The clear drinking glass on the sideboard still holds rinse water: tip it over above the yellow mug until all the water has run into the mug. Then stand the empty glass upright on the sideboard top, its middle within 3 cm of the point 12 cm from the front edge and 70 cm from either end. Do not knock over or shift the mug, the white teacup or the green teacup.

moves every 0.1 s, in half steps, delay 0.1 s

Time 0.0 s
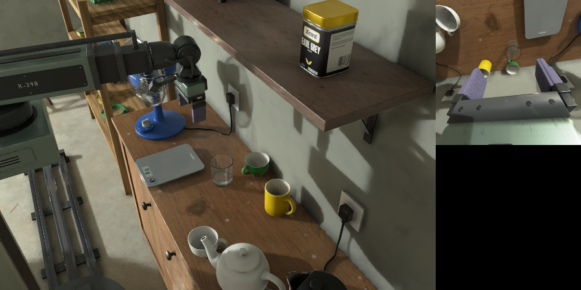C538 R474665507500600500456500590094e450616500

hold
R502500501504506500500
R502500501510514499500
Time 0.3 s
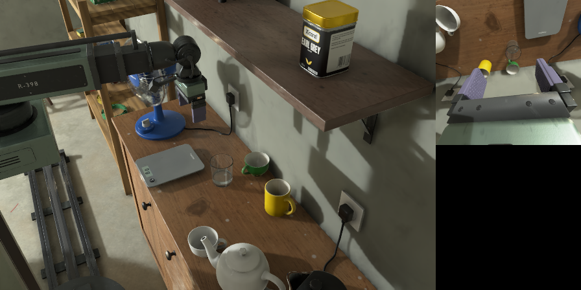C538 R474665507500600501457500590094e450616500

R505498503519530499500
R508494507531546501500
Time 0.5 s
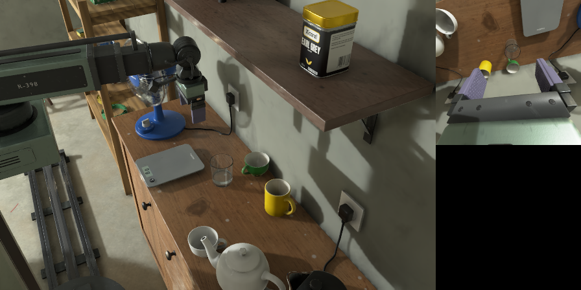C538 R474665507501600506464495593094e450616499

R511490504537556503500
R514484503540560506500
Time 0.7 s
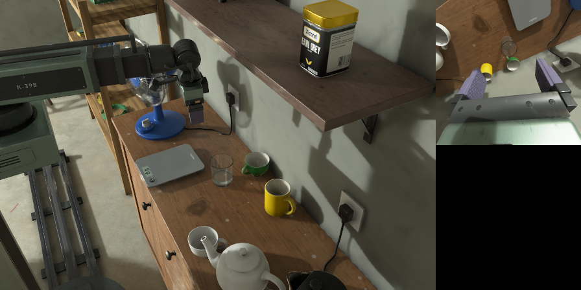C538 R475664508502598519483482597094e450616495

R517478503542560507500
R518474501543560508500
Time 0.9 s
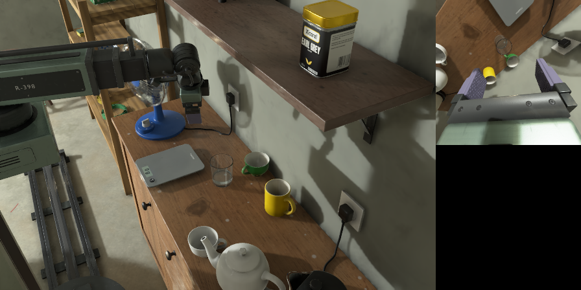C538 R477662508506594533507467594094e450616490

R520468497543560513500
R522466494544558515500
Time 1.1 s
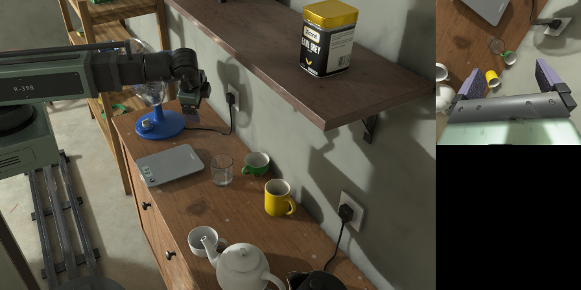C538 R479659508511588546530453583094e449616484

R522462489546556516500
R522458485548556517500
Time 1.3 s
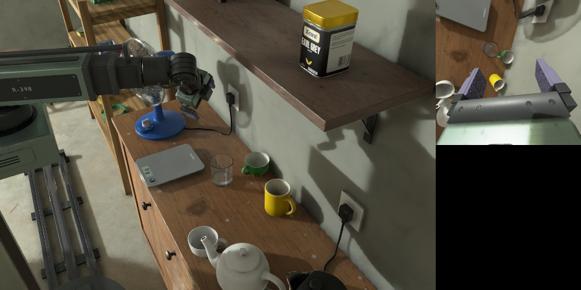C538 R482655507517580558550442565094e448616479

R524454481549554518500
R524452477549550518500
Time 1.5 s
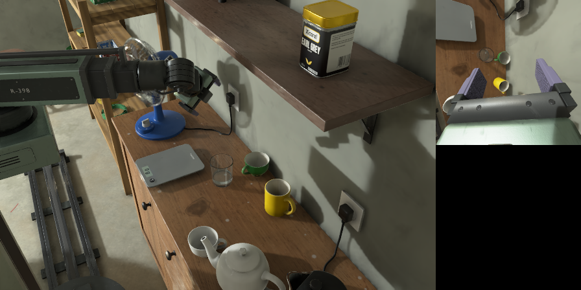C538 R484650505525570567566437541094e447616474

R523450472550548521500
R523448467552548522500
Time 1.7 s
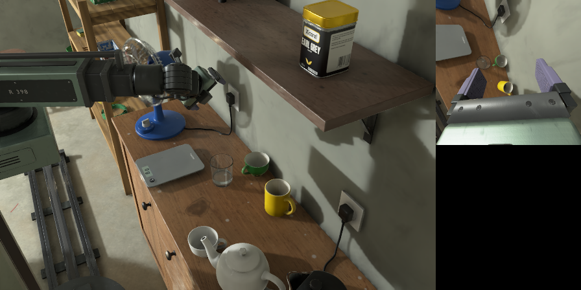C538 R487645502534559573577437515094e446616469

R523444463555546521500
R522442457556544522500
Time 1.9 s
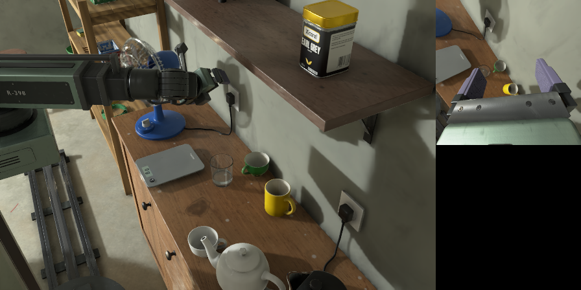C538 R490639498543547577582445488094e444616465

R518442451558540523500
R517442445561538523500
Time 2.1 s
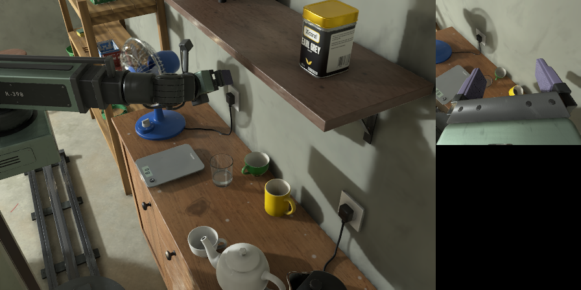C538 R492633493552534578583458463094e442616460

R514446446557534521500
R509452450550526517500
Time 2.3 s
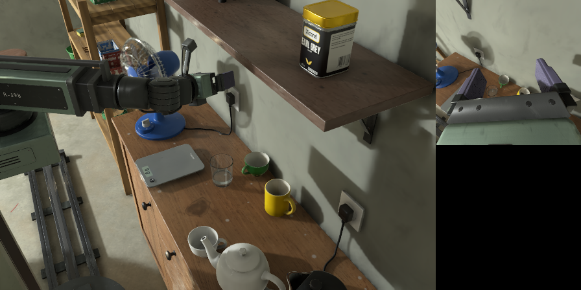C538 R494627487561521577579476444094e440616456

R508464461539520513500
R505476475526512507500
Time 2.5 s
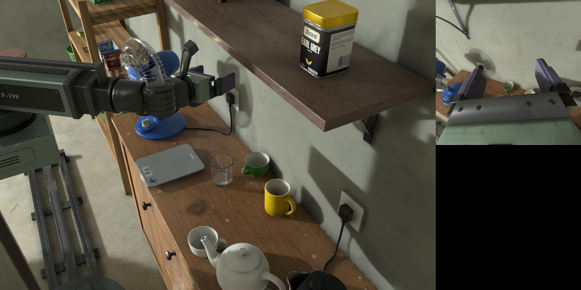C538 R495622481567512574575492434094e438616452

R501488487512506502500
R500496496
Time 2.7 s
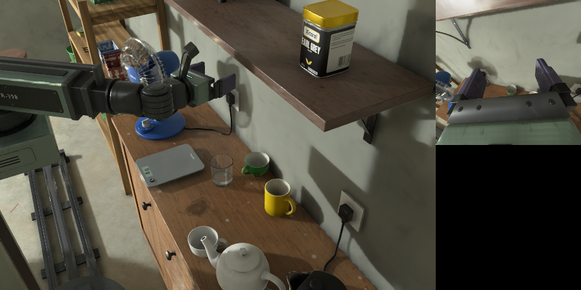C538 R495620479569508572572500431094e437616451

hold
R502500501500500500500
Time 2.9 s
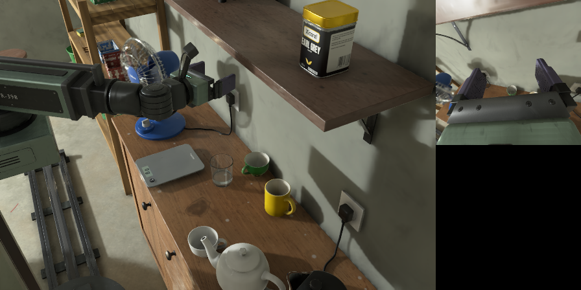C538 R495620479570507572572500430094e437616451

R500500500
hold
B500505500
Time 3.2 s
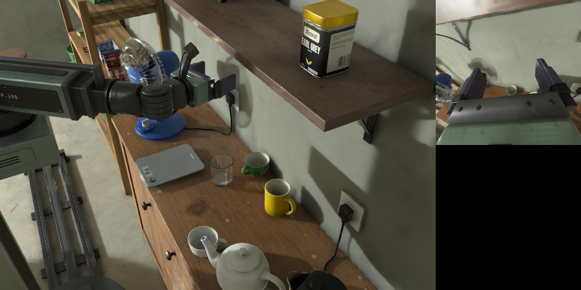C538 R495620479570507572572500430094e437616451

B500518500
B500533500
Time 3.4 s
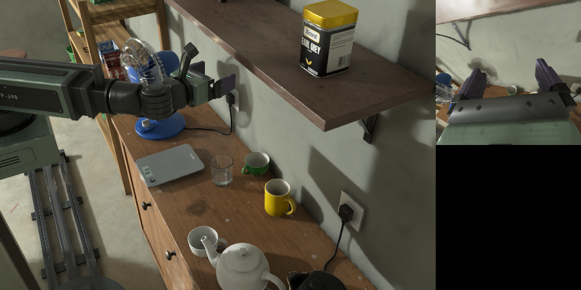C538 R495620479570507572572500430094e437616451

B500545500
B500550500
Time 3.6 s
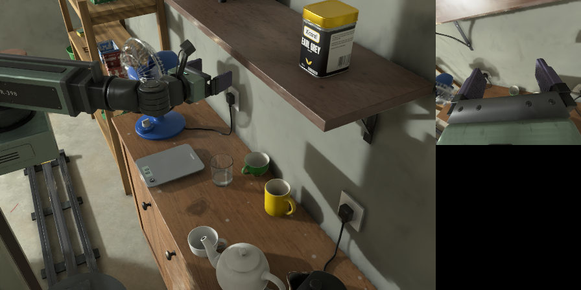C538 R492620485569507572572500430094e434616457

B500548499
B500539499
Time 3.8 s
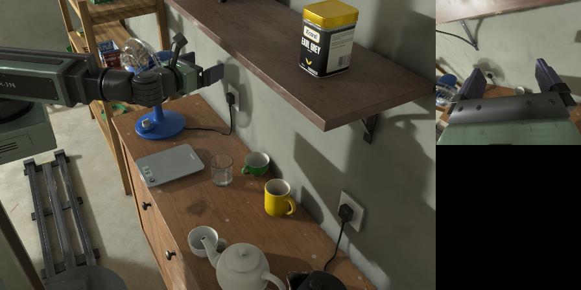C538 R487620496570507572572500430094e429616468

B500524500
hold
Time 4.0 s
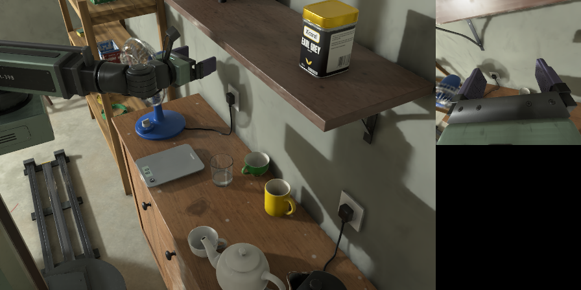C538 R483620504570507571572500430094e425616476

hold
hold
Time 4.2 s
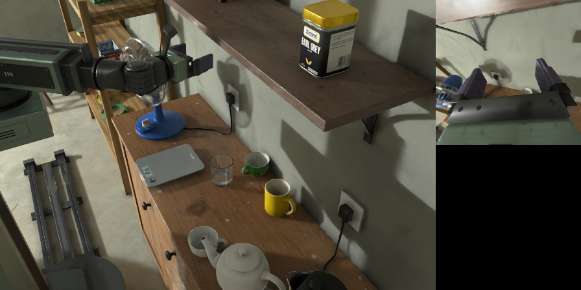C538 R481620507570507571572500430094e424616478

hold
hold
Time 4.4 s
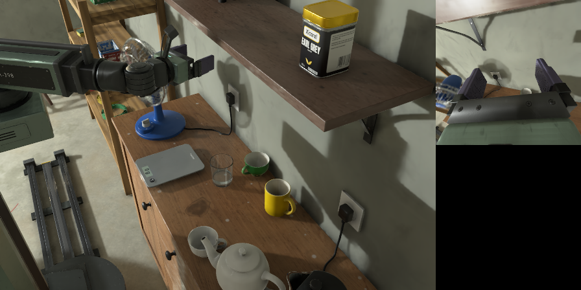C538 R482620505570507571572500430094e424616478

hold
hold
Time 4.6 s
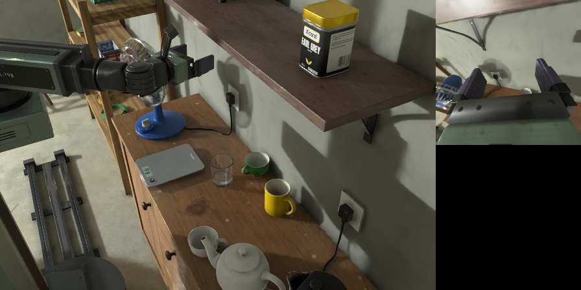C538 R482620506570507571572500430094e424616478

R500506500
R500514500e500514500
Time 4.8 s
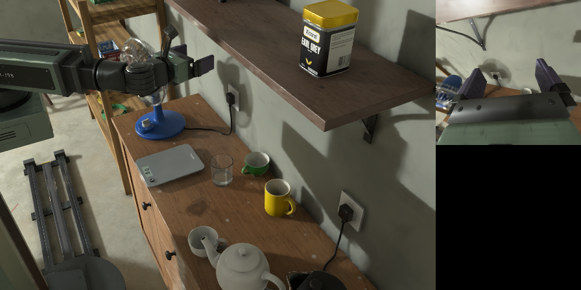C538 R482620506570507571572500430094e424616478

R500524500e500524500
R500532500e500532500
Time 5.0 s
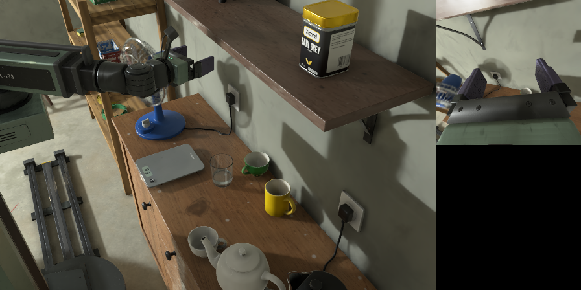C538 R482621506570507571572500430094e424618478

R500540500e500538500
R500546500e500542500
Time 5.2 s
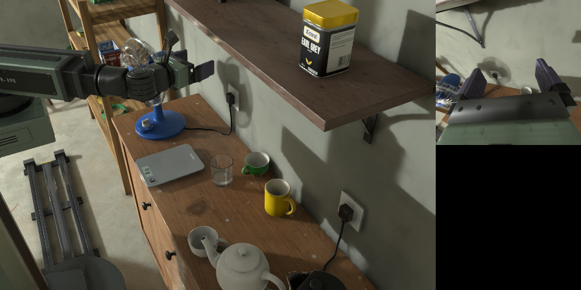C538 R482625506570507571572500430094e424621478

R500554500e500544500
R500554500e500542500
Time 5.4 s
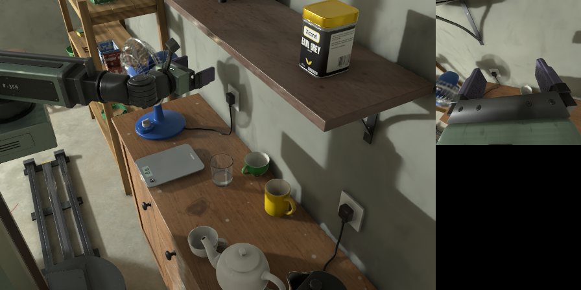C538 R482630506570507571572500430094e424626478

R500552500e500542500
R500548500e500542500
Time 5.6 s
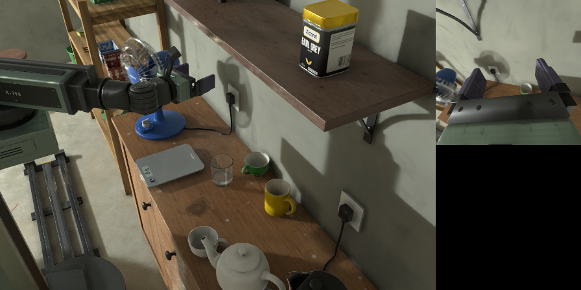C538 R482635506570509571572500430094e424631478

R500550500e500542500
R500550500e500542500
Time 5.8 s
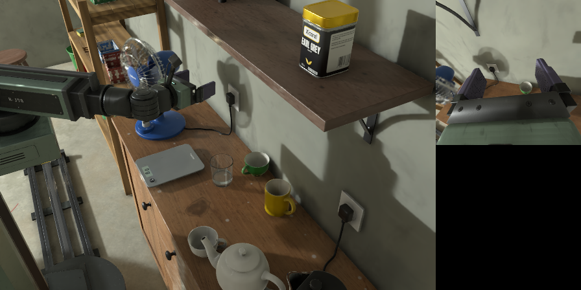C538 R482640506570509571572500430094e424636478

R500548500e500542500
R500548500e500542500
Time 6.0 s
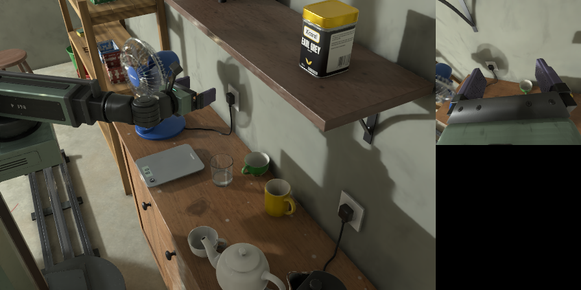C538 R482645506570509571572500430094e424641478

R500548500e500542500
R500548500e500542500
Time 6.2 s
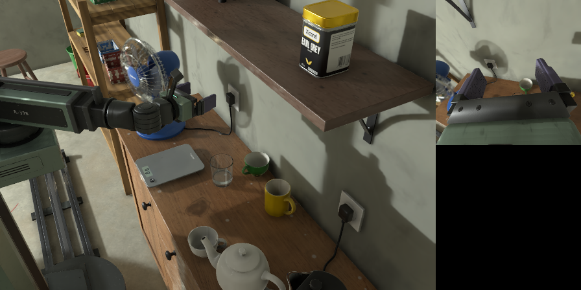C538 R482650506570509571572500430094e424646478

R500550500e500542500
R500548500e500542500
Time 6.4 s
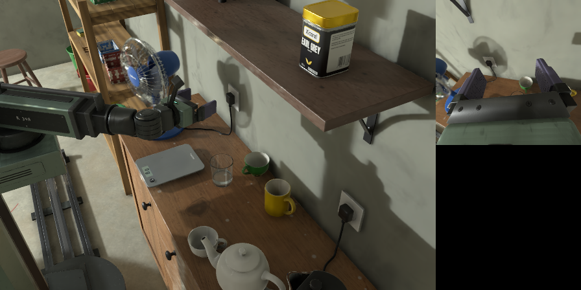C538 R482655506570509571572500430094e424651478

R500548500e500542500
R500550500e500542500
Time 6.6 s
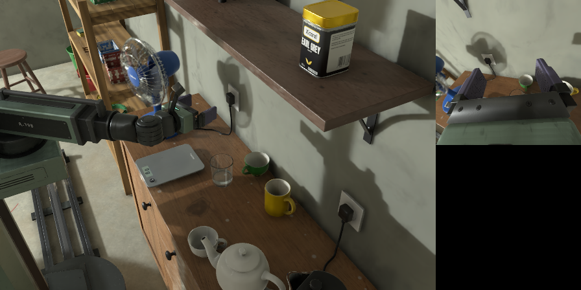C538 R482660506570509571572500430094e424656478

R500548500e500542500
R500548500e500542500
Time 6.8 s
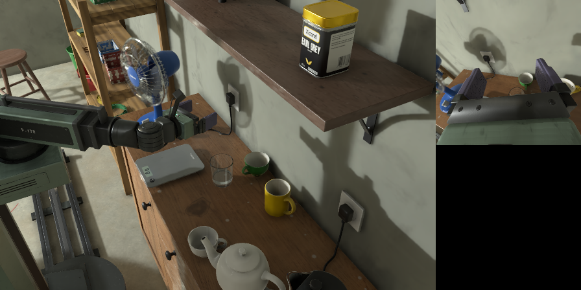C538 R482665506570509571572500430094e424661478

R500548500e500542500
R500550500e500542500
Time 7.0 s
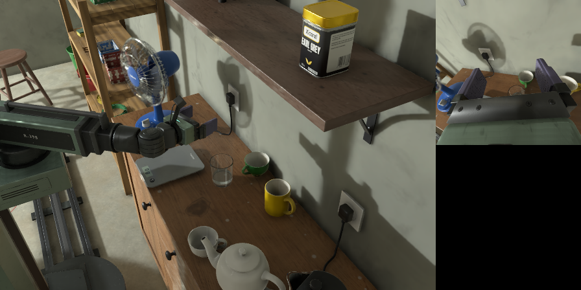C538 R482670506570509571572500430094e424666478

R500550500e500542500
R500548500e500542500
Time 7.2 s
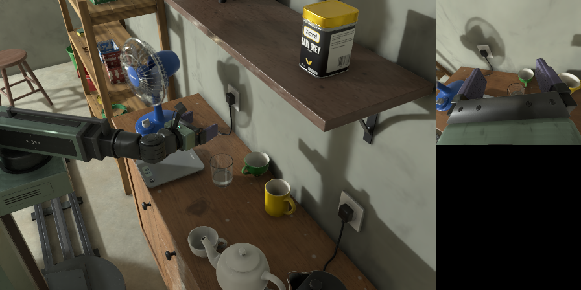C538 R482675506570509571572500430094e424671478

R500546500e500542500
R500542500e500542500
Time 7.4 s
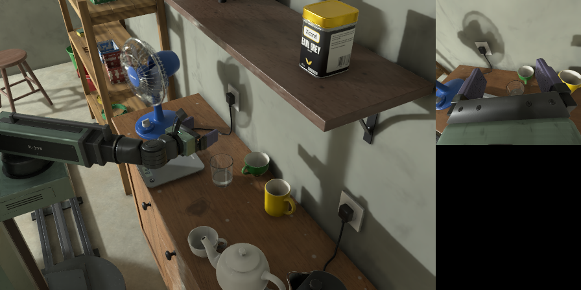C538 R482680506570509571572500430094e424676478

R500534500e500540500
R500524500e500526500
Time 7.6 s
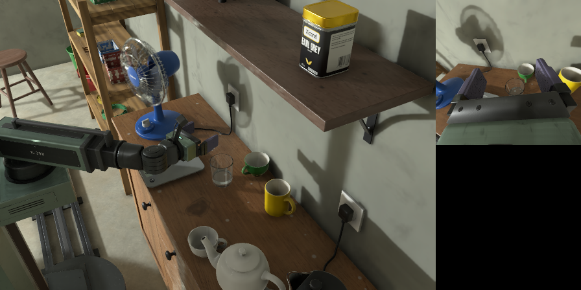C538 R482685506570508571572500430094e424681478

R500512500e500512500
hold
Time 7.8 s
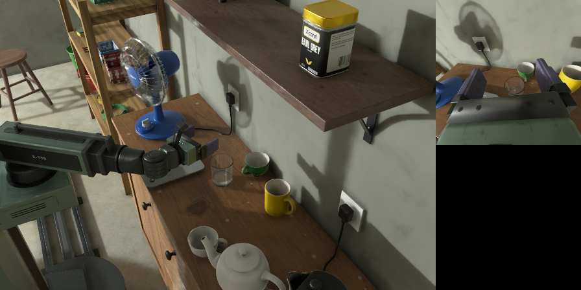C538 R482688506570507571572500430094e424684478

hold
hold
R500504500
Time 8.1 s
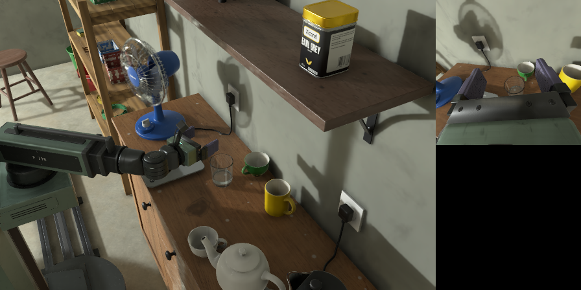C538 R482688506570507571572500430094e424685478

R500516500e500516500
R500530500e500530500
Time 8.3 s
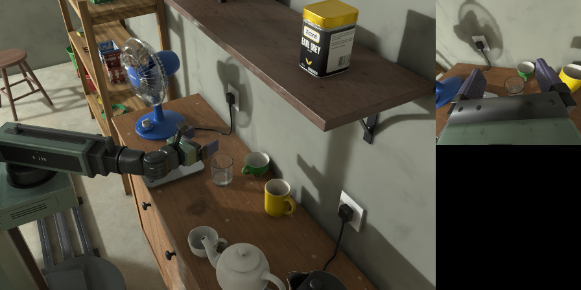C538 R482688506570507571572500430094e424685478

R500540500e500538500
R500550500e500542500
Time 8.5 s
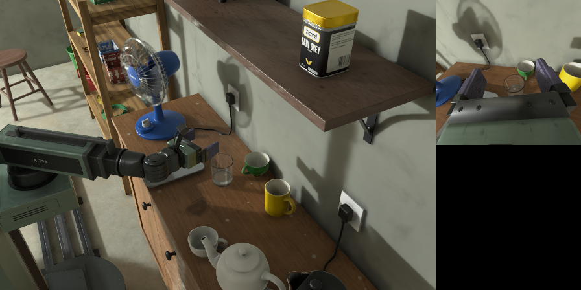C538 R482692506570507571572500430094e424688478

R500556500e500544500
R500554500e500542500
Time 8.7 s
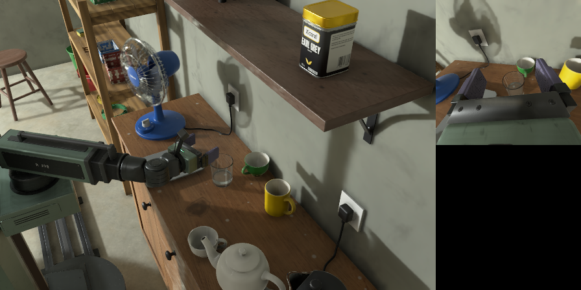C538 R482697506570508571572500430094e424693478

R500552500e500542500
R500548500e500542500
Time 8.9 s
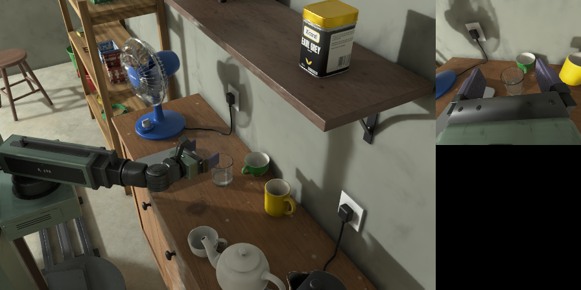C538 R482702506570509571572500430094e424698478

R500548500e500542500
R500550500e500542500
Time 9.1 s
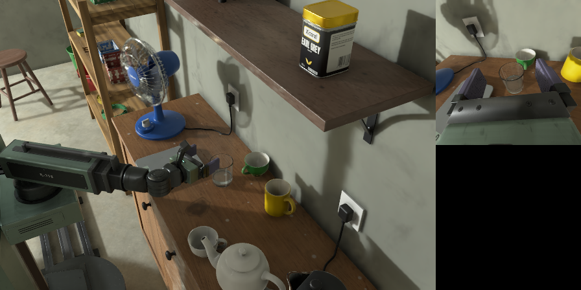C538 R482707506570509571572500430094e424703478

R500548500e500542500
R500548500e500542500
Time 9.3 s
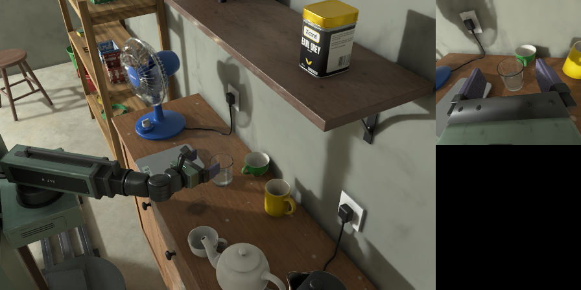C538 R482712506570509571572500430094e424708478

R500550500e500542500
R500546500e500542500
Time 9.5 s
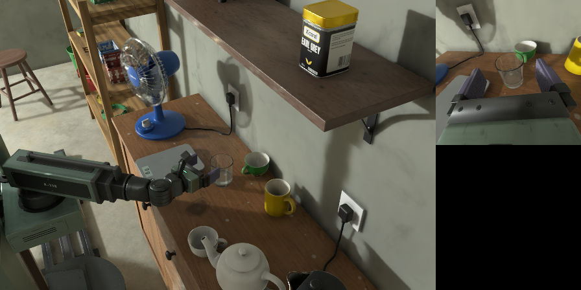C538 R482717506570509571572500430094e424713478

R500536500e500542500
R500522500e500526500
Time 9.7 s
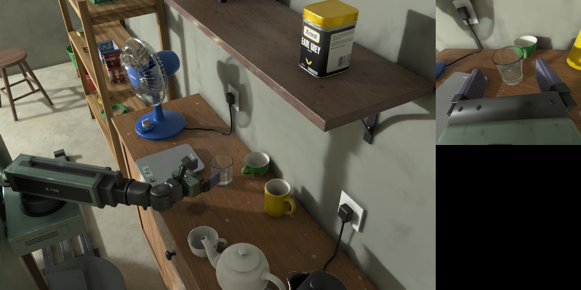C538 R482722506570508571572500430094e424718478

hold
R500498500
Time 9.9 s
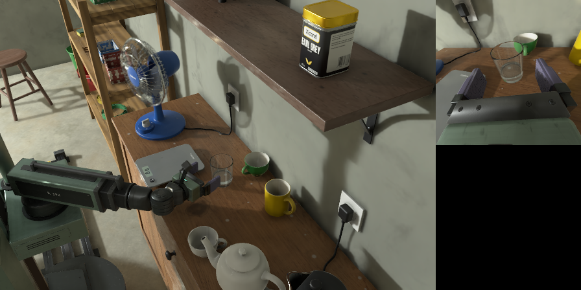C538 R482725506570507571572500430094e424722478

hold
hold
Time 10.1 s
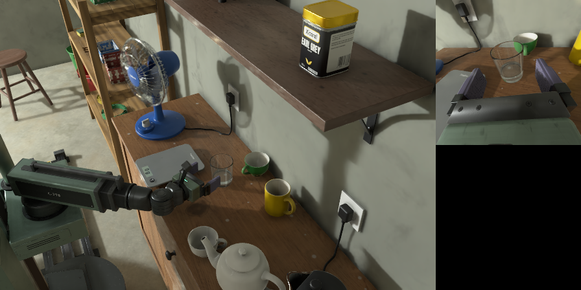C538 R482725506570507571572500430094e424722478

R513500514
R525502530499500502500
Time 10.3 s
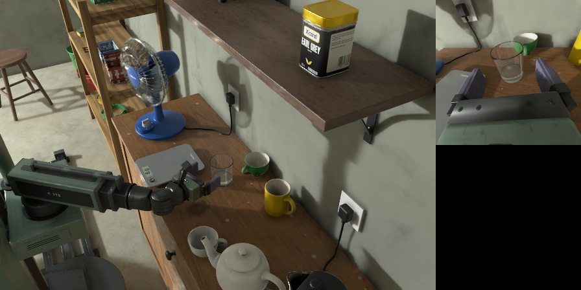C538 R482725506570507571572500430094e424721478

R532518536492500507500
R535532540486500513500
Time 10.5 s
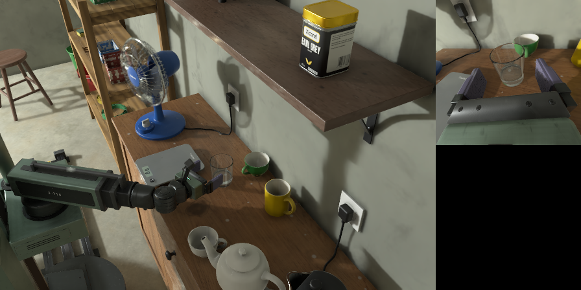C538 R485725509570507571572500430094e427721480

R532540536484500516500
R527542529483500518500
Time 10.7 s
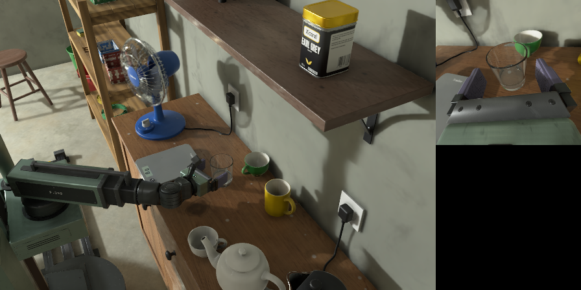C538 R489728514569514571572500430094e431721484

R522538522484500516500
R517530519486500513500
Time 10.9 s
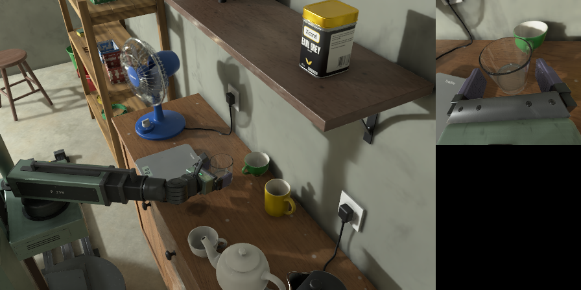C538 R492733517568524570572500430094e434721487

R512522511491500509500
R506512506494500506500
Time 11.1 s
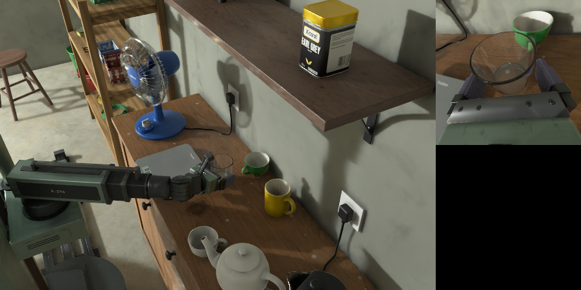C538 R494736519566531568572500430094e437721489

R503506504
hold
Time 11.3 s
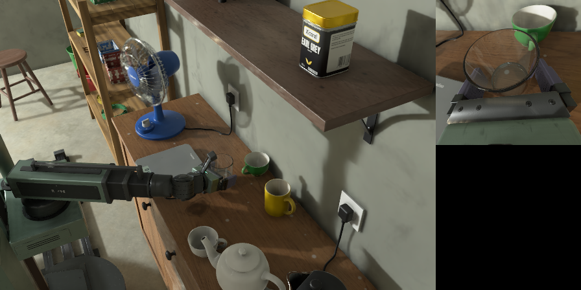C538 R495738520566534568572500430094e438721490

hold
R500500500500500500460
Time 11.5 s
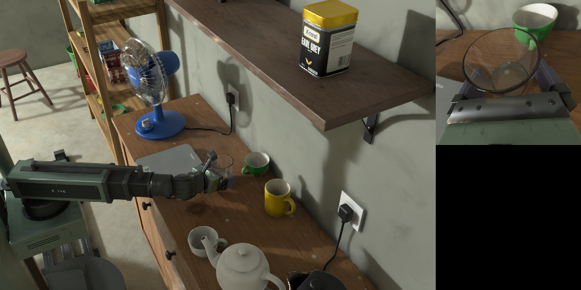C538 R495738520566534567572500430094e438721490

R500500500500500500460
R500500500500500500460
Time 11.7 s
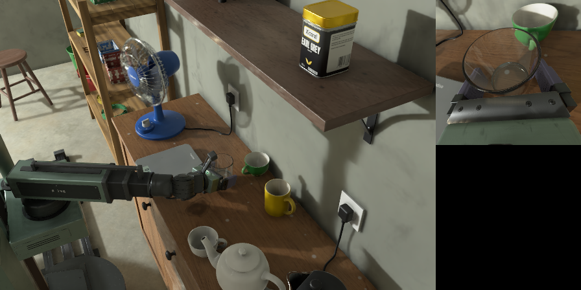C538 R495738520566534567572500430094e438721490

R500500500500500500460
R500500500500500500460
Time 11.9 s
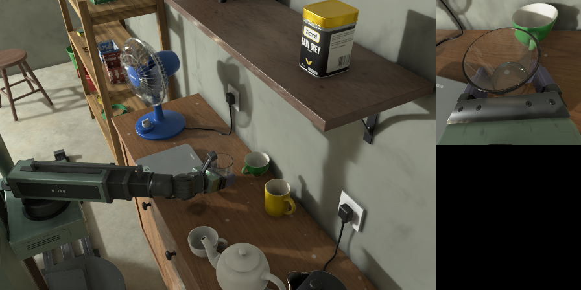C538 R495738520566534567572500430074e438721490

R500500500500500500490
R500500500500500500490
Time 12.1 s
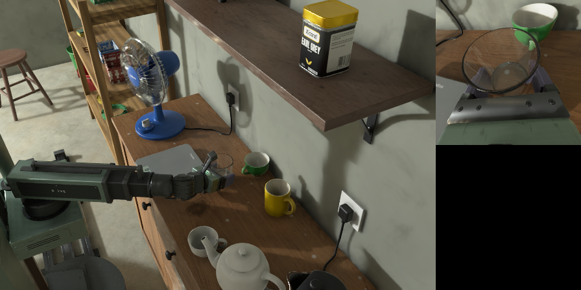C538 R495738520566534567572500430074e438721490

R500500500500500500490
hold
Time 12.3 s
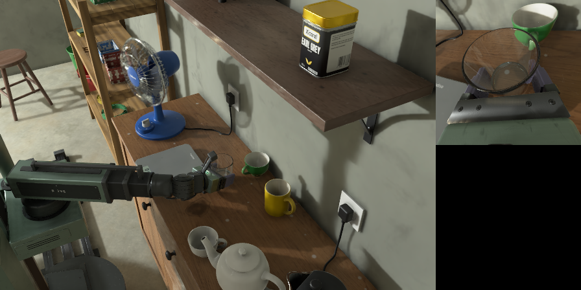C538 R495738520566534567572500430074e438721490

hold
hold
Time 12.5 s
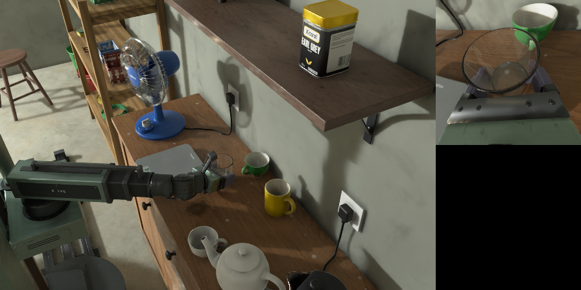C538 R495738520566534567572500430074e438721490

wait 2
R500498500
R500488500e500488500
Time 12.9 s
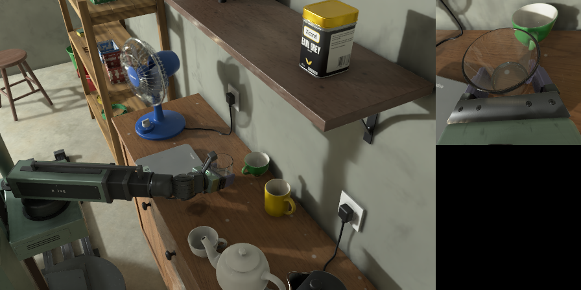C538 R495738520566534567572500430074e438721490

R500474500e500474500
R498462499e500464500
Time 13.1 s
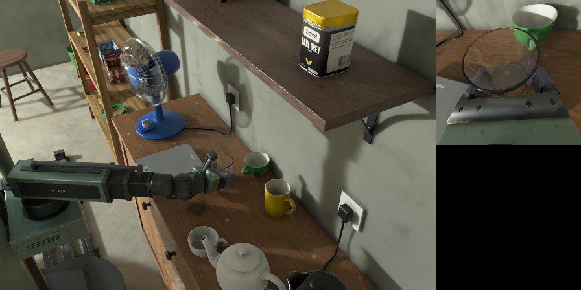C538 R495737520566534567572500430074e438721490

R498452499e498460499
R500444500e498456499
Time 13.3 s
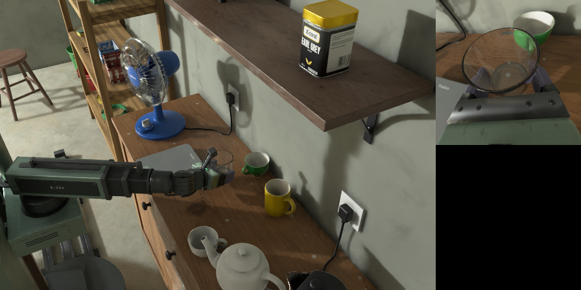C538 R495733520566534567572500430074e438717490

R500446500e498458499
R500448500e498458499
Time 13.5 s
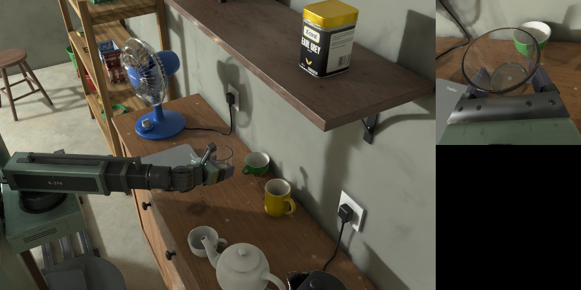C538 R495728520566533568572500430074e438712490

R500450500e500458500
R500450500e500458500
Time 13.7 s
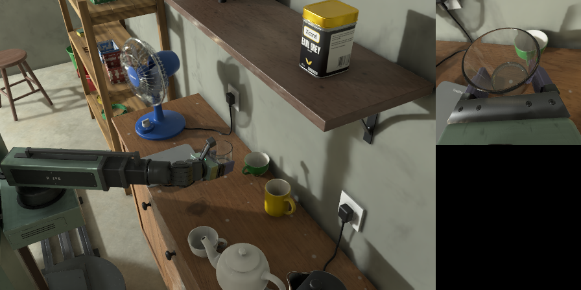C538 R495722520566532568572500430074e438706490

R500450500e500458500
R498450499e500458500
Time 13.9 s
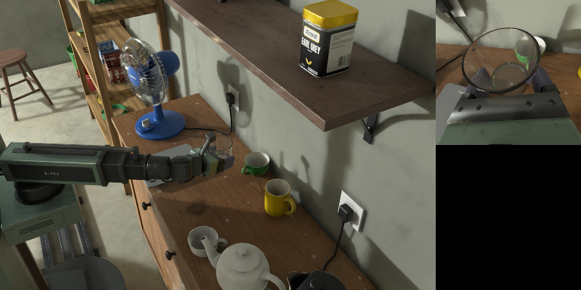C538 R495717520566532568572500430074e438701490

R498450499e498458499
R500450500e500458500
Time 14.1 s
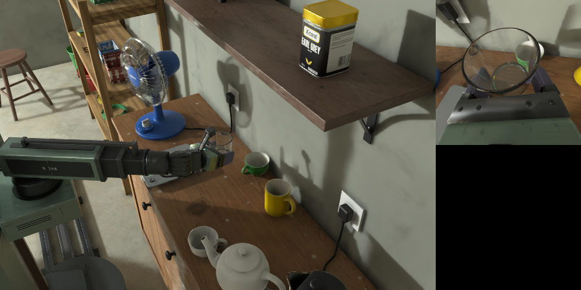C538 R495712520566532568572500430074e438696490

R500450500e500458500
R500450500e500458500
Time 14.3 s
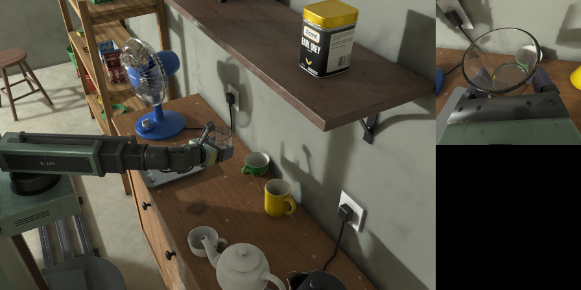C538 R495707520566532568572500430074e438691490

R500456500e500458500
R500466500e502460501
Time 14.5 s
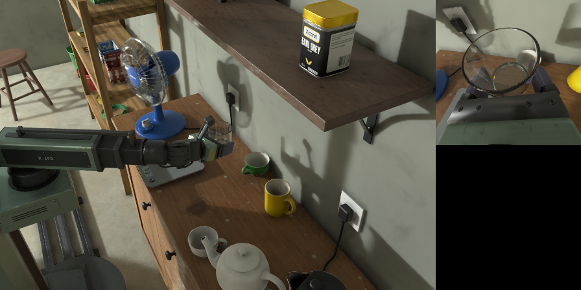C538 R495702520566532568572500430074e438686490

R500480500e502476501
hold
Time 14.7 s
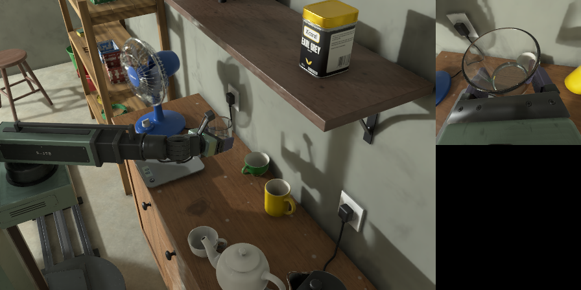C538 R495698520566534567572500430074e438682490

hold
R498500499
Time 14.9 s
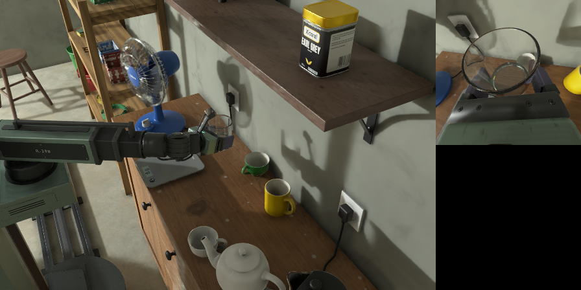C538 R495698520566534567572500430074e438681490

hold
hold
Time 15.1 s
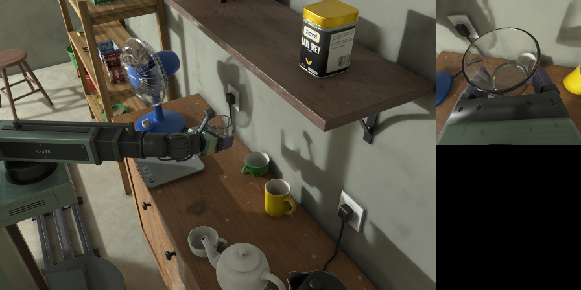C538 R495698520566534567572500430074e438681490

R508498493500502500500
R518498485500504500500
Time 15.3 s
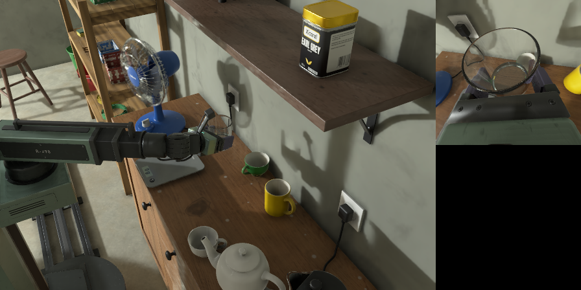C538 R495698520566534567572500430074e438681490

R533500470500510500500
R545500456498514499500
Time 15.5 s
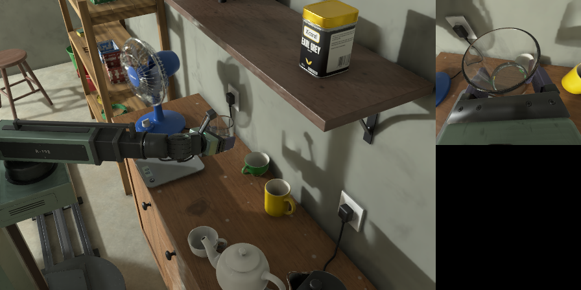C538 R497698518567534567571500429074e440681489

R558498441500518500500
R568498428500522500500
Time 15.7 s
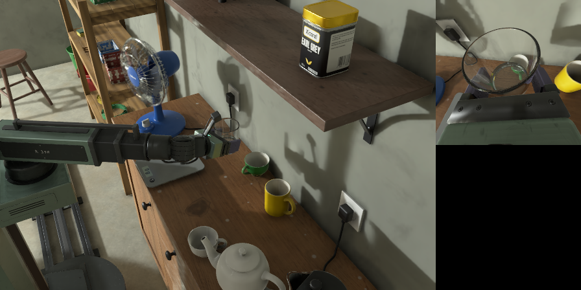C538 R502698514570534563567500426074e443681487

R573500419500524500500
R571498414500526500500
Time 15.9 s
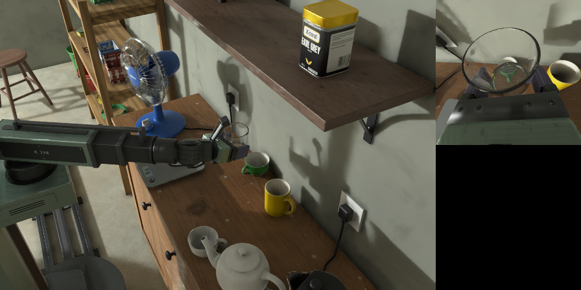C538 R509698506575534557561500420074e448681482

R561498411498526499500
R547500407496524500500
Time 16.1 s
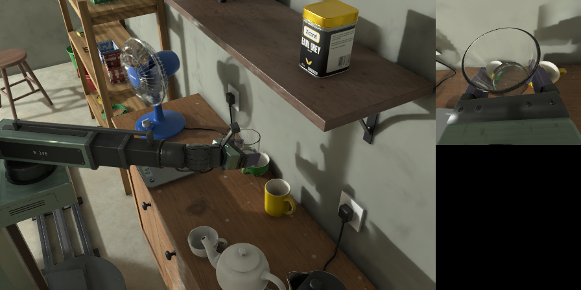C538 R518698496580534550553500415074e454681477

R519504401491526500500
R496510397482526499500
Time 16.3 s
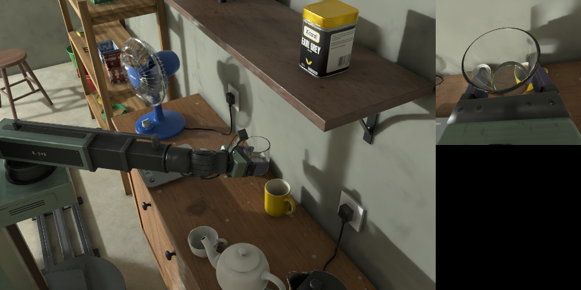C538 R523698486584535542545499411074e458681472

R490522407470524504500
R498534426462520511500
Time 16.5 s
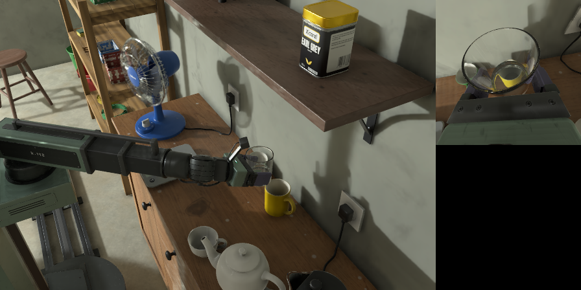C538 R523699474588537531536493407074e456681467

R503538445458512518500
R506540460456506521500
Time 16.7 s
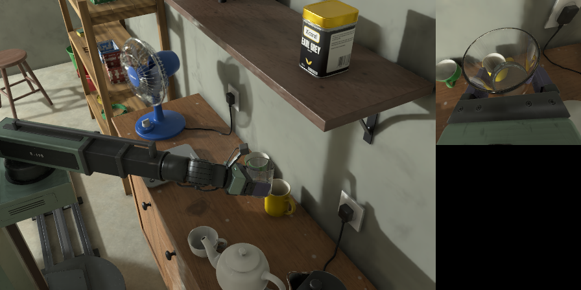C538 R523702466588544518529481406074e456681464

R517536470454502520500
R527530481453498519500
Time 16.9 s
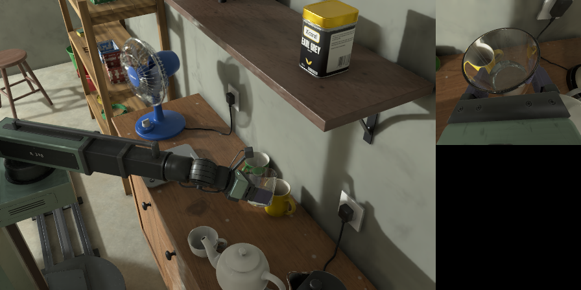C538 R524706461585553508529468410074e459681464

R530522492454492518500
R528518504454486518500
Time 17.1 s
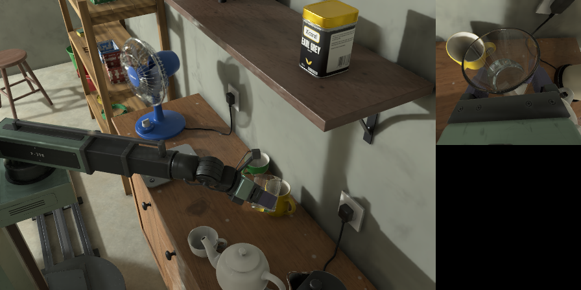C538 R527710458580559499532455417074e464681466

R524514514454482516500
R523508520457480515500
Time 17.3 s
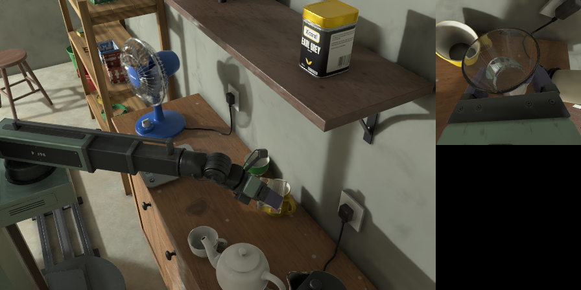C538 R530712459577564492540443428074e469681469

R521504521459478512500
R520500518459476507500
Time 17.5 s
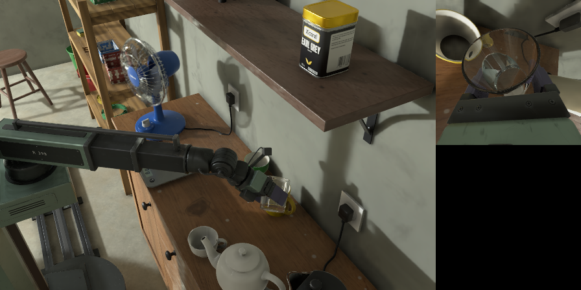C538 R533713461574566487548434442074e473681473

R520494513460476503500
R519488511461474501500
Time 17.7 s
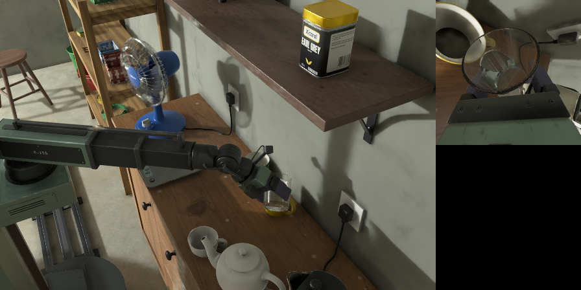C538 R535713463573566483555428458074e475681476

R517484510462472499500
R517482507463472497500
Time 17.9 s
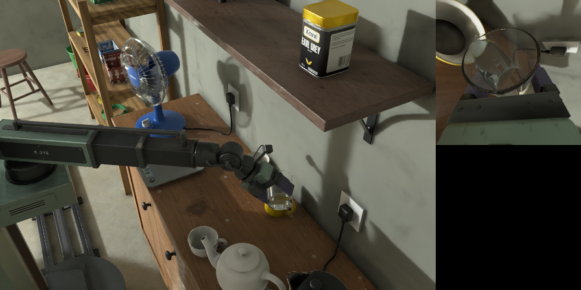C538 R538712464574564480559423476074e477681478

R516484509463472497500
R516484513463472497500
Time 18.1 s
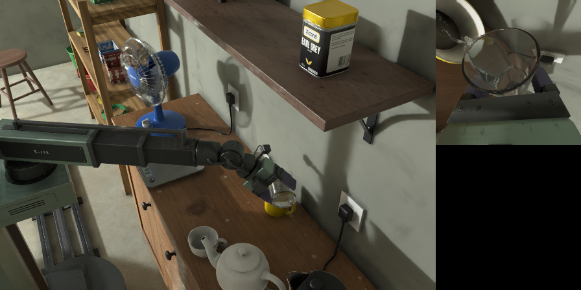C538 R540710465577560479560420494074e477681479

R514484517463472497500
R513486518464472498500
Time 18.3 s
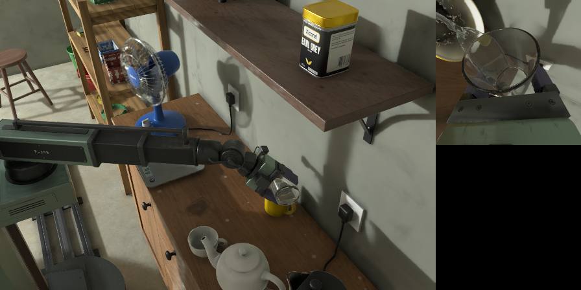C538 R542708466580556479559421513074e478681480

R510486519464472498500
R507486520464472498500
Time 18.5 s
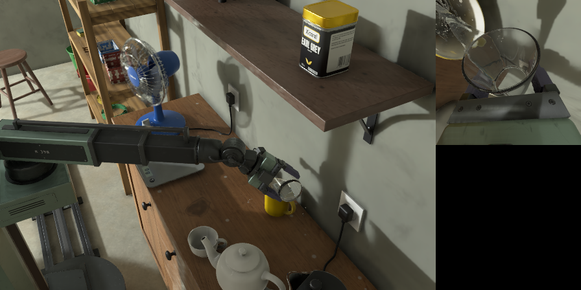C538 R543707468582553481557423530074e478681481

R505488519467474498500
R505488519471476498500
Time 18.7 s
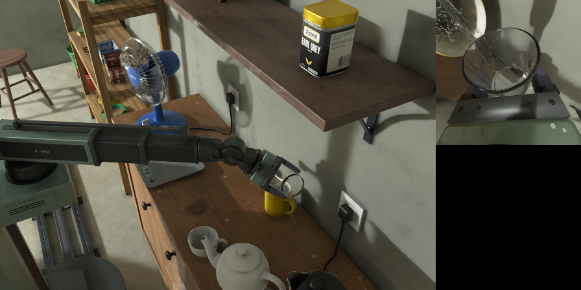C538 R544705471585550482552429547074e478681482

R503492515480482498500
R501496510487488499500
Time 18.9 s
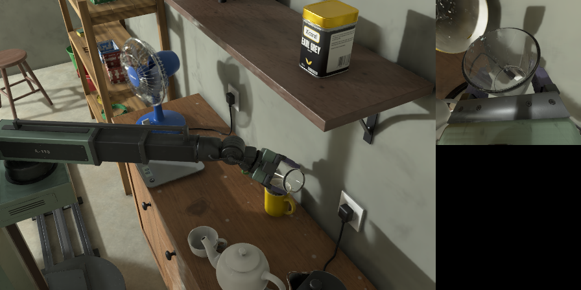C538 R545704473587548485547434559074e478681483

R500498504
hold
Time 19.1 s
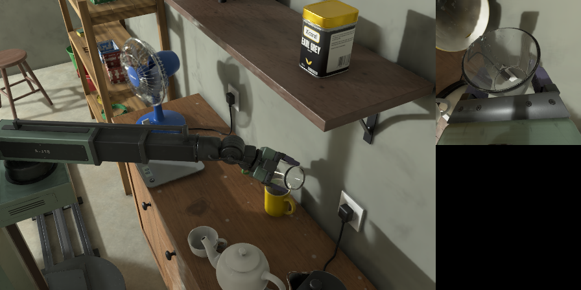C538 R545704474587547487543438565074e477681484

hold
hold
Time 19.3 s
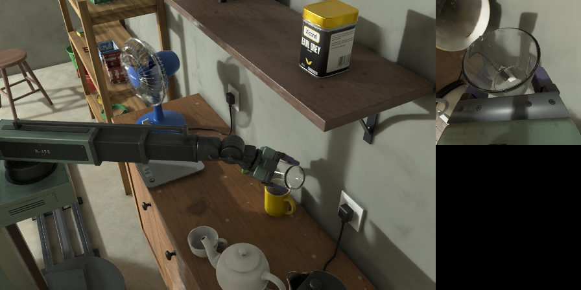C538 R545704474587547487543438566074e477681484

hold
hold
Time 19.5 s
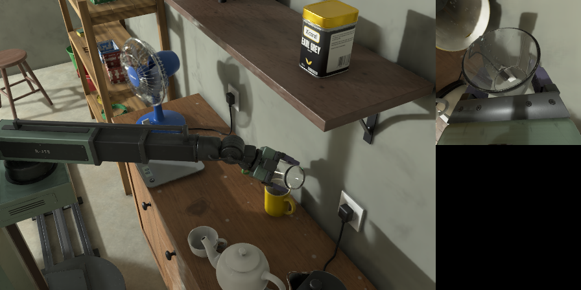C538 R545704474587547487543438565074e477681484

hold
hold
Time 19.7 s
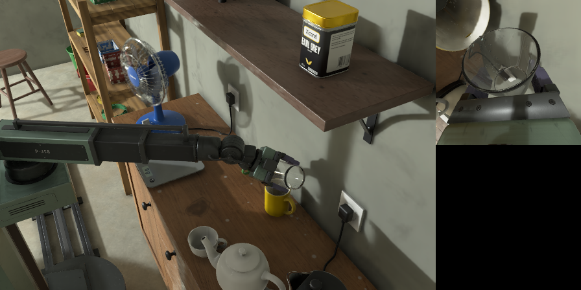C538 R545704474587547487543438565074e477681484

hold
hold
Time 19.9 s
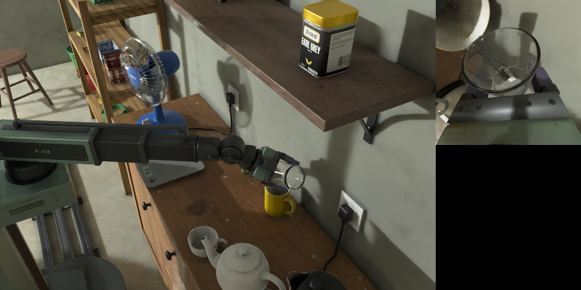C538 R545704474587547487543438565074e477681484

hold
hold
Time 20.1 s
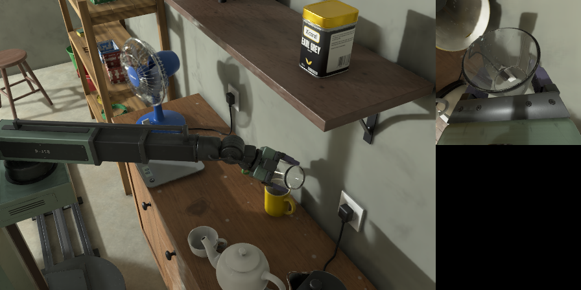C538 R545704474587547487543438565074e477681484

hold
R498500495505506498500
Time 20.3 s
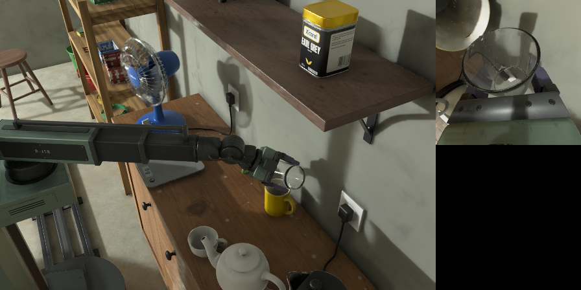C538 R545704474587547487543438565074e477681484

R497504489513512501500
R496510482527522501500
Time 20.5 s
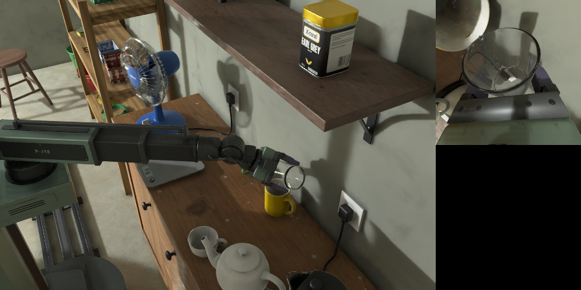C538 R545704473587547486544437563074e477681484

R493514476538532501500
R488516473545536502500
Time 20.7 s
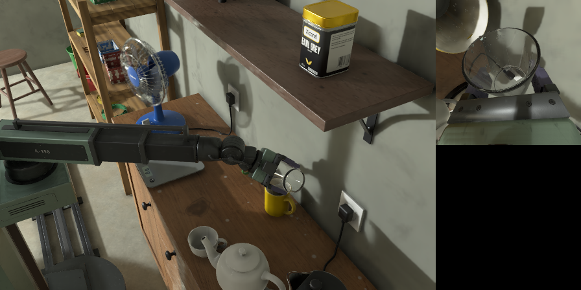C538 R544705472586549484549431553074e478681483

R485518473547538501500
R480520478549538502500
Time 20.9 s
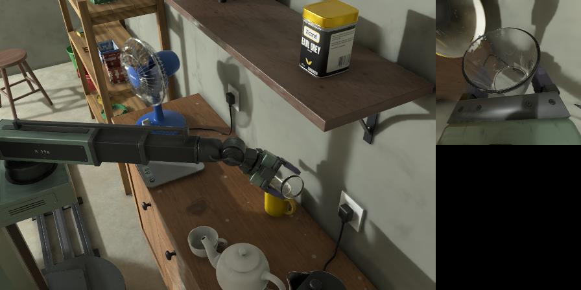C538 R543706469583553481556424533074e478681481

R478520483552538502500
R476520486552538502500
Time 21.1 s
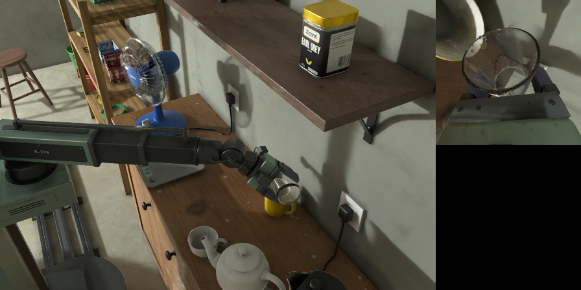C538 R541709466579557479560420509074e478681480

R475520488552538502500
R474514485554536498500
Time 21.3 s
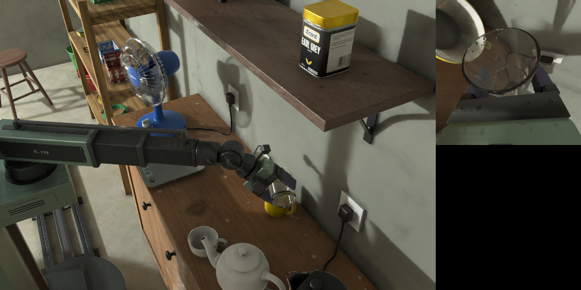C538 R538711464576562480560421484074e477681478

R471508482554534494500
R469498478555530487500
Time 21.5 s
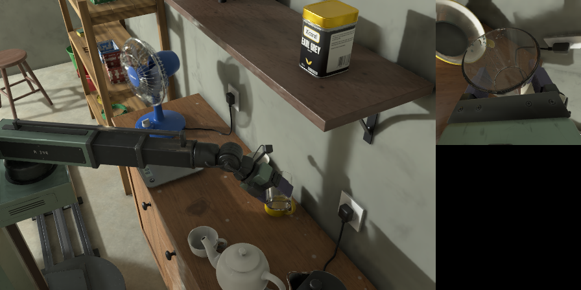C538 R536713463574565483555427460074e475681476

R468490475555526483500
R461482480556522481500
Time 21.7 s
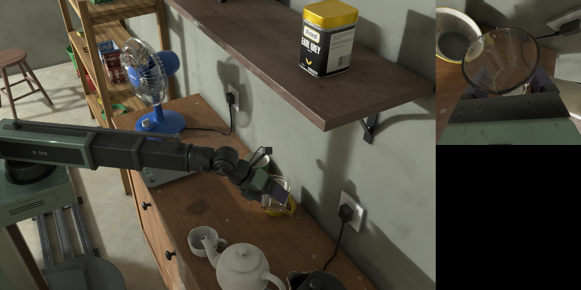C538 R532713460575566488546436438074e471681472

R455476486557516479500
R456466496555508476500
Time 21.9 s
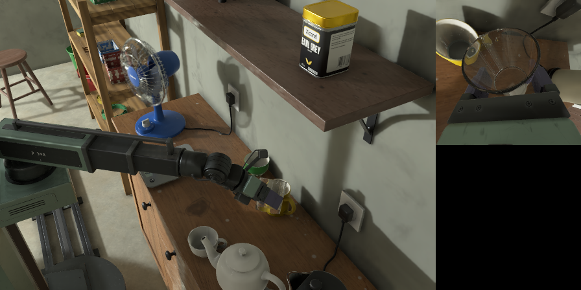C538 R528711458578562495536449422074e466681467

R460458505551502474500
R464456514550494475500
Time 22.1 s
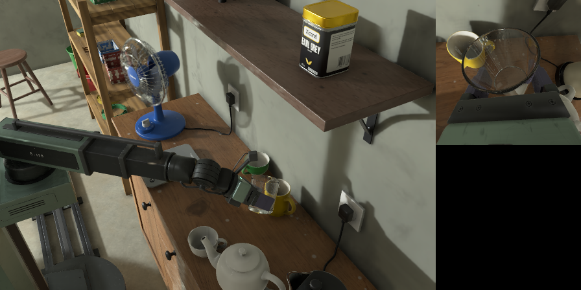C538 R523707457584555505529465411074e459681463

R464456523549484482500
R458466543541474488500
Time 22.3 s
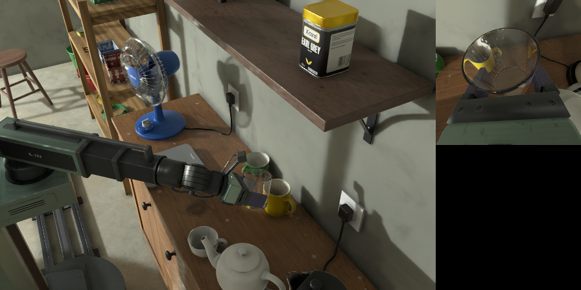C538 R519703459588545516528480406074e453681460

R447478562528466495500
R426490562514466499500
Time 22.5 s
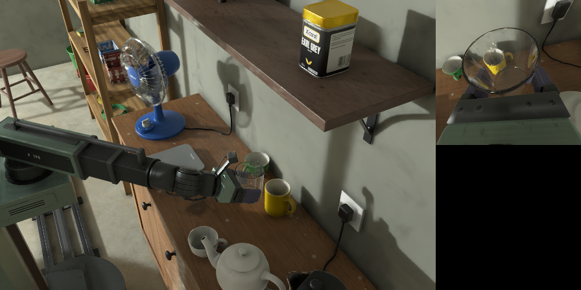C538 R514699463587537531536494407074e448681457

R405498555504470500500
R395500553500474500500
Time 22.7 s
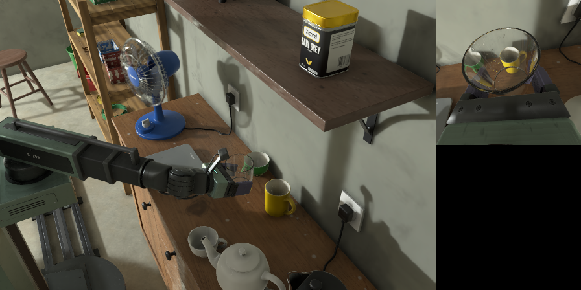C538 R506698470583534544547500412074e443681458

R398502551500476500500
R414502543500478500500
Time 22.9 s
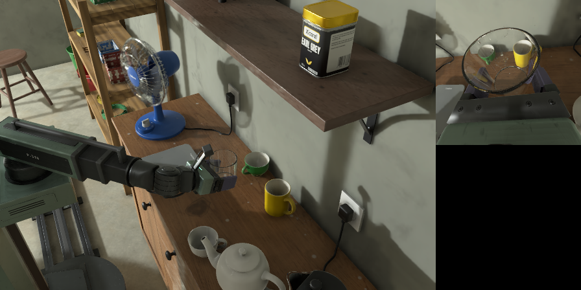C538 R495697476578534552555500417074e434681460

R430502534498482499500
R452502524500488500500
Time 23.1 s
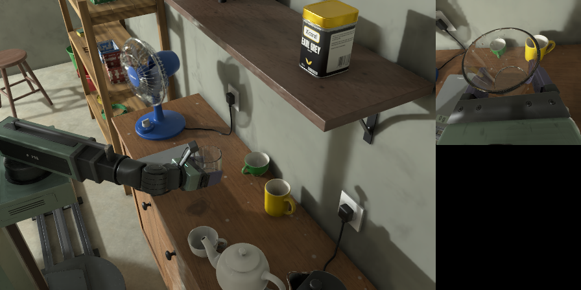C538 R485697480574534558562500421074e426681462

R473502515500492500500
R489502508
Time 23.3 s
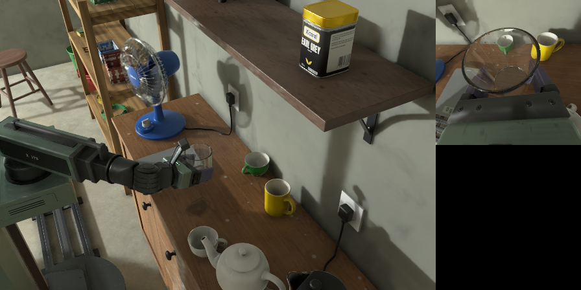C538 R479697483571534561565500424074e421681464

hold
hold
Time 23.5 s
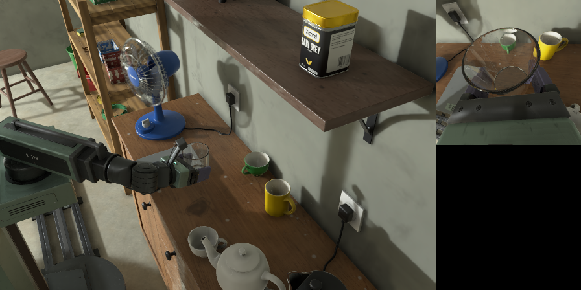C538 R478697484570534562566500425074e421681464

hold
R500504500
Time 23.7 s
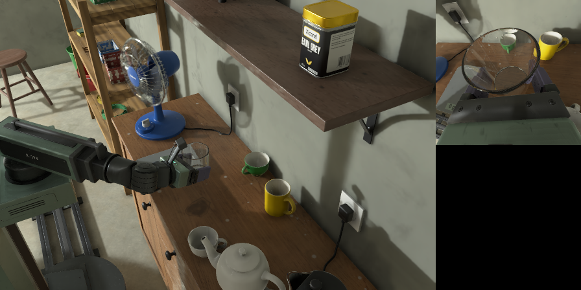C538 R478697484570534563567500425074e421681464

R500512500e501512498
R500524500e500524500
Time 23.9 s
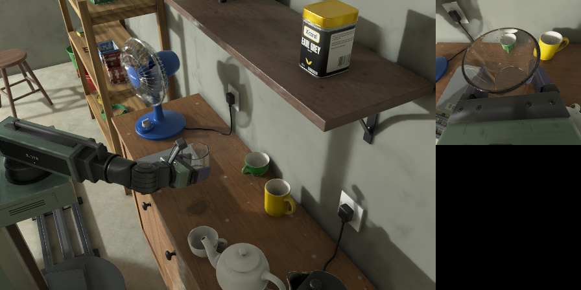C538 R478698484570534563567500425074e421681464

R500536500e500536500
R500546500e500542500
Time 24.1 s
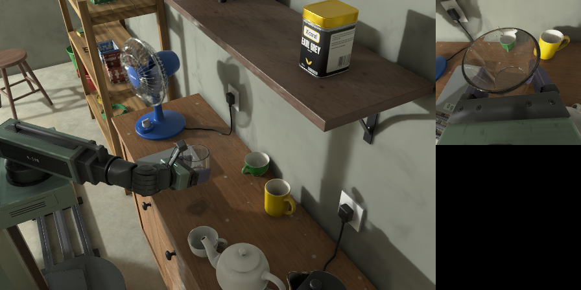C538 R478700484570534563567500425074e421684464

R500554500e502544501
R498556499e502544501
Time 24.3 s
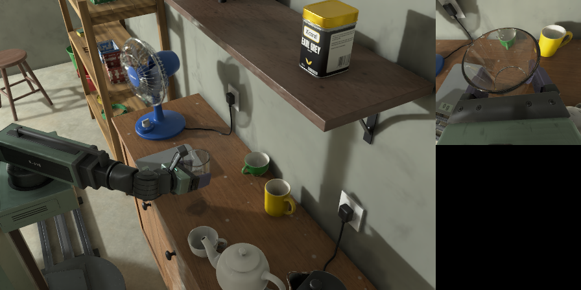C538 R478705484570534562567500425074e421688464

R498552499e500542500
R500550500e500542500
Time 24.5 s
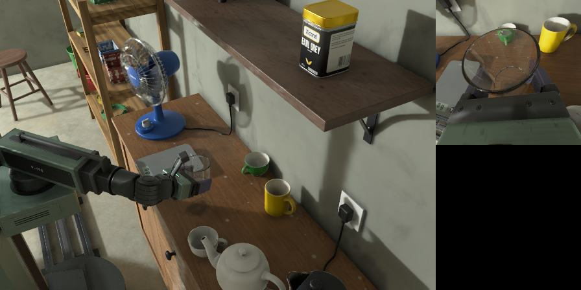C538 R478711484570536562567500425074e421694464

R500548500e500542500
R500550500e500542500
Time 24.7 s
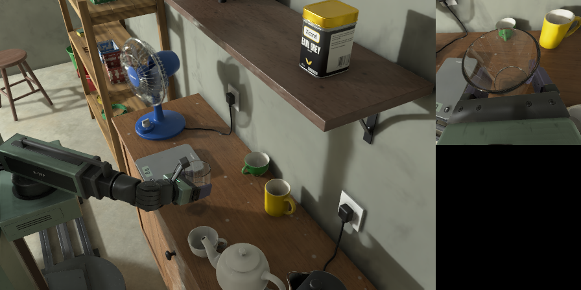C538 R478716484570536562567500425074e421699464

R500550500e500542500
R500550500e500542500
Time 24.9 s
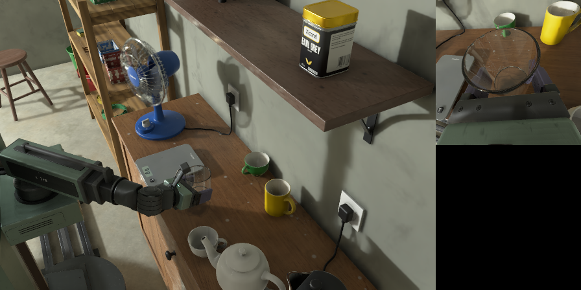C538 R478721484570536562567500425074e421704464

R498548499e500542500
R498546499e500542500
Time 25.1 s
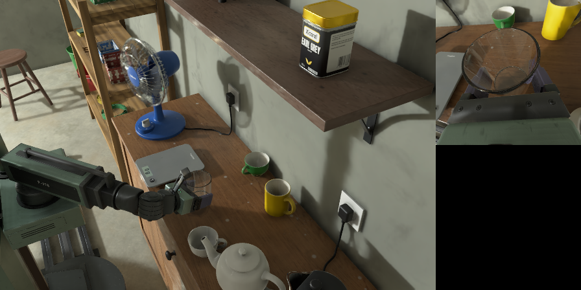C538 R478726484570536562567500425074e421709464

R500548500e500542500
R500544500e500542500
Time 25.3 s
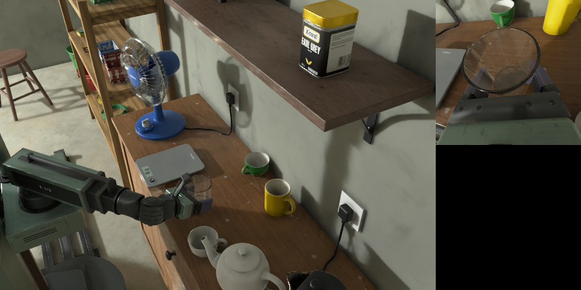C538 R477731484570535562567500425074e421714464

R500534500e498540499
R500520500e500524500
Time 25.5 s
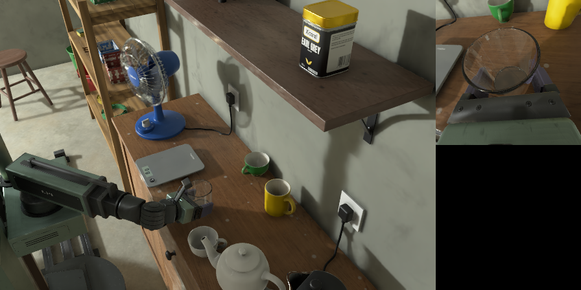C538 R478736484570535562567500425074e421719464

hold
hold
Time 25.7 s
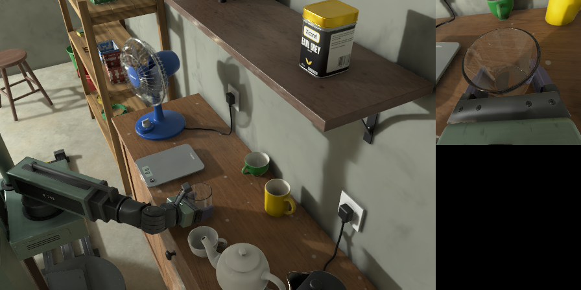C538 R478738484570533563567500425074e421722464

R500502500499500502519
hold
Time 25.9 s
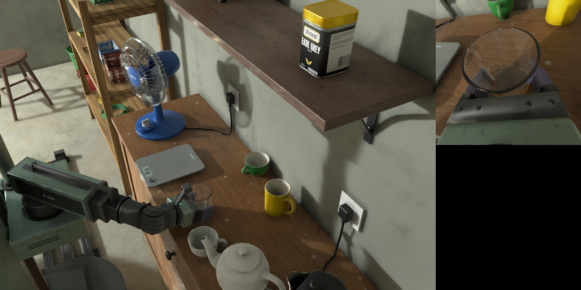C538 R478738484570534563567500425074e421722464

hold
hold
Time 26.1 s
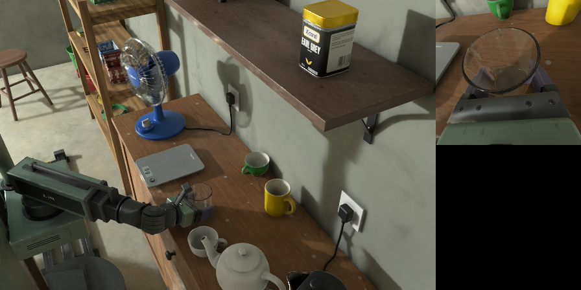C538 R478738484570534563567500425074e421722464

hold
hold
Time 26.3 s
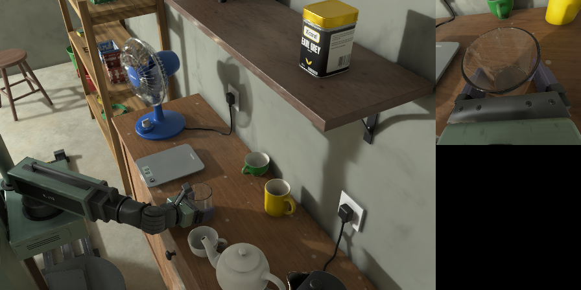C538 R478738484570534563567500425092e421722464

hold
R493500496
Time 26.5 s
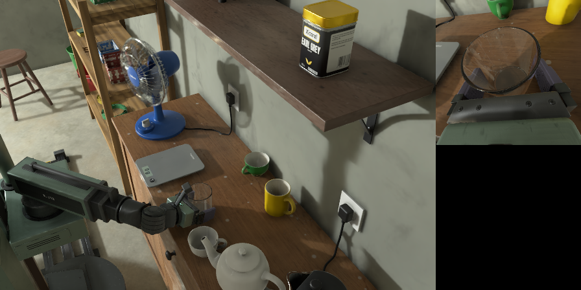C538 R478738484570534563567500425093e421722464

R486500488
R472498475
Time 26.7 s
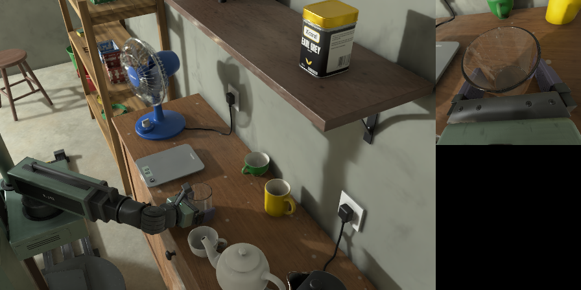C538 R477738484570534563567500425093e420722464

R457500462
R445500451
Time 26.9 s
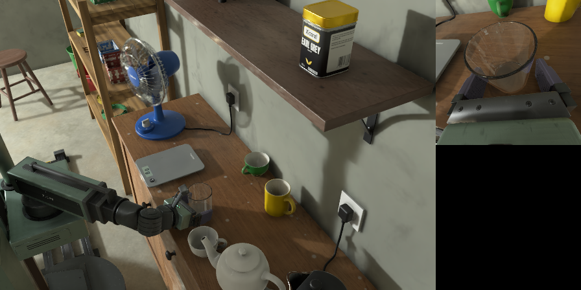C538 R474738481570534563567500425093e418722462

R437500444
R435500443
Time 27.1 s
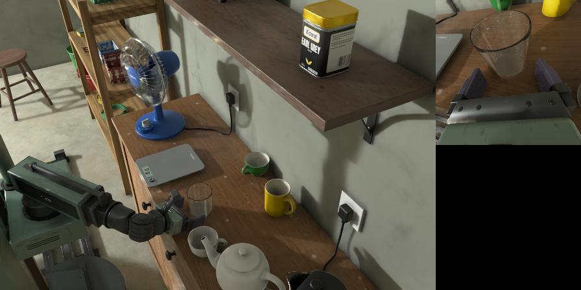C538 R468738475570534563567500425093e412722458

R441500446
R454500458
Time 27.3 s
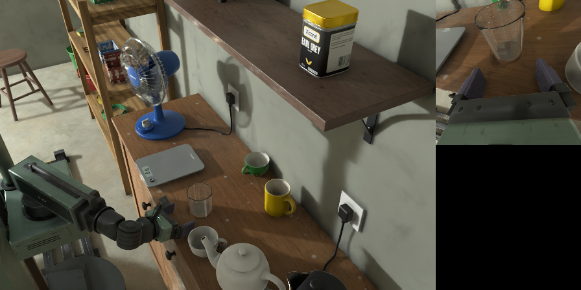C538 R461738469570534563566500425093e406722453

R470500472
R484502487
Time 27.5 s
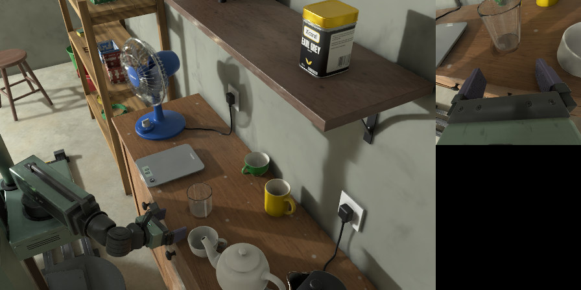C538 R455738464570534563566500425093e402722450

hold
R500500500
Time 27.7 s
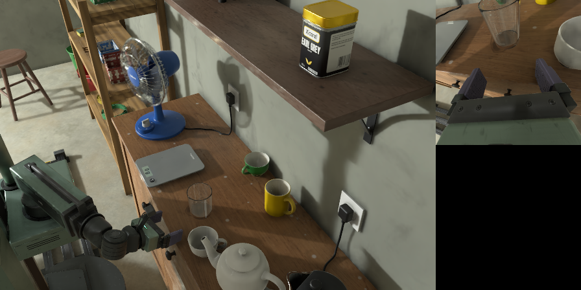C538 R453738462570534563567500425093e400722449

hold
hold
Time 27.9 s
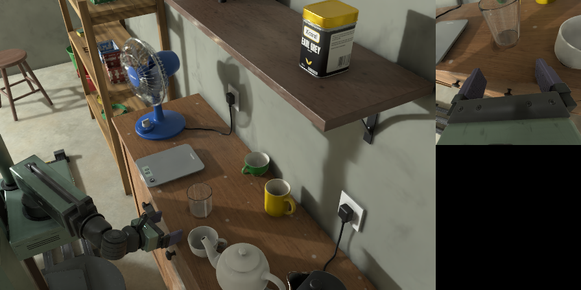C538 R453738462570534563567500425093e400722449

hold
hold
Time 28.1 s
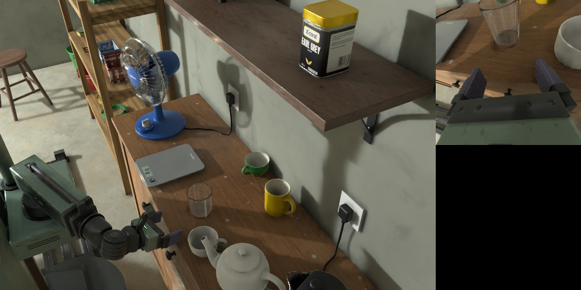C538 R453738462570534563567500425093e400722448

hold
hold
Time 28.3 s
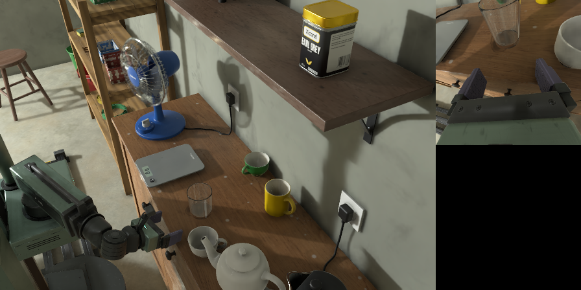C538 R453738462570534563567500425093e400722448

hold
hold
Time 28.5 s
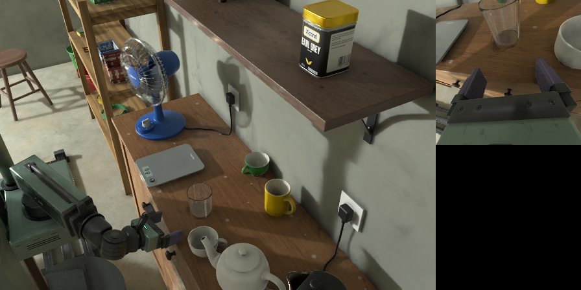C538 R453738462570534563567500425093e400722448

hold
hold
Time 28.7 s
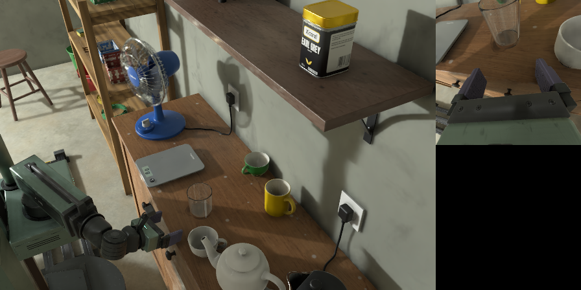C538 R453738462570534563567500425093e400722448

hold
hold
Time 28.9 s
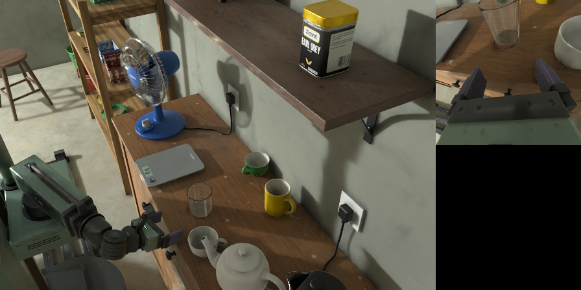C538 R453738462570534563567500425093e400722448

hold
hold
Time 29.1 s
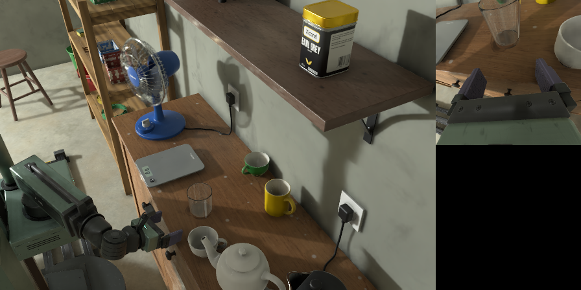C538 R453738462570534563567500425093e400722448

hold
hold
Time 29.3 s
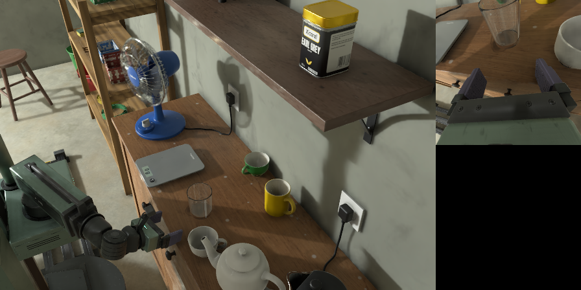C538 R453738462570534563567500425093e400722448

done
